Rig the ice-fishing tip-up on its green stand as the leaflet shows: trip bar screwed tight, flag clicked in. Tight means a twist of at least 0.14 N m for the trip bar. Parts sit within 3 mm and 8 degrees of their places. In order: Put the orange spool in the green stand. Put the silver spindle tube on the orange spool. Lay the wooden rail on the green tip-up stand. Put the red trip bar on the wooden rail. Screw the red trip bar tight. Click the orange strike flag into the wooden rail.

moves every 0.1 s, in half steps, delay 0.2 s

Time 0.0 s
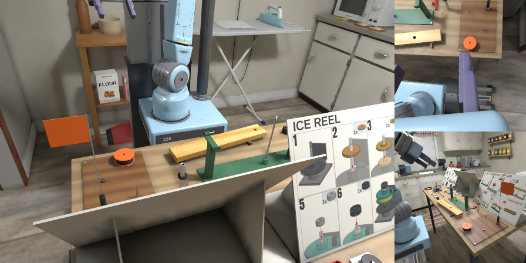C534 R438541432538562431416492447072e487504512

hold
R490504490502498502500
R472508474504496502500
R468532456508494504500
R476564446512490506500
R492588444512488508500
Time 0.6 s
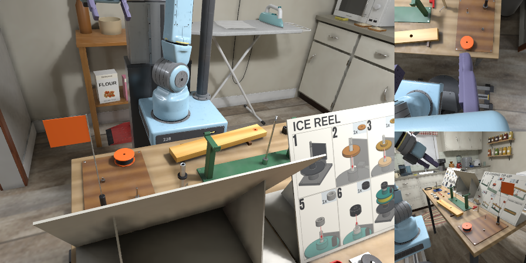C534 R433544427538565434417493444072e482502506

R500596448512490508500
R510598454512492506500
R514600456510490506500
R516600458510490506500
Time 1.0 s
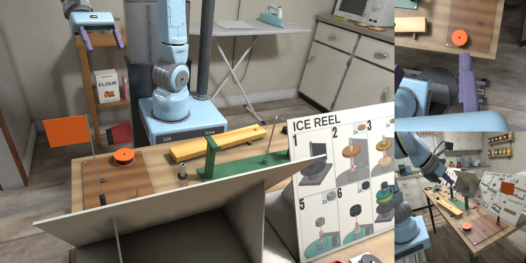C534 R433565415540573444422494437072e472502495

R518598458510490504500
R520600460510492504500
R520600462510492504500
R522598462510490504500
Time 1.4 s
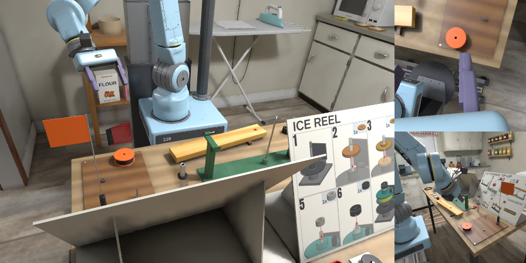C534 R437587405541578453428497431072e463504481

R524600462510490504500
R524594466508492504500
R520588468508492504500
R516566476506494502500e472528448
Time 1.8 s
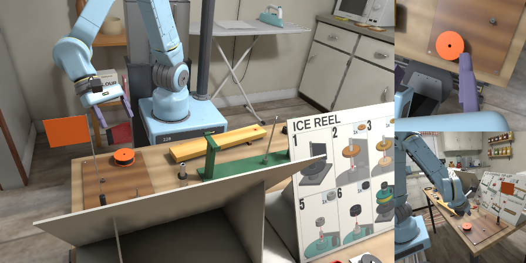C534 R442609397542582462433500426072e455510465

R512542484504496502500
R504518494
hold
hold
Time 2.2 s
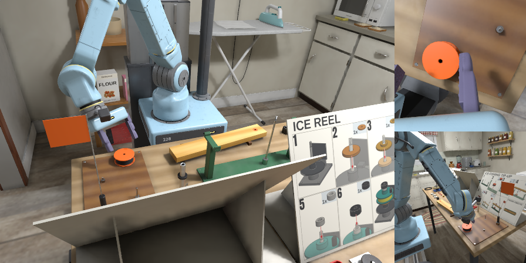C534 R445620393542584466435501424072e451514456

hold
hold
R500514500
R500528500
R500536500500500502500
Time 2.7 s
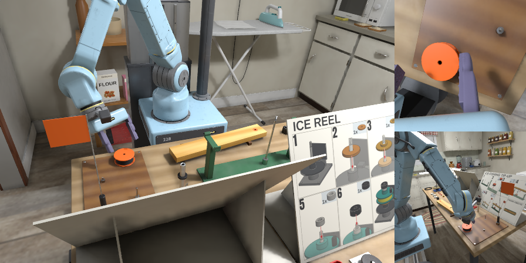C534 R445621393542584466435501424072e451515456

R500536500
R500534500500500502500
R500528502502500502500
R504516506
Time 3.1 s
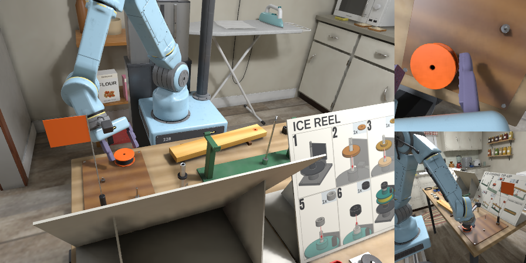C534 R445629393541585466435500424072e448518451

R506506508
R504500506
hold
hold
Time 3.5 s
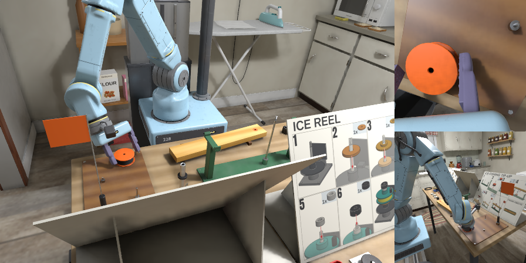C534 R446631395540585467436500424072e447518451

R500500500500500500460
R500500500500500500460
R500500500500500500460
R500500500500500500460
R500500500500500500490
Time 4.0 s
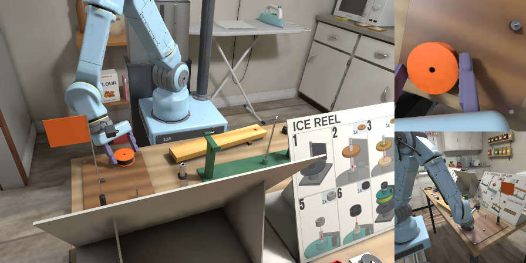C534 R446631395540585467436501424057e448518451

R500500500500500500490
R500500500500500500490
hold
hold
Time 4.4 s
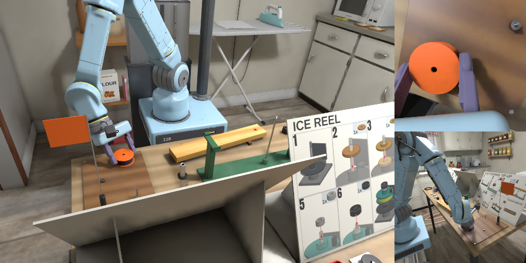C534 R446631395540585467436501424056e448518451

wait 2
R504476502
R510450502
R534436504
R560436504
R578438506
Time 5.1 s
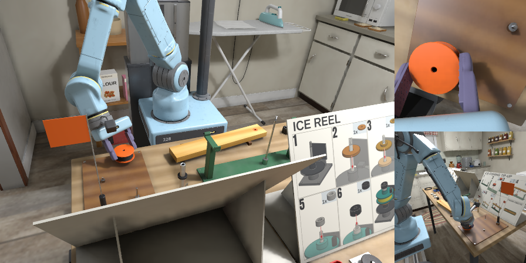C534 R447624395540585466435500424056e454514456

R584442504
R586446504500500500500
R588446506
R588446506
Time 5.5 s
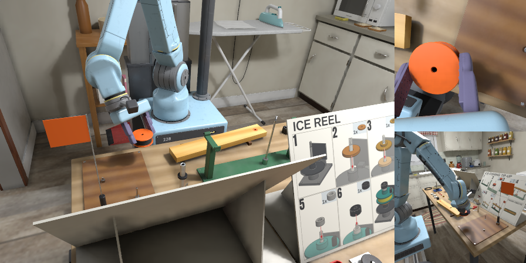C534 R465610396540585466435500424056e466507468

R590448506
R592454508
R594458510
R596460510
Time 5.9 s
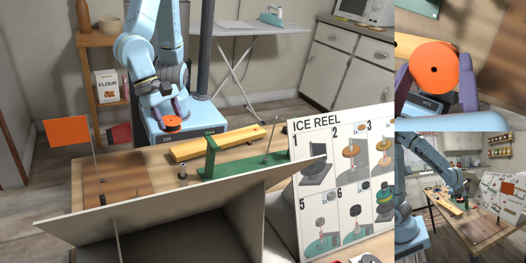C534 R484598397540585466435500424056e474504479

R596466510
R598472510500500500500
R600476512
R600480514
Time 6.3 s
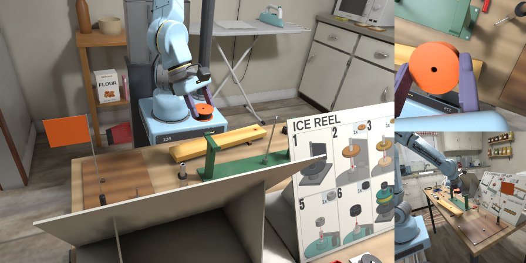C534 R506590399540585466435500424056e478503486

R600484514500500500500
R598490514
R594492514
R572494512
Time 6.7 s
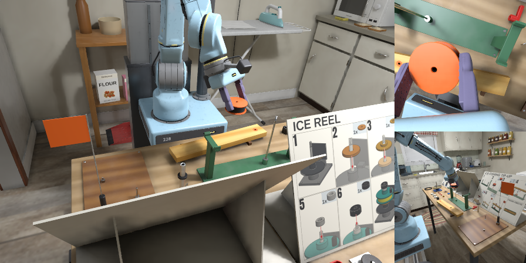C534 R528586402540585466435500424056e481503485

R544498508
R522500504
hold
hold
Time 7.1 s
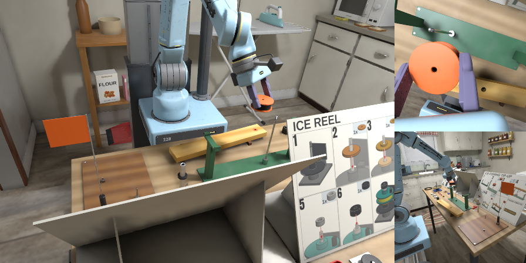C534 R542586404540585466435500424056e483503483

hold
hold
R516502488
R532506474500500498500
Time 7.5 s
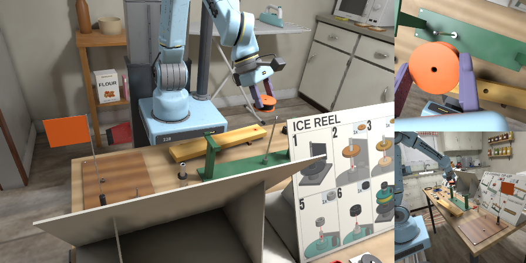C534 R543586404540585466435500424056e483503483

R538508470
R532506476
R520510486498500498500
R506520494
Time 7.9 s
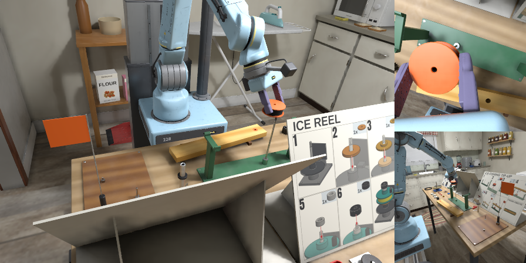C534 R550587399540585467435501424056e487505475

R500532500
R500546500
R500566500
R500580500
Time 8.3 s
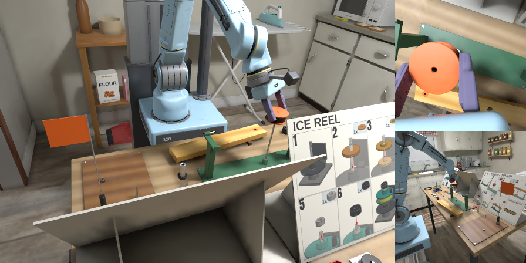C534 R551594398541585466435501424056e488506471

R500586500
R498588500
R500584500
R500574500
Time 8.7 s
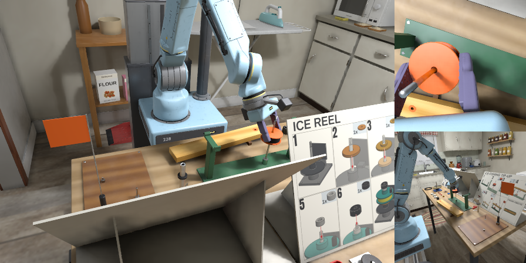C534 R551613398541585466435501424056e491511459

R500552500
R500532500500500500516
R498514500
hold
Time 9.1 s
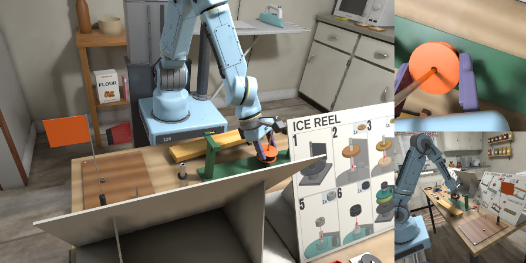C534 R551625398541585466435500424057e493516449

hold
hold
R498500496
R496500494
R496500496
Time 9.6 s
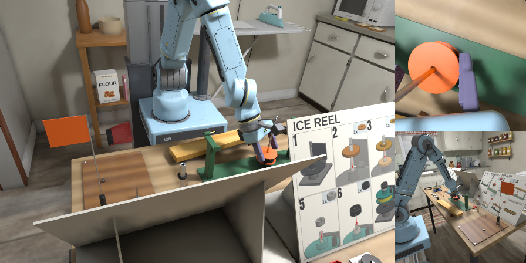C534 R550626398541585466435500424072e493516448

R498500498
hold
hold
R488482510
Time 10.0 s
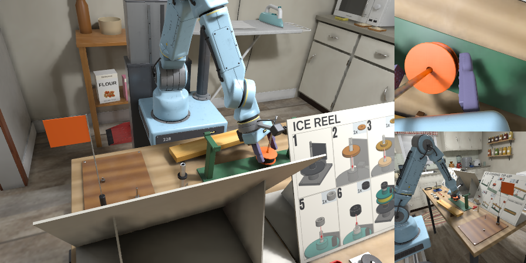C534 R550626397541585466435500424072e492517448

R474460518500500500466
R458438516500502500500
R446430508502506500500
R438426492500510502500e454468568
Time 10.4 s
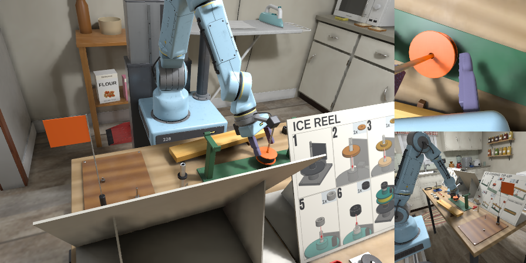C534 R545618400541585465435500424062e487512456

R434430476500512502500e464476560
R428436464500516502500e472482552
R426444464500516500500e478488540
R418460458500516500500
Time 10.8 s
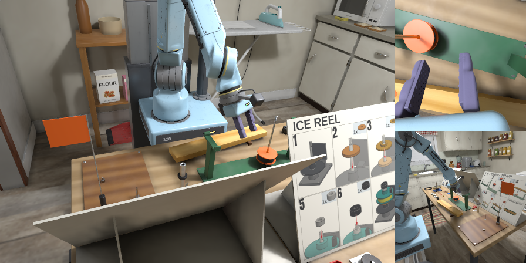C534 R530602396537585462428500431038e478506469

R412480454500518500500
R412498452500518500500
R412508452500516500500
R414518452498516500500
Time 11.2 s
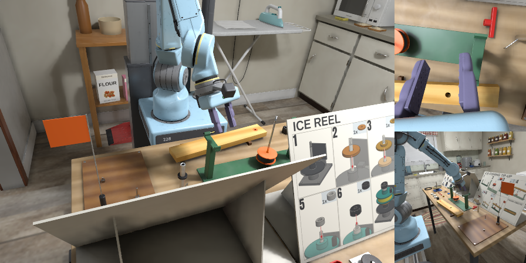C534 R511597386532585458420501441038e474505471

R420522456498514500500
R440520466498510500500
R462516478500508500500
R482508490
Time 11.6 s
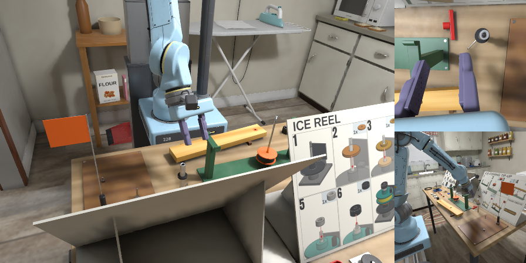C534 R494601377528584454414500449038e468508465

hold
hold
hold
R490510486
R482522470
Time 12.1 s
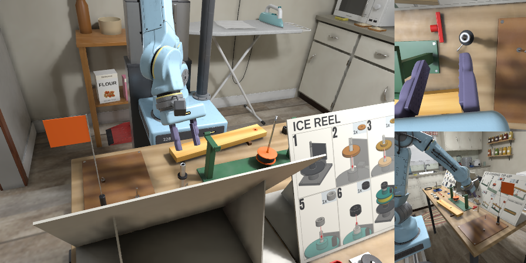C534 R492602375527585454413500451038e467508463

R486534468
R500538476
R506538480498500500500
R508534484
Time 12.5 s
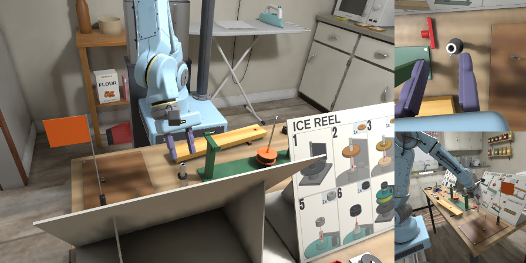C534 R489607370526585454413500451038e464512455

R510520496
R512506504
hold
R502500502
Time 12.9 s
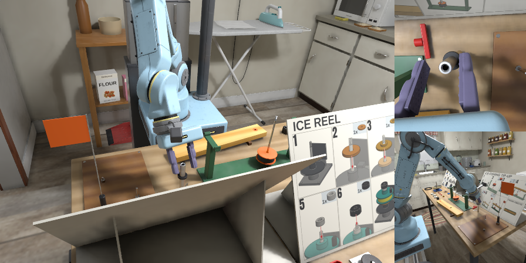C534 R491613368526584453413500451038e464514451

hold
R500500500500500500462
hold
hold
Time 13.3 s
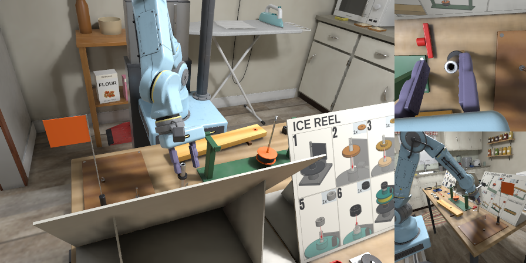C534 R492613368526584453413500451038e464514451

hold
hold
hold
hold
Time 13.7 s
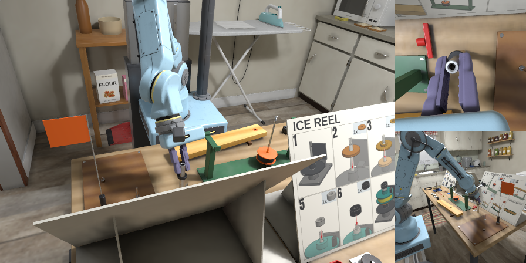C534 R492613368526584453413500451012e464514451

hold
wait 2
R500476500
R502450500e508484532
R504430504500498500500e512478542
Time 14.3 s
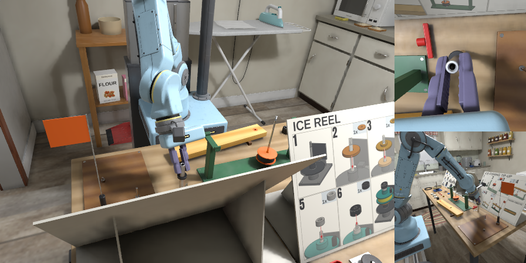C534 R492612368526584453413500451011e465514452

R506422504500496500500
R520414512500488500500
R530410518500480500500
R538408524500476500500
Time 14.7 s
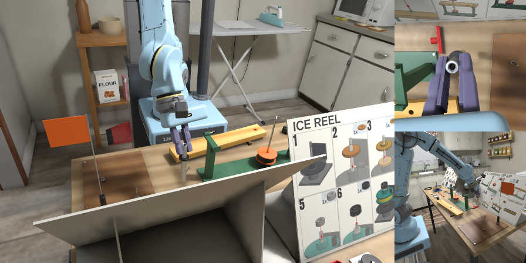C534 R494595370529584454415500447011e468509462

R548416528502474500500
R562432538500472500500
R574448546500472500500
R584462552500472500500
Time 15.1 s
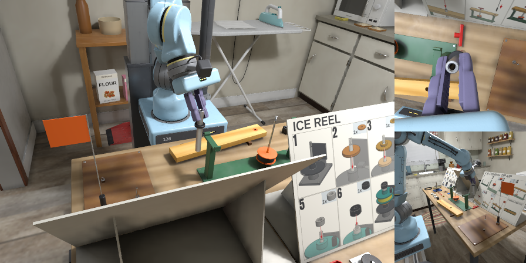C534 R504576376537584461427500431011e472505472

R586474552500472500500
R588482554500472500500
R588486556502472500500
R588490556502472500500
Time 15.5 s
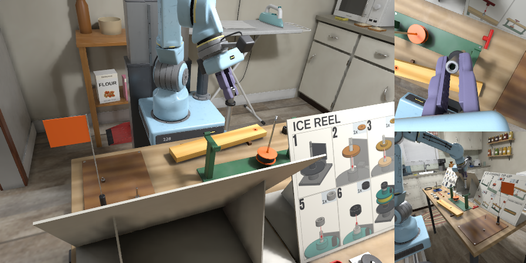C534 R523569388544584469443499418011e476504479

R586492556500474500500
R584496554500476500500
R574498548500478498500
R554498534500484498500
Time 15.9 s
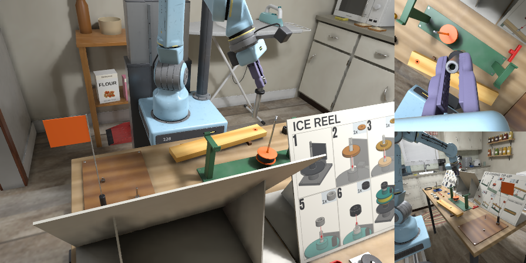C534 R542568400549585479461500408011e479503480

R534498520500490500500
R516500508
hold
hold
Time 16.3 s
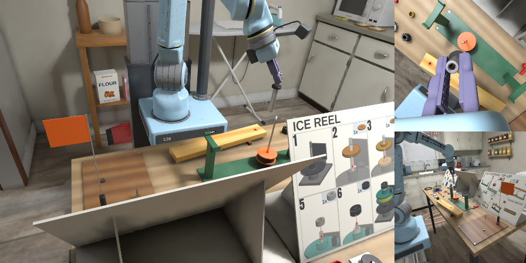C534 R551568405551584483469500405011e481504480

R500500500
R502500500
R514502492500500498500e494506478
R524504482
R516510484
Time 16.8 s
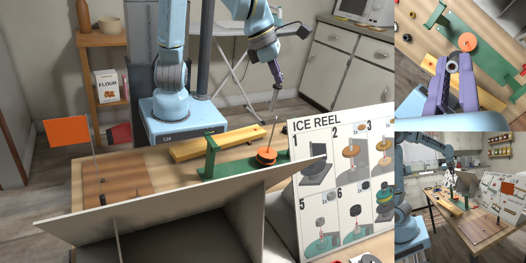C534 R552568405551584483469500405011e480504478

R506516496
R500524502
R500534500
R500554500
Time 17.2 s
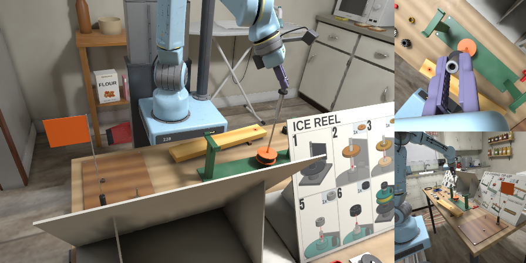C534 R554571402552584483469500405011e480505473

R500570500
R500578500
R500576500
R500572500
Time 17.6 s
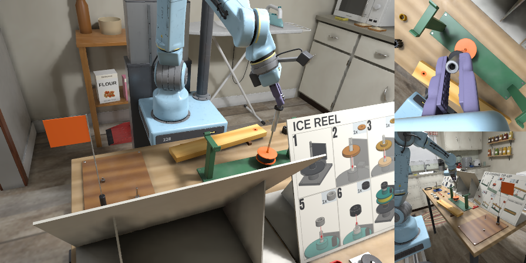C534 R555586402552584483469500405011e480507467

R498562500
R498544500
R500526502500500500526
R500510500
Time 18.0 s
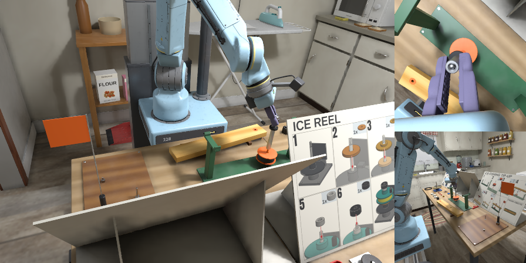C534 R554599402552584483469500405011e480510459

hold
R500500500
hold
hold
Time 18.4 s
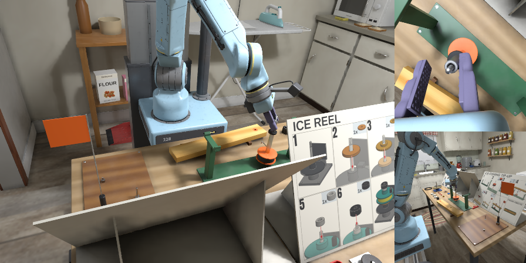C534 R555601402552584483469500405038e480510458

hold
R498500496
R496500492
hold
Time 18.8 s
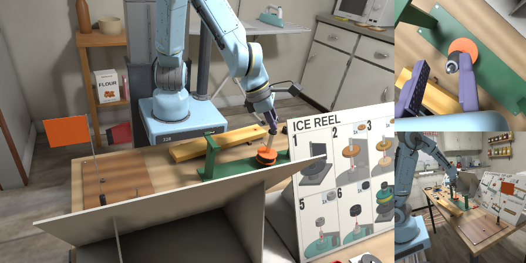C534 R554601402552584483469500405038e480510458

R500500498
hold
hold
R484480504
R468460508498498502534
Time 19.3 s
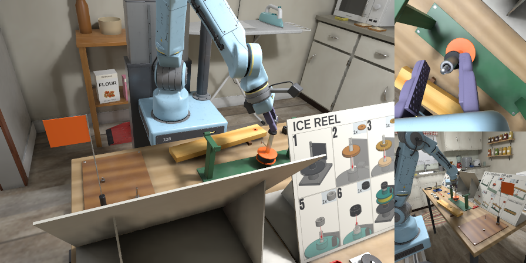C534 R554601401552584483469500405038e480510458

R458458516488482510500e478480548
R458474520478462518500e484484546
R464494520472450524500e496490534
R474510518472446528500e502494518
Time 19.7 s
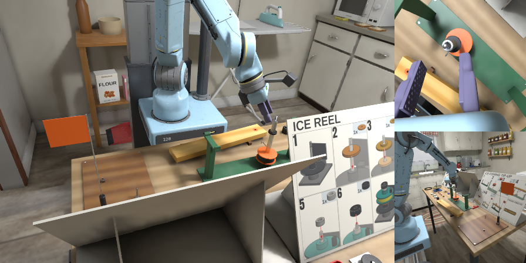C534 R547593404549585483478493403054e476506467

R478518514472442530500e504498508
R478520516474442530500e504498508
R478520516476442530500e502498506
R478518514476440530500
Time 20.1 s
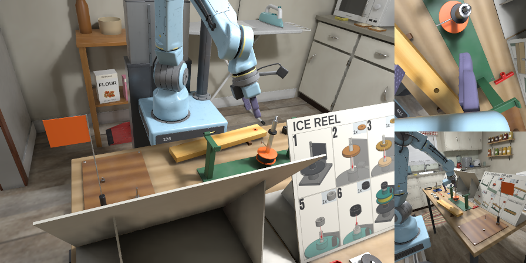C534 R541596408538591482523472407072e477506471

R476518514480440530500
R476518514482440530500
R476518514484440530500
R476518514486440530500
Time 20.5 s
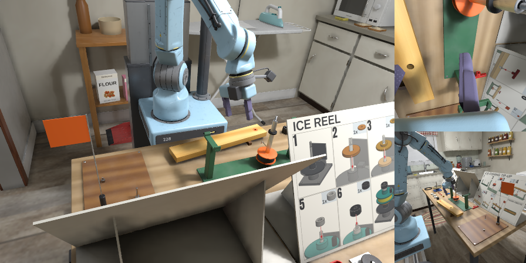C534 R536600411525595481568468434072e477505471

R476516514488438532500
R476516514490438532500
R478518514492438530500
R478518512494438530500e496502490
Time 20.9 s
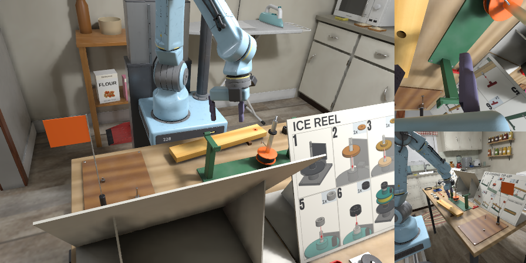C534 R531604414512597480596483477072e478505472

R476516514496438532500e496504488
R474516514498438532500
R476518514500438532500
R476518514504440532500
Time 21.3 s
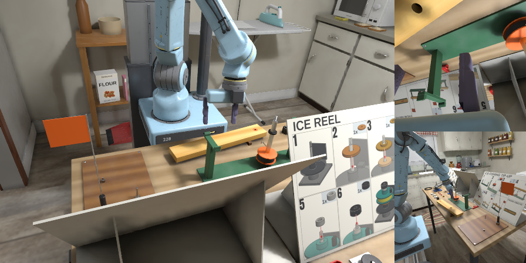C534 R526607417499598478597506525072e478506470

R476516514506440532500
R476516514506438532500
R476516514508438532500
R476516512512438532500
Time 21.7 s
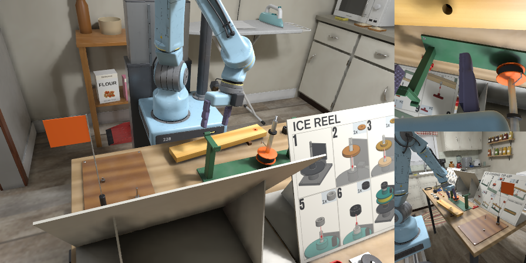C534 R520611420486596478571525566072e478507467

R476516512514440534500
R476516514516440534500e502510474
R476516514518440532500e500510474
R476516514520442532500e504510474
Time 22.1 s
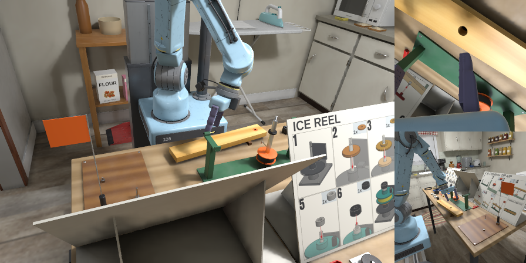C534 R515615423473593477525530592072e479508462

R478514514520442534500e508510474
R478514512522444532500
R480512510520456526500
R486508508516468520500
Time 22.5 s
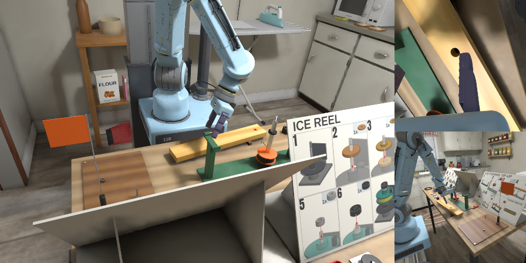C534 R510618426461589476475515596072e480511457

R492506506510480512500
R496504502506490506500
R498502502502496504500
R500500500
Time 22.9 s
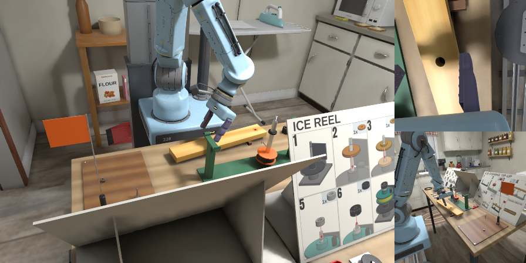C534 R507620428455586476454501589072e482512454

hold
hold
R504520498
R508542498
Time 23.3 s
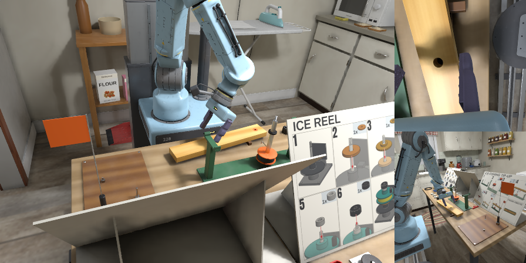C534 R507620428454585476453500588072e482512454

R508550498
R504542498500500498500
R502526494
R504510492
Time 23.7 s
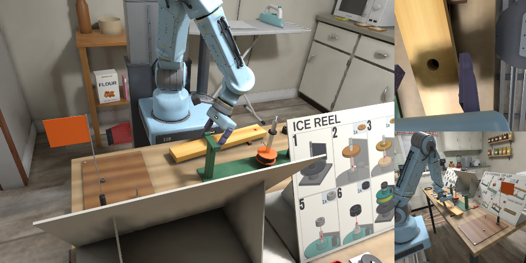C534 R508630427454586476453500588072e486518444

R504500494
hold
hold
R500500500500500500460
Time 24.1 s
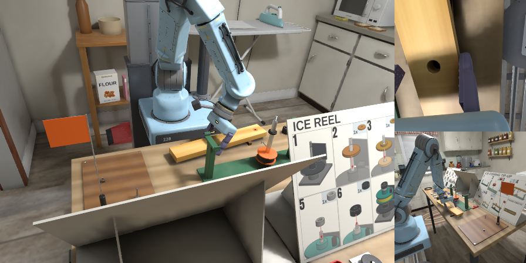C534 R509631426455586476453500588072e486519442

R500500500500500500460
R500500500500500500460
R500500500500500500460
R500500500500500500490
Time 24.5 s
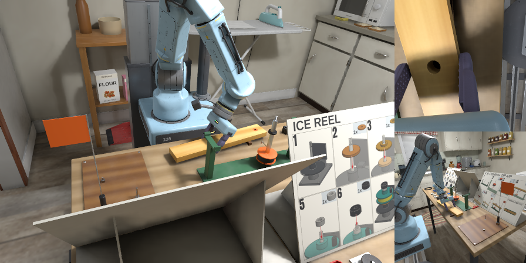C534 R509631426455586476453500588055e486519442

R500500500500500500490
R500500500500500500490
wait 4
R500474500
R502446500500502500500e480468550
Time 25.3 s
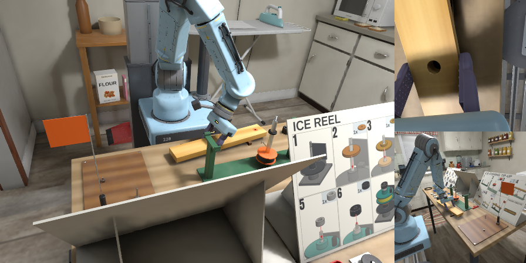C534 R509631426455586476453500588054e486519442

R506422506500510500500e476458570
R510408510500518500500e482458582
R518400516500526500500
R522398520500534500500
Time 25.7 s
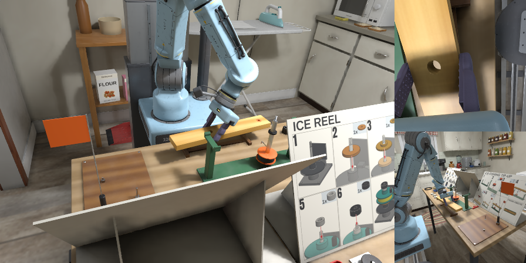C534 R510615427453586479459500591054e482511456

R522402520500542500500
R520408520500548500500
R516426516500552500500
R512446512500552500500
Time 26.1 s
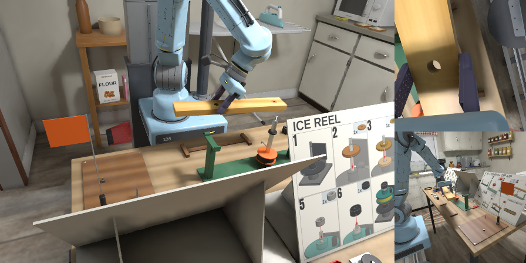C534 R515594431449586494489500599054e482506471

R508458508500554500500
R506468508502552500500
R504476506502552500500
R504480504500552500500
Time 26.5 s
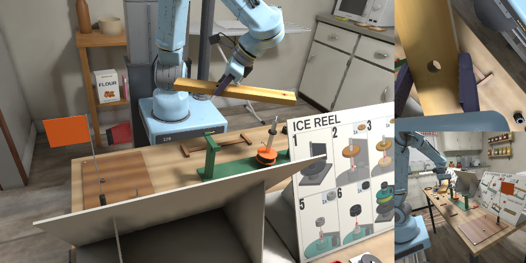C534 R517584434451586515529500596054e482506471

R504484502500554500500
R504486502500554500500e490504488
R502490502500552500500
R502492500498552500500
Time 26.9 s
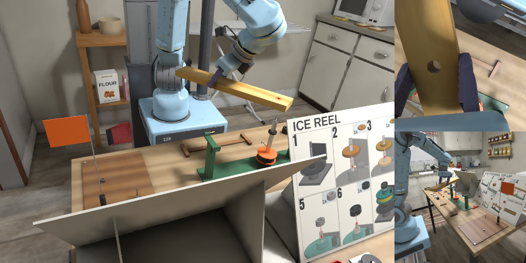C534 R518580434461586534565500576054e481506469

R504494500498552500500
R502494498500554500500
R502496496500554500500
R506498496500552500500
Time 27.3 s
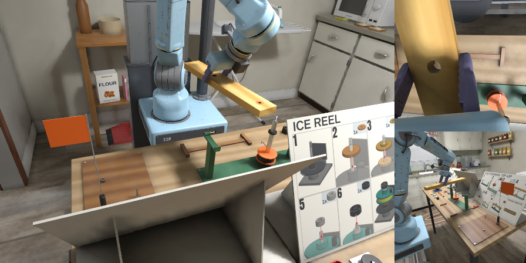C534 R518579434477586547590500544054e479506469

R508498494498552500500
R508498490498552500500
R512500488500552500500
R516502486500552500500
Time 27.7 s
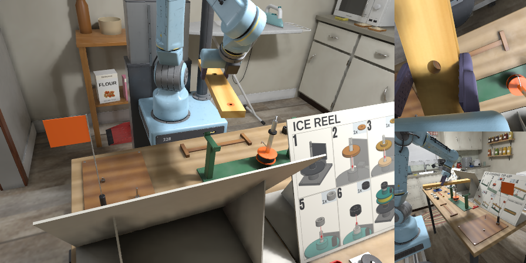C534 R519578433498586552600500504054e478506471

R520502482498552500500
R524504478498552500500
R528506472500552500500
R532506468500552500500
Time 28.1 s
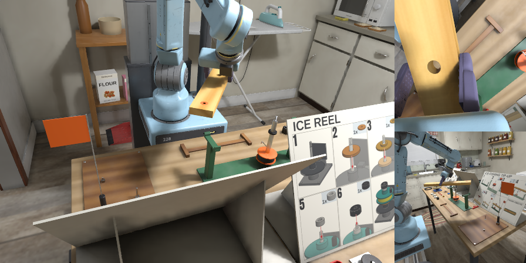C534 R524579429518586548593500464054e478505472

R538508462500552500500
R546512456498554500500
R556516448498554500500
R566516442498552500500
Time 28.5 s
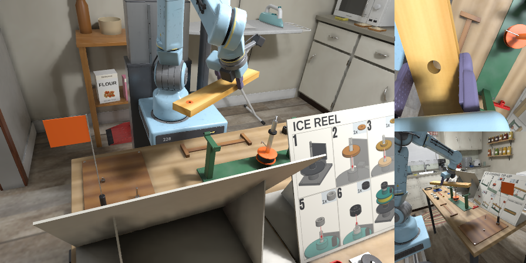C534 R532582421536586537571500430054e478506469

R570518436500546500500
R568520438500540500500e516520448
R552516452498526500500
R534508470498514500500
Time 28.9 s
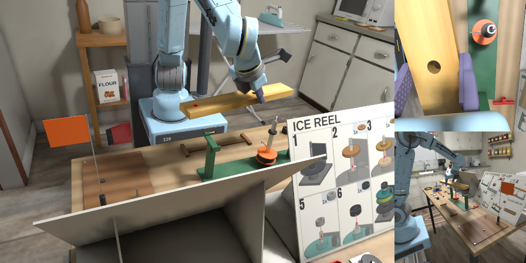C534 R547586407547586522542501409054e482510459

R516502486498506500500
R506500496500502500500
hold
hold
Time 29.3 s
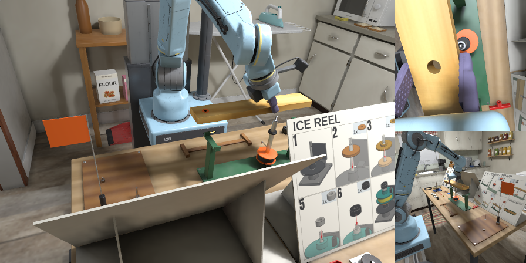C534 R552587403548586518535500406054e484511456

R510502490
R522506480
R526508476500500502500
R522508480
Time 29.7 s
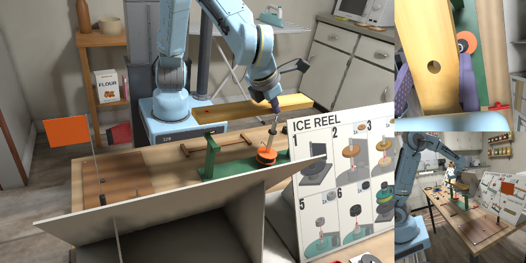C534 R554588401548586519535500407054e485513453

R512516488
R504526494
R500524500
R500518500
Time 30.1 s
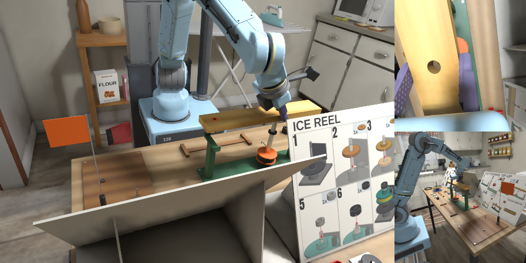C534 R557592398548586518535500406054e487515449

R498514502
R498512500
R500506500
hold
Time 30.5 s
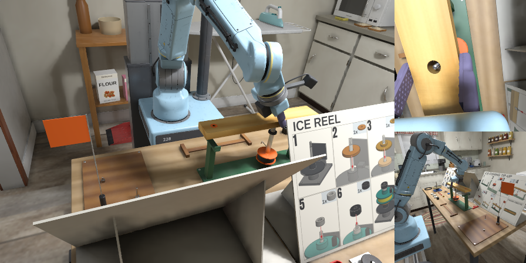C534 R557596398548586518535500406054e487516447

hold
hold
R498508500
R498516500
R500520500
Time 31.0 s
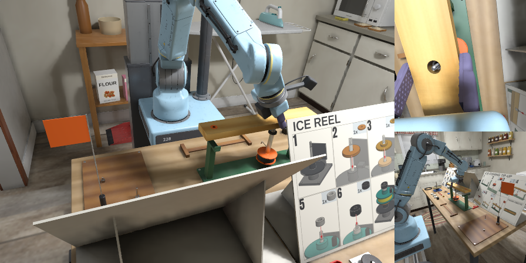C534 R557596398548586518535500406054e487516447

R500518500
R500518500
R500518500500500500517
R500512500
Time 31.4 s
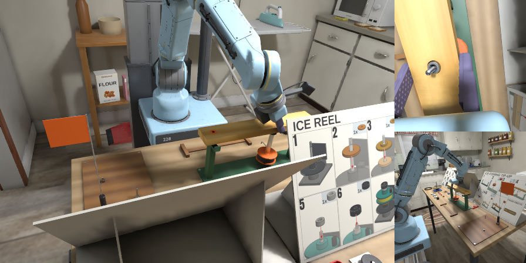C534 R557601398548586518535500406054e488517445

hold
hold
hold
hold
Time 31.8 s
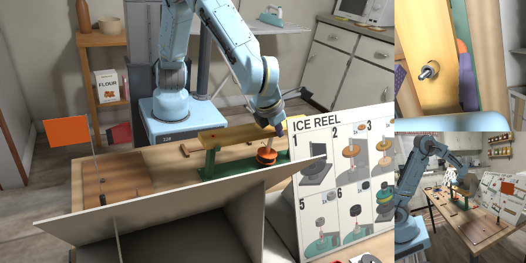C534 R557603398548586518535500406072e488518444

R502482496
R502462488
R494438484
R482424478
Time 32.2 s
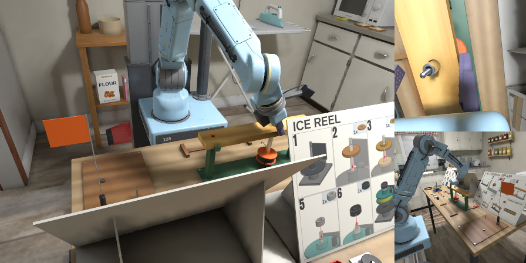C534 R557599397548586518535500406072e488517445

R456442460500500498500
R430474442
R410496444502500498500e456510478
R400502458502498496500
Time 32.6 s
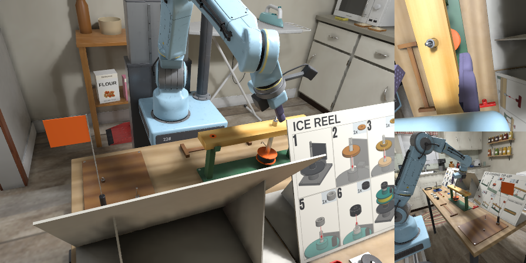C534 R548587388548586518535500406072e484516446

R396506468
R396508474500500498500
R396510478500500498500
R394512478502500498500
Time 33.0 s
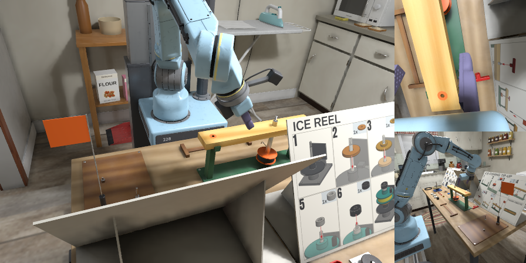C534 R526588381550584519536500407072e473517444

R400524476502498496500
R412540470502498496500e450526470
R440566462502500496500
R476584458502500496500
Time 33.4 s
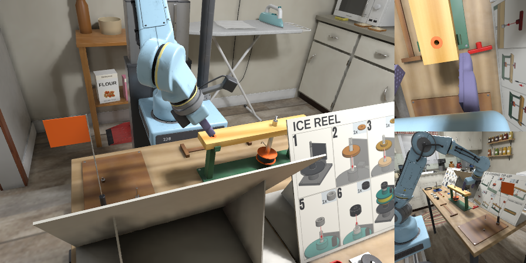C534 R504593375552583521537500407072e463521440

R512594460502498496500
R536592462
R550586466500500498500
R554578472500500498500
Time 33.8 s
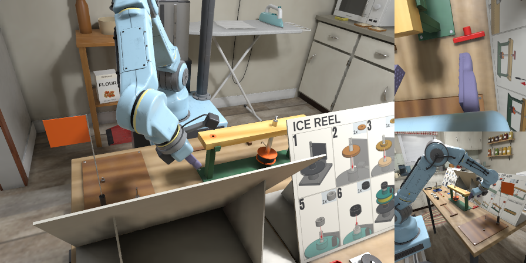C534 R504613367554581523538500408072e461533426

R546558480
R532536486500500498500
R514516494
hold
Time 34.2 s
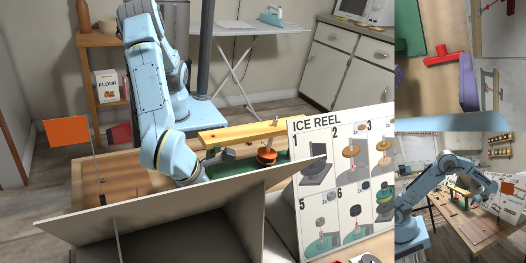C534 R513626362556580523538500408072e465542417

hold
hold
R500514500
R500526502
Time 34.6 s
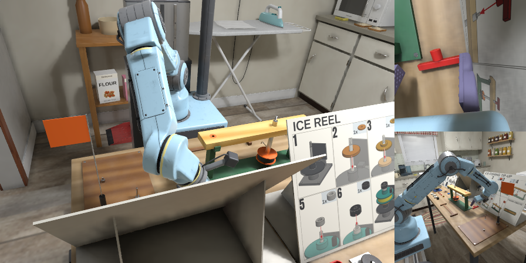C534 R514627362556580523538500408072e465542417

R500528504
R500522506
R498518504
R498514504
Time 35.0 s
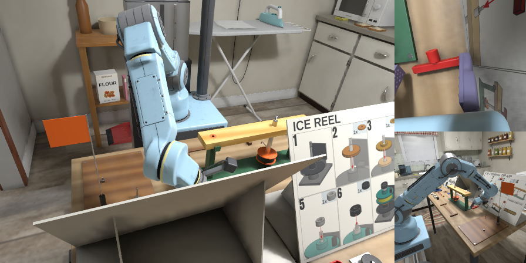C534 R514632363556580523538500408072e465544416

Re492506498
hold
R500500500
R500500500500498500460
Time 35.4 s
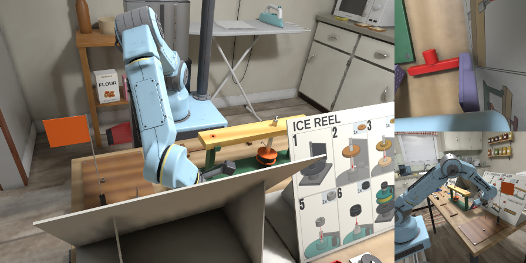C534 R514634363556580523538500408072e464546415

R500500500500498500460
R500500500500500500460
R500500500500500500490
R500500500500500500490
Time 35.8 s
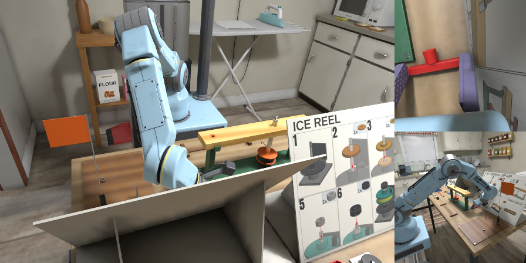C534 R514634363556580524539500408063e464546415

R500500500500500500490
hold
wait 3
R496474498498500502500
R492448494496496508500
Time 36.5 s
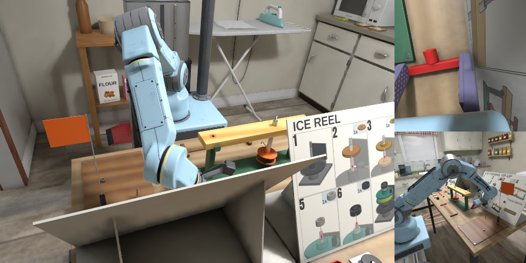C534 R514634363556580524539500408063e464546415

R490432494492488520500
R490430492486480532500
R488428494480476538500
R488430492476476538500
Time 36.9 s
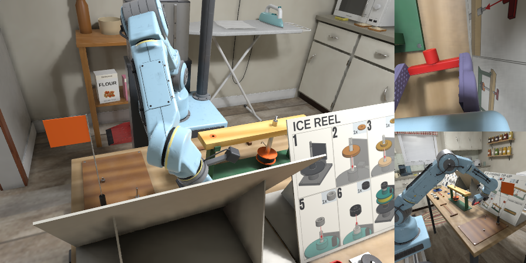C534 R511620362542588522547500412063e470537421

R490432494474476538500
R494432500474474536500
R504434510472474536500
R512436518470476534500
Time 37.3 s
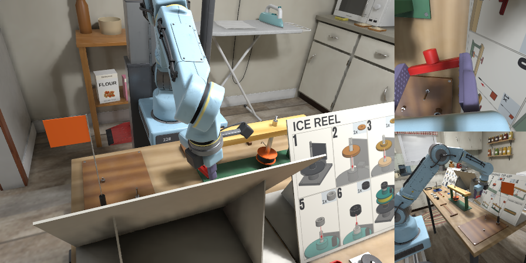C534 R509605361513599510563500422063e480528430

R522436530468476532500
R530438540466474532500
R540448550466474530500
R546458556464476528500
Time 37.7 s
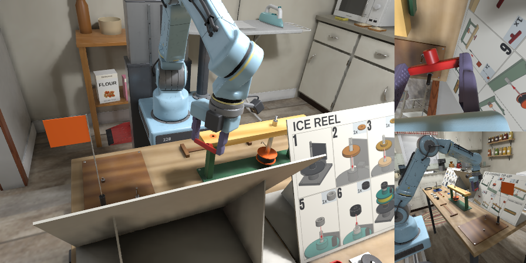C534 R514591367489598486576500436063e488517447

R546472554462476524500
R544486552462474522500
R540500546462474520500
R540508544460474518500
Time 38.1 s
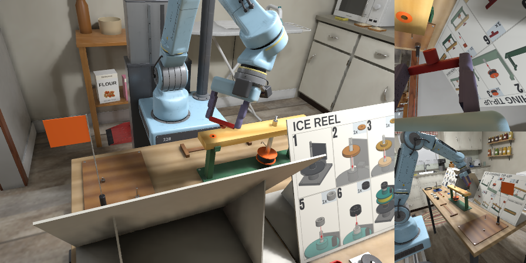C534 R524584379476587456588499452063e493509464

R538516542460474514500
R536520540458474512500
R536522538460474510500
R534524534462476506500e530502518
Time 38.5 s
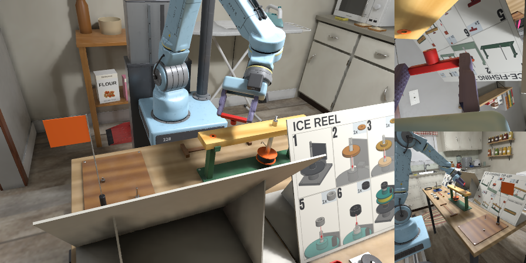C534 R532588388479566427596498471063e496507474

R528520526470480502500e532504512
R522514522478484502500
R510508510488492500500
hold
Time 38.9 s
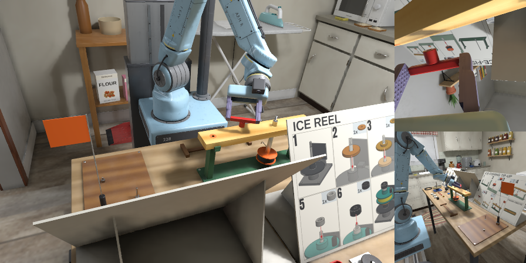C534 R538592395490546412599497487063e501508476

R500500500
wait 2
R500504500
R500510500500500502500
R500514500
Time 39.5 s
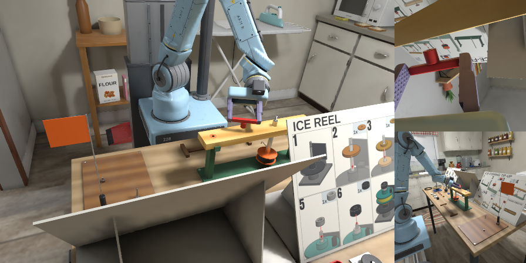C534 R539592395491545411599496488063e502508476

R500514500500500500514
R498510500
hold
R500500500
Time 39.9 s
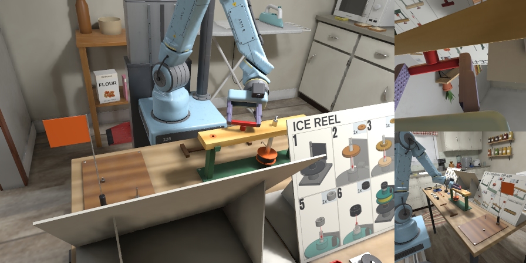C534 R539595395491545411599497488070e504509474

hold
R504500500
R508498498
hold
hold
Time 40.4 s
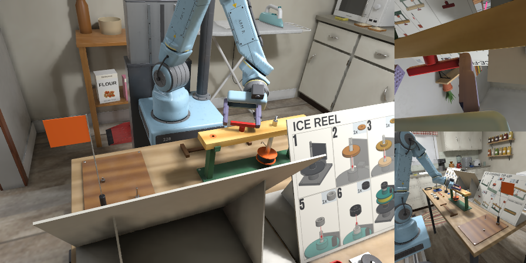C534 R539595395491545411599497488072e504509474

hold
R500474500500500502500
R500454502504498506464
R496462504516492518500
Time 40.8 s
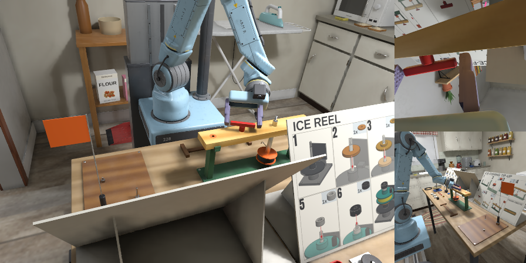C534 R540593395490545411599498488072e503508475

R494486502526486530500
R492498502532482536500
R492502504532480536500
R492502506532478534500
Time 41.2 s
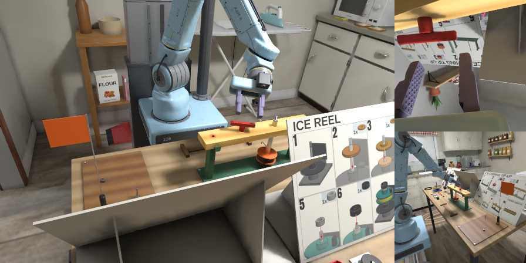C534 R539588395488558419598518498036e497506479

R492502506534476532500
R494502506534474530500
R492502506534472530500
R492502506536470530500
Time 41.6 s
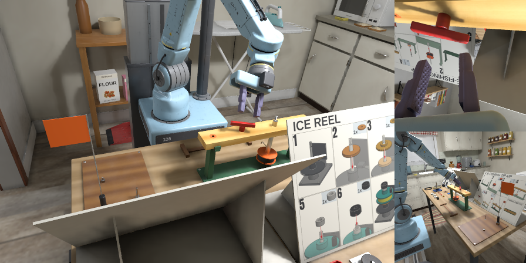C534 R537588397485573433590538522036e495506478

R492502506536468530500
R492502506536468528500
R492500506538466524500
R490500506540464522500
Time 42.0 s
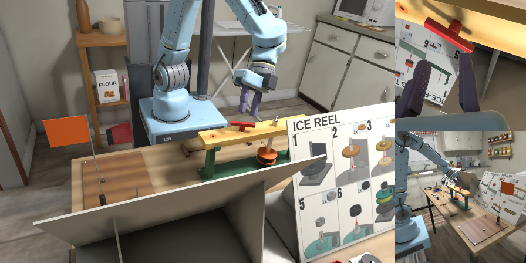C534 R535589398481585451571546553036e495506476

R492500508542460522500
R492500508542460520500
R492500506540460516500
R490500506542460512500e496510464
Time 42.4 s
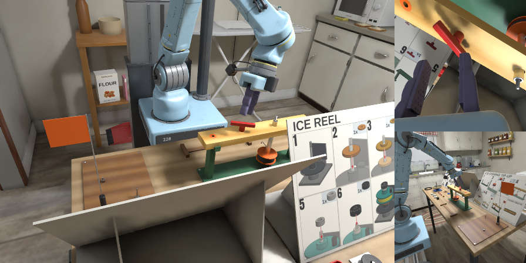C534 R533589400478594474545534583036e495508470

R492498508542462510500
R492498506538464508500
R496500506528472504500
R496500502518482502500
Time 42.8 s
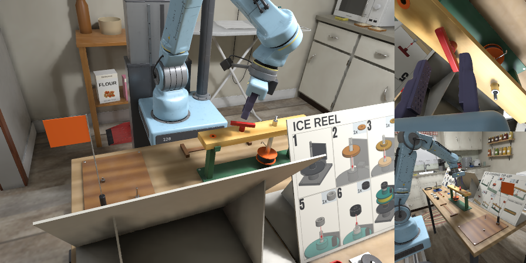C534 R532589401475597496517508598036e495510463

hold
R498500500502498500500
hold
R500500500
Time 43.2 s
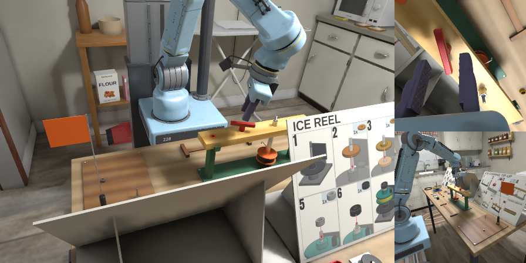C534 R531589402474597502508500600036e495511460

hold
R500512494500504500500
R500524490500508500500
R500528486
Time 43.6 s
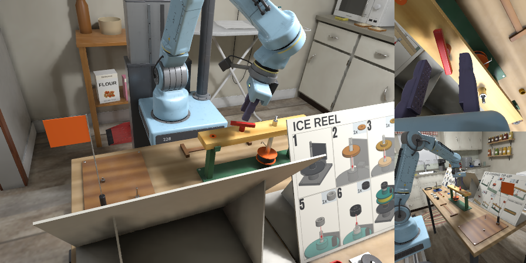C534 R531589401474597502509500600036e496511460

R500524486500504500500
R498516484500502500500
R498506486
R500500492
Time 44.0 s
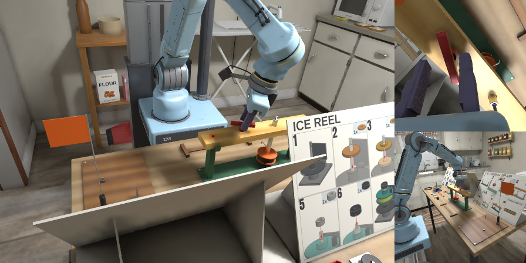C534 R531595398474597504513500599036e497513456

hold
R500500500
R500500500500500500464
R500500500
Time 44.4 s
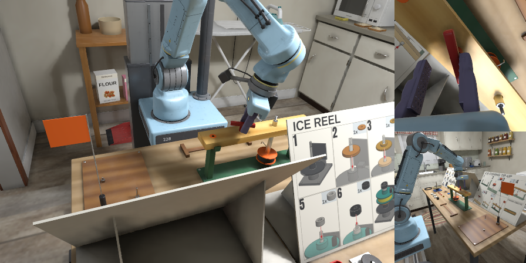C534 R531595397474597503513500599036e497514455

hold
hold
hold
hold
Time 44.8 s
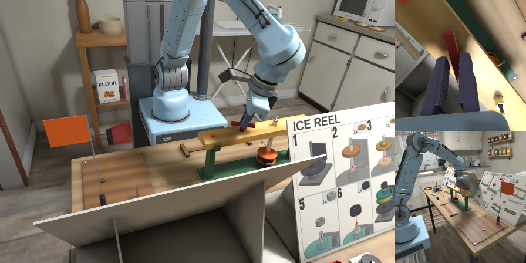C534 R531595397474597503513500599009e497514455

hold
hold
R502476500500498500500
R508456502500494500500
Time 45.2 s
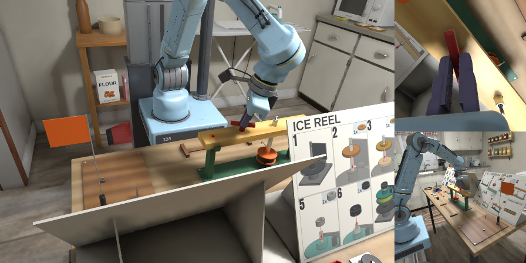C534 R531595397474597503513500599008e497514455

R528460508500484500500
R548476512500472500500
R560486514500466500500
R560490516500466500500
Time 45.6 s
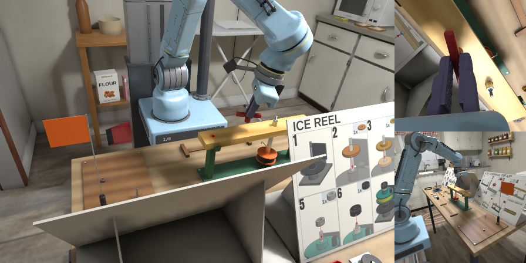C534 R537587398474597500501500600008e498513457

R560494516500466500500
R558496516500466500500
R550496514500472500500
R538496510500478500500
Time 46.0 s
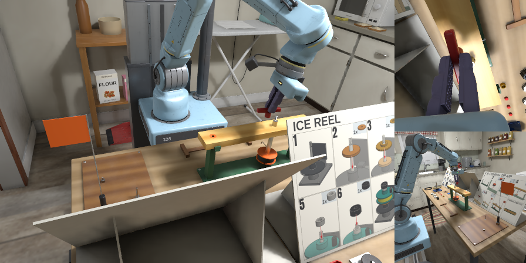C534 R550585402475597494474500597008e503514457

R522498504500488498500
hold
R500500500
hold
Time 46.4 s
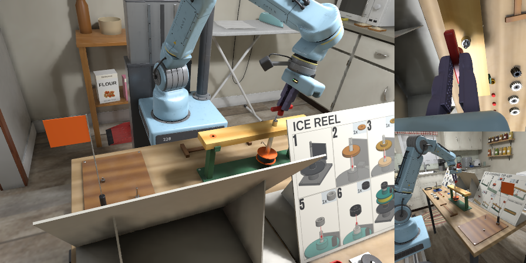C534 R555585403476597491465500594008e505515457

R498500502
R496506510500500502500
R492510516
R494512512
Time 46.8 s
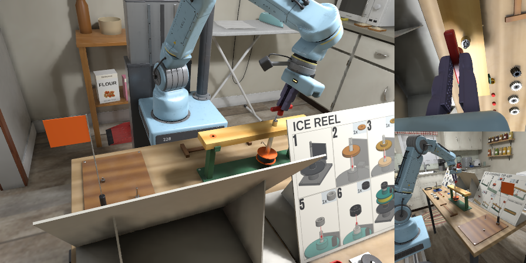C534 R555585404476597491465500594008e505515458

R498512504
R502514500
R500516500500498500500
R500514500
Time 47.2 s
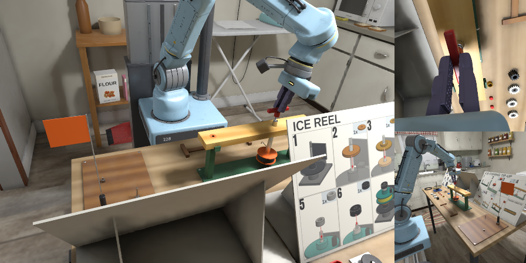C534 R554588405475596491465500594008e505514458

R500514500
hold
hold
R502506500500530500500
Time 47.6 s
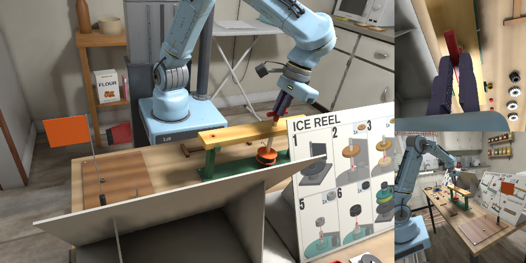C534 R554590406476597491464500593008e505515458

R504504500500558500500
R504504500500568500500
R504504500500566500540
R504504500500542500540
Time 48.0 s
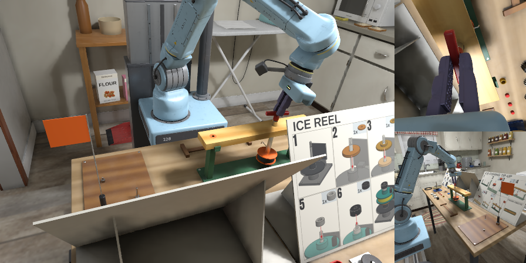C534 R555590406474597499497500600008e507516456

R502504500500514500540
R500500498500502500538
hold
hold
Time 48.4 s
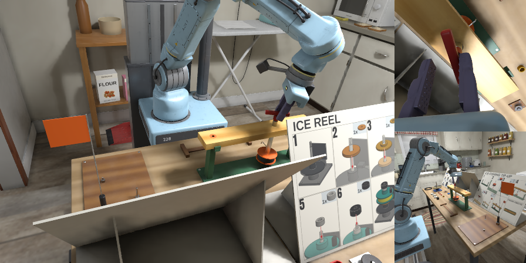C534 R555591406474596504516500599044e508517455

R502500500500500496500
R516500500496500472500
R530498496492500450500
R524496480494494462500
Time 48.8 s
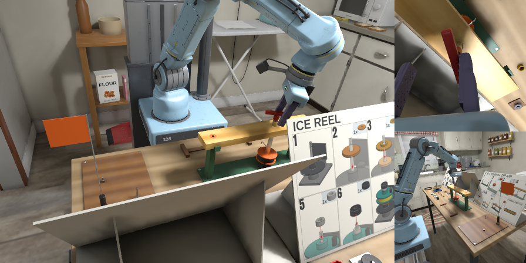C534 R557591406483598503515499599055e506516456

R512500462498488484500
R494502456498486496500
R474500466500486500500
R464498482500486500500
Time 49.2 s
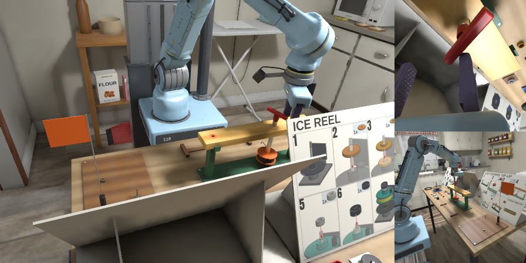C534 R559591399500600500508500600055e502516454

R460500496500484500500
R460500516500484500500
R468500530500486500500
R484500540500486500500
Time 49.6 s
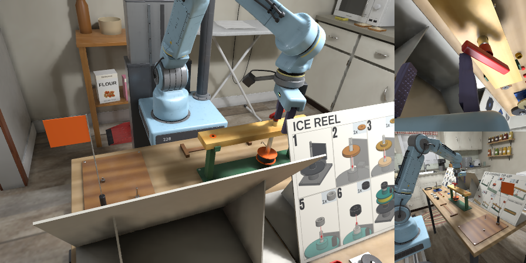C534 R551591398500600500496500600055e497514455

R500500542500486500500
R518500540500484500500
R532500532500484500500
R540500516500486500500
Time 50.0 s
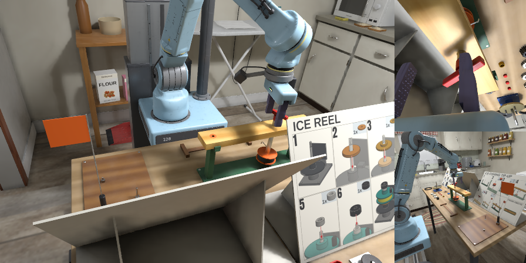C534 R550591407500600500485500599055e495511461

R544500500500486500500
R540500482500486500500
R530502468502486500500
R514502460500484500500
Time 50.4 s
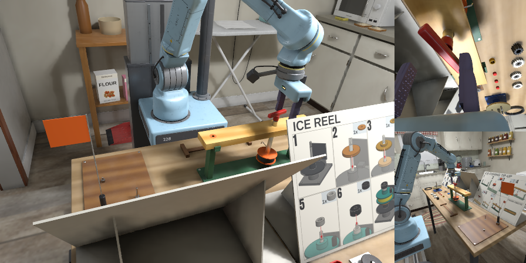C534 R559591407500600500474500597055e499513457

R500500456500484500500
R480500462500486500500
R468500470500486500500
R460500488500484500500
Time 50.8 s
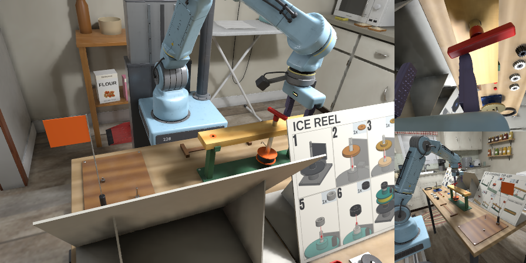C534 R559591399499600501463499593055e501516451

R458500504500484500500
R462500522498486500500
R474500534498486500500
R490500542500486500500
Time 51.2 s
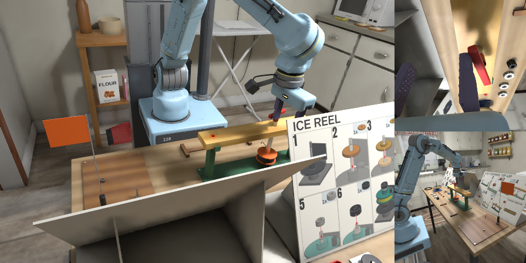C534 R551591399500600500453500588055e495514454

R506500542502486500500
R522500536502484500500
R536500526500484500500
R544500512500486500500
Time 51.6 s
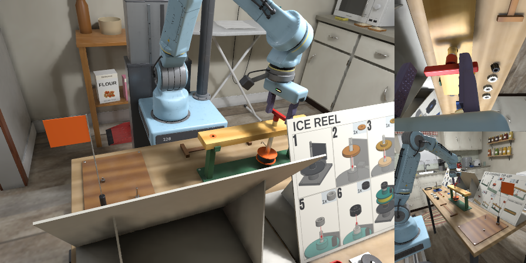C534 R551591407500600500443500582055e494511459

R544500494500486500500
R536500476500486500500
R526500464500484500500
R508502458500484500500
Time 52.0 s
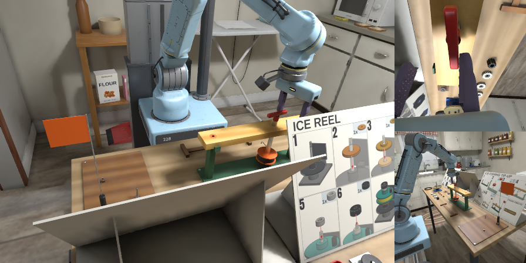C534 R560591407499600500434500575055e499514455

R490502456500486500500
R474500466500486498500
R464500478500486498500
R458498496500486500500
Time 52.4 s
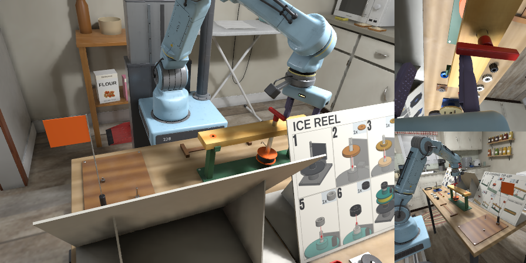C534 R559591398500600500426499567055e499517449

R460500512500484500500
R468500526500484500500
R478500538500486502500
R498500544500486502500
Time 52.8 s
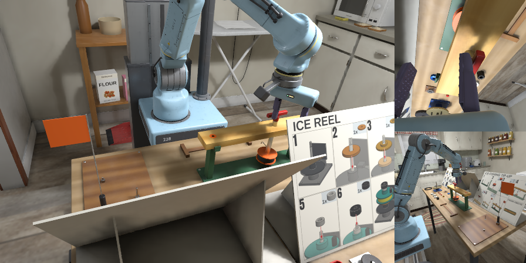C534 R551591400500600500419500558055e493514453

R514500542500486500500
R528500534500484500500
R534500520500486500475
R518500500502492500500
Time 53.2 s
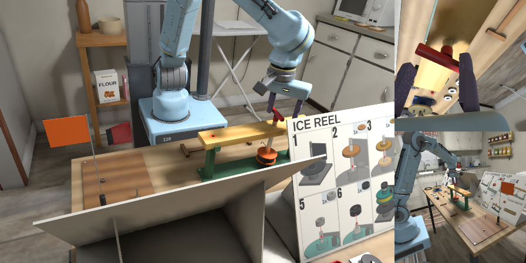C534 R553591409500600500413500549055e493512457

R494500482502498500464
R486500474
R492500478500500500470
hold
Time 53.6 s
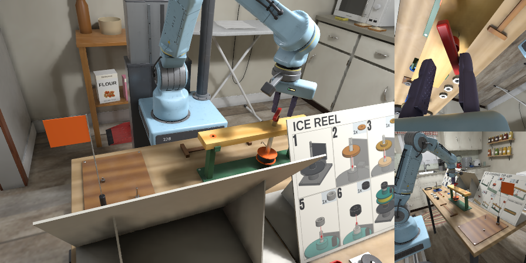C534 R554591406500600501411499546017e494513455

R498500496
hold
R498500496498506500500
R500500498498532500500
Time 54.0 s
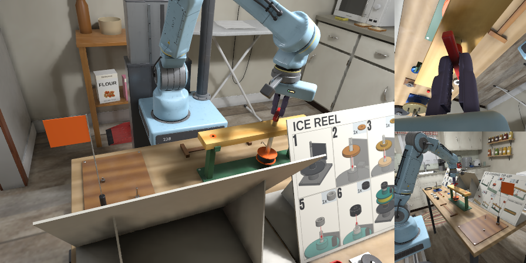C534 R554591405500600501411499545009e494513454

R500500498498558500500
R500500500498568500500
R500500500498566500500
R500500500498558500500
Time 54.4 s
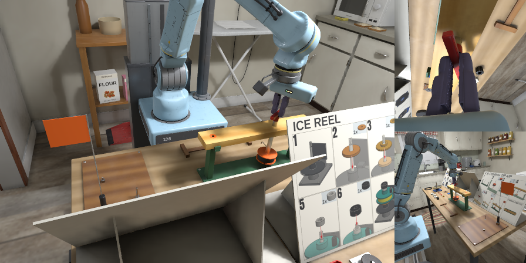C534 R554591405500600501432500573008e495513456

R498500500500550502500
R498500500500544502500
R498500500500536500500
R498500500500522500500
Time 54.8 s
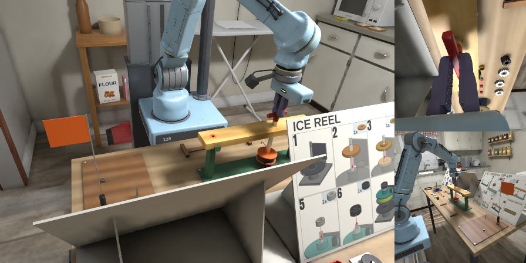C534 R554591406500600500463500593008e497512457

hold
hold
R498500500500506502527
hold
hold
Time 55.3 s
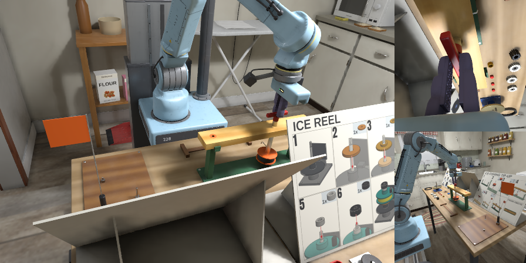C534 R554591406500600500470500596009e497512458

hold
hold
hold
hold
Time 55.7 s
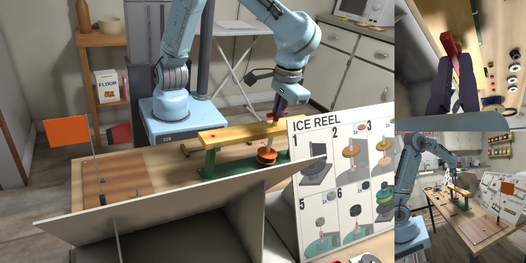C534 R554591406500600501472499596015e497512458

R500500498
R500496500
R498480504
R494460502498498500504
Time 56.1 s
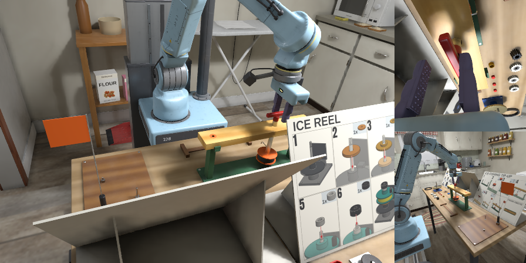C534 R554591406499600500473499596036e497512458

R478452480494490500500
R458454450490480500500
R442464430488474500500
R432478426486472502500
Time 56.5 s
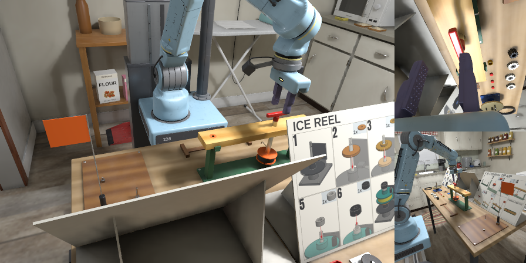C534 R549581401500600496465504594040e494511461

R424498436484470504500
R416514448482468504500
R410526458482468506500
R406532466484470506500
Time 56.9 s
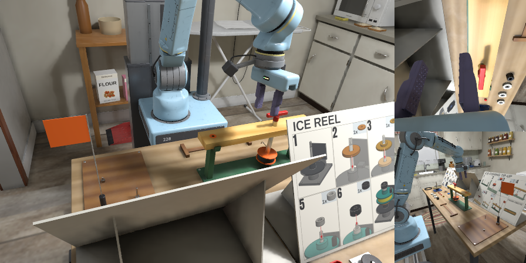C534 R532580387500599484445513582040e487510461

R406538472484470506500
R404540476484470508500
R406544480484470510500
R408544484484472510500
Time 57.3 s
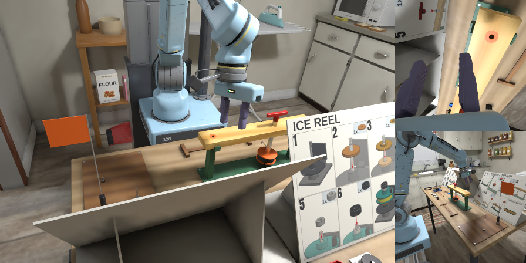C534 R511588380500596472426519565040e480508464

R406546484484472510500
R408546486484472510500
R410546486484474510500
R408548488484474512500
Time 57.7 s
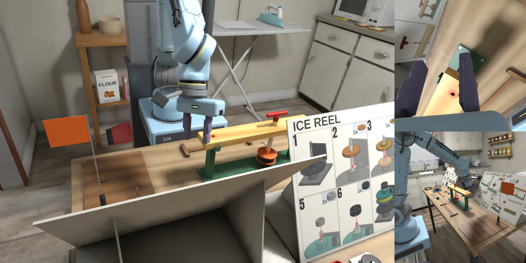C534 R491598377500592461413519545040e474507465

R408548488484474514500
R406548488484474514500
R408546486484476514500
R408546486486476514500
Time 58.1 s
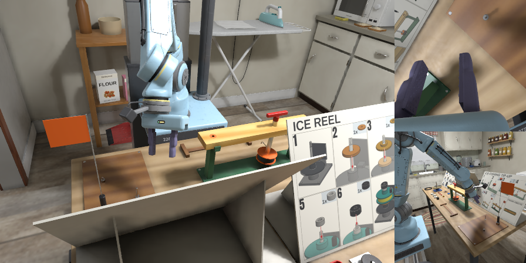C534 R470609374500586450404514524040e466509461

R410546484486476516500
R414546480486478516500
R436538466488484512500
R456528454492490508500e484530454
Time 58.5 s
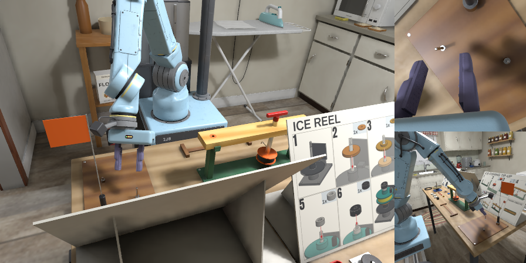C534 R450619370500581441400504505040e455515453

R476520450
R492510454498498502500
R498502474
R500502492
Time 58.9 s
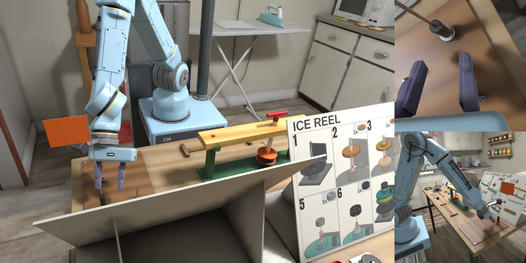C534 R444624360500578438400500500040e452521444

hold
hold
R502502486
R504506470
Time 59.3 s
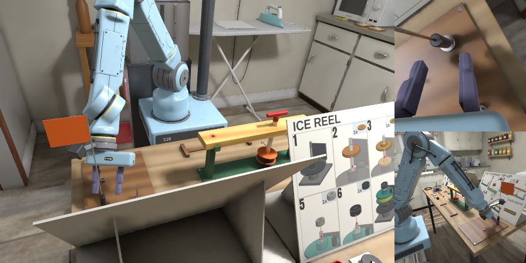C534 R444624359500578438400500500040e452521444

R506508464
R506506470
R510502484
R512502494
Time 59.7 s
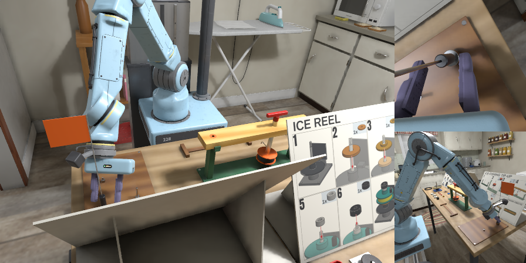C534 R445626353500578438400500500040e451524439

hold
R502500500
hold
R500500500500500500460
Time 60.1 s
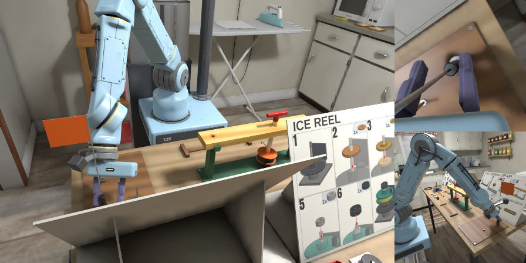C534 R447626352500578438400500500040e453524439

hold
hold
hold
hold
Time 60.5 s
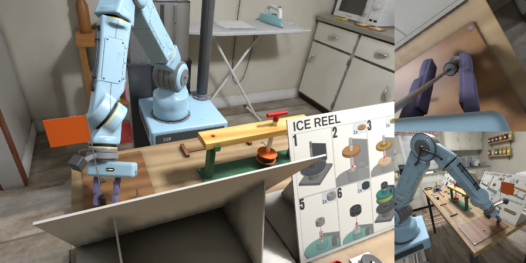C534 R447626352500578438400500500016e453524439

hold
hold
hold
hold
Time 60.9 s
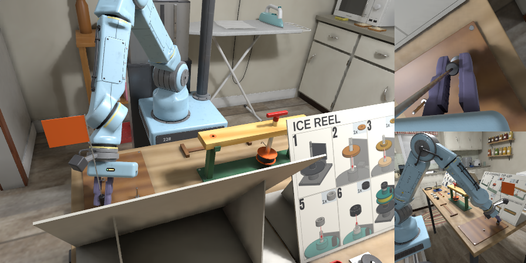C534 R447626352500578438400500500011e453524439

hold
R498476500
R502450502
R516432514
R538430524
R558436536
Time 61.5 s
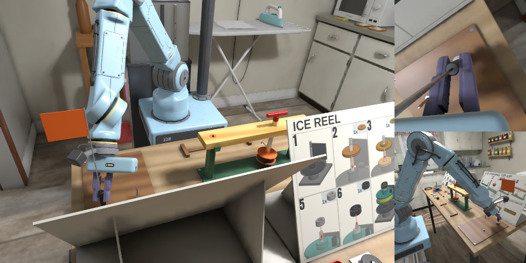C534 R447619353500578438400500501011e450521445

R572446544
R578452548500498500500
R578454550
R578460550
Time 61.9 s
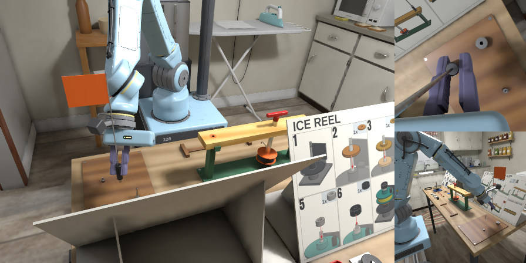C534 R461605361500578437400500500011e459512458

R582466552
R582472554
R582476554500498500500
R584480554
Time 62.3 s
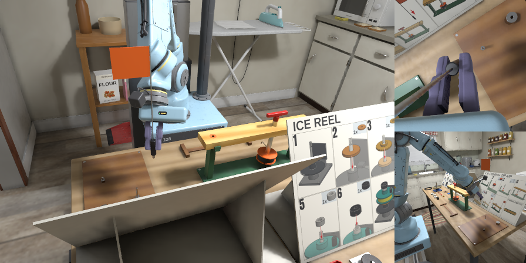C534 R479596372500578437400500500011e471506470

R584482552
R584484552
R578488550
R560494538502498500500
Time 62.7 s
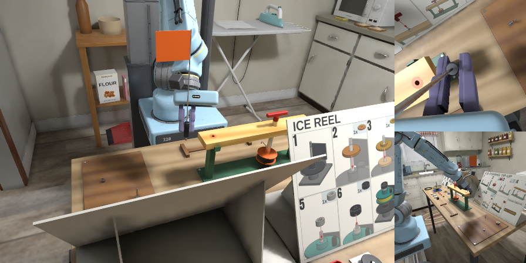C534 R498592384501578437400500499011e478503481

R542496526
R520498512
hold
hold
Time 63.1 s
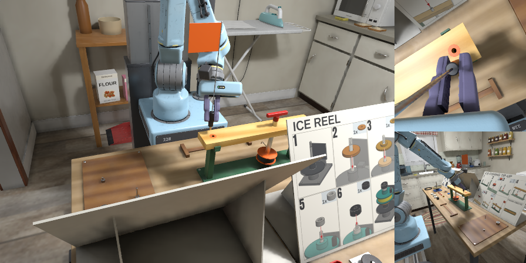C534 R509590392501578438400500498011e480503485

R500502488
R502504476498500500500
R502506472
R502506476
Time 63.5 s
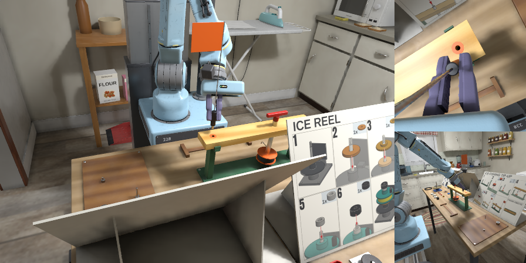C534 R509590390501578438400500498011e480503482

R500508486
R500508496
R500510502
R500510500
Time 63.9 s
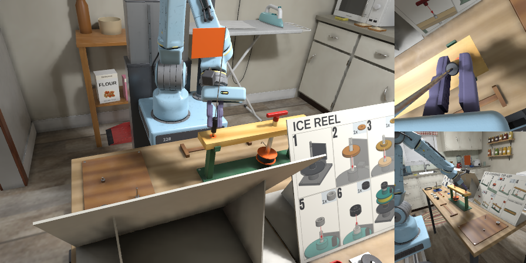C534 R510592386501578437400500498011e480504478

hold
R500502500
hold
hold
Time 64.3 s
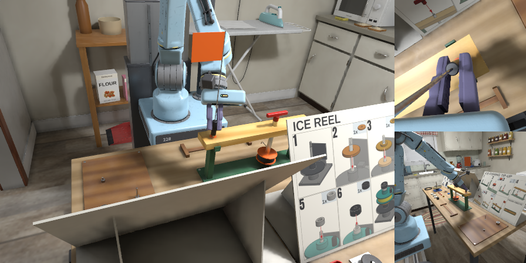C534 R510594386501578437400500498011e480504477

R500506500
R500510500
R500512500
R500512500
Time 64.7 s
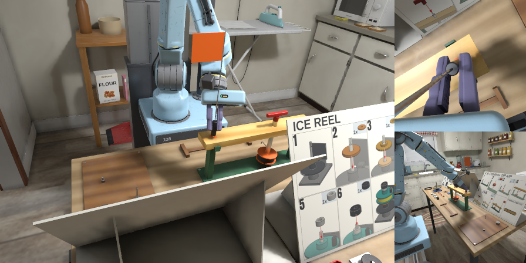C534 R510595386501578437400500498011e481504476

R500508500500500502500
R500504500
R500500500
R500496500
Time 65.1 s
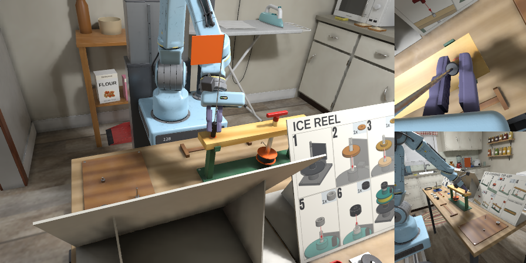C534 R510595386502578437400500498011e481504476

hold
R500496500
hold
hold
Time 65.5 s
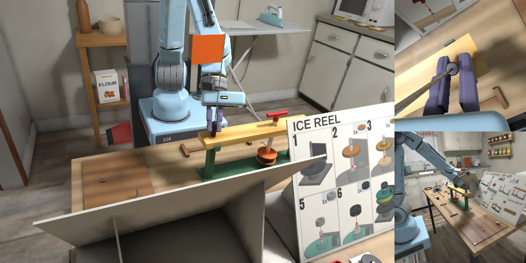C534 R510595386501578437400500498011e481504476

R500502500
R500504500500500500529
hold
hold
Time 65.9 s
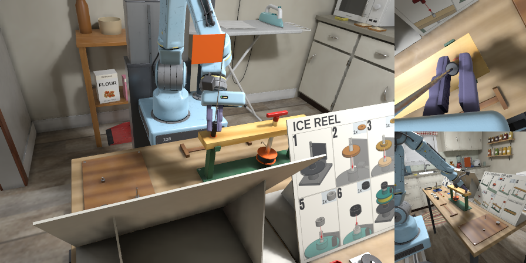C534 R510595386501578437400500498011e481504476

hold
hold
hold
hold
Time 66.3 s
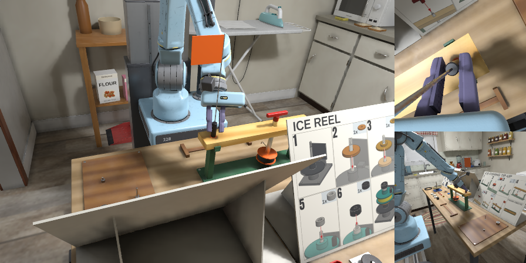C534 R510595386501578437400500498030e481504476

hold
R498500502
R492496512
R484490528
R486478550
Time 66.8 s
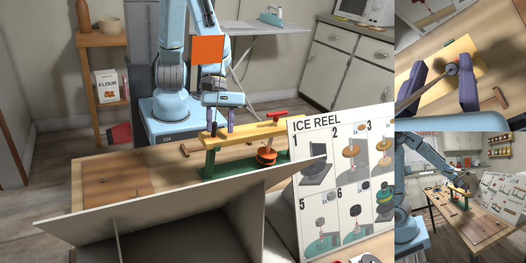C534 R509595386501578437400500498040e480504478

R490464566498500500532
R488442568492500500500
R486428558486500500500
R486418544482500500500
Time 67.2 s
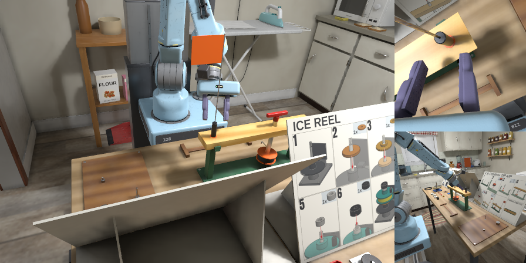C534 R507588398501577436400500498049e480502497

R488418534480500500500
R490434524482500500500
R492456516488500500500
R496480506
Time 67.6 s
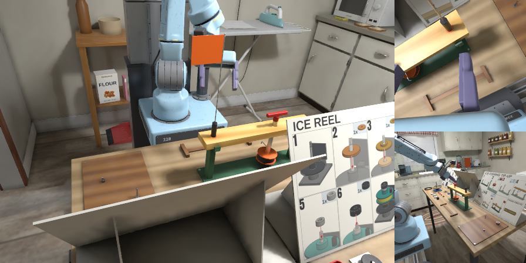C534 R504571407502567426400500498072e477504518

hold
hold
hold
hold
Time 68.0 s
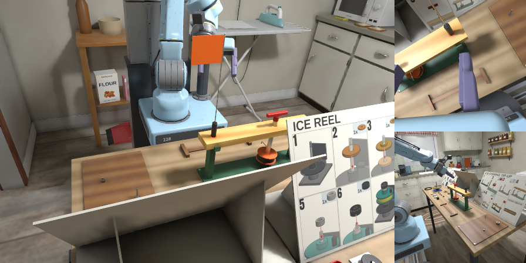C534 R503567409502564424400500498072e477505520

hold
R500498500
hold
R500500500
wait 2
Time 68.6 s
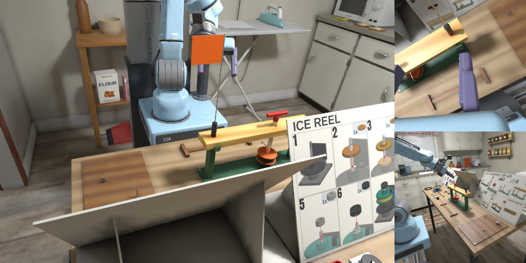C534 R503567409502564424400500498072e477505520

hold
hold
hold
hold
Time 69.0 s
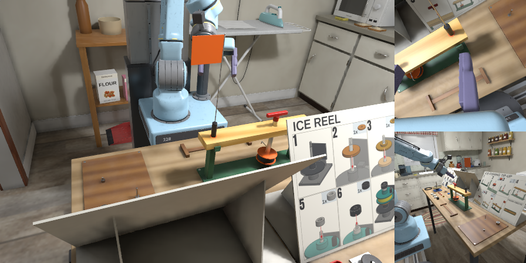C534 R503567409502564424400500498072e477505520

hold
hold
hold
hold
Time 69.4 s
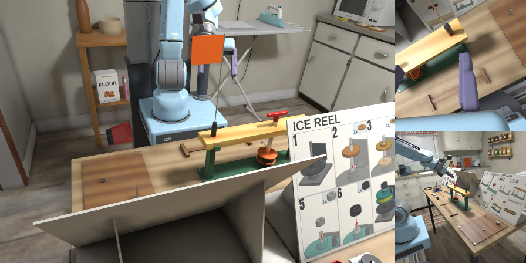C534 R503567409502564424400500498072e477505520

done
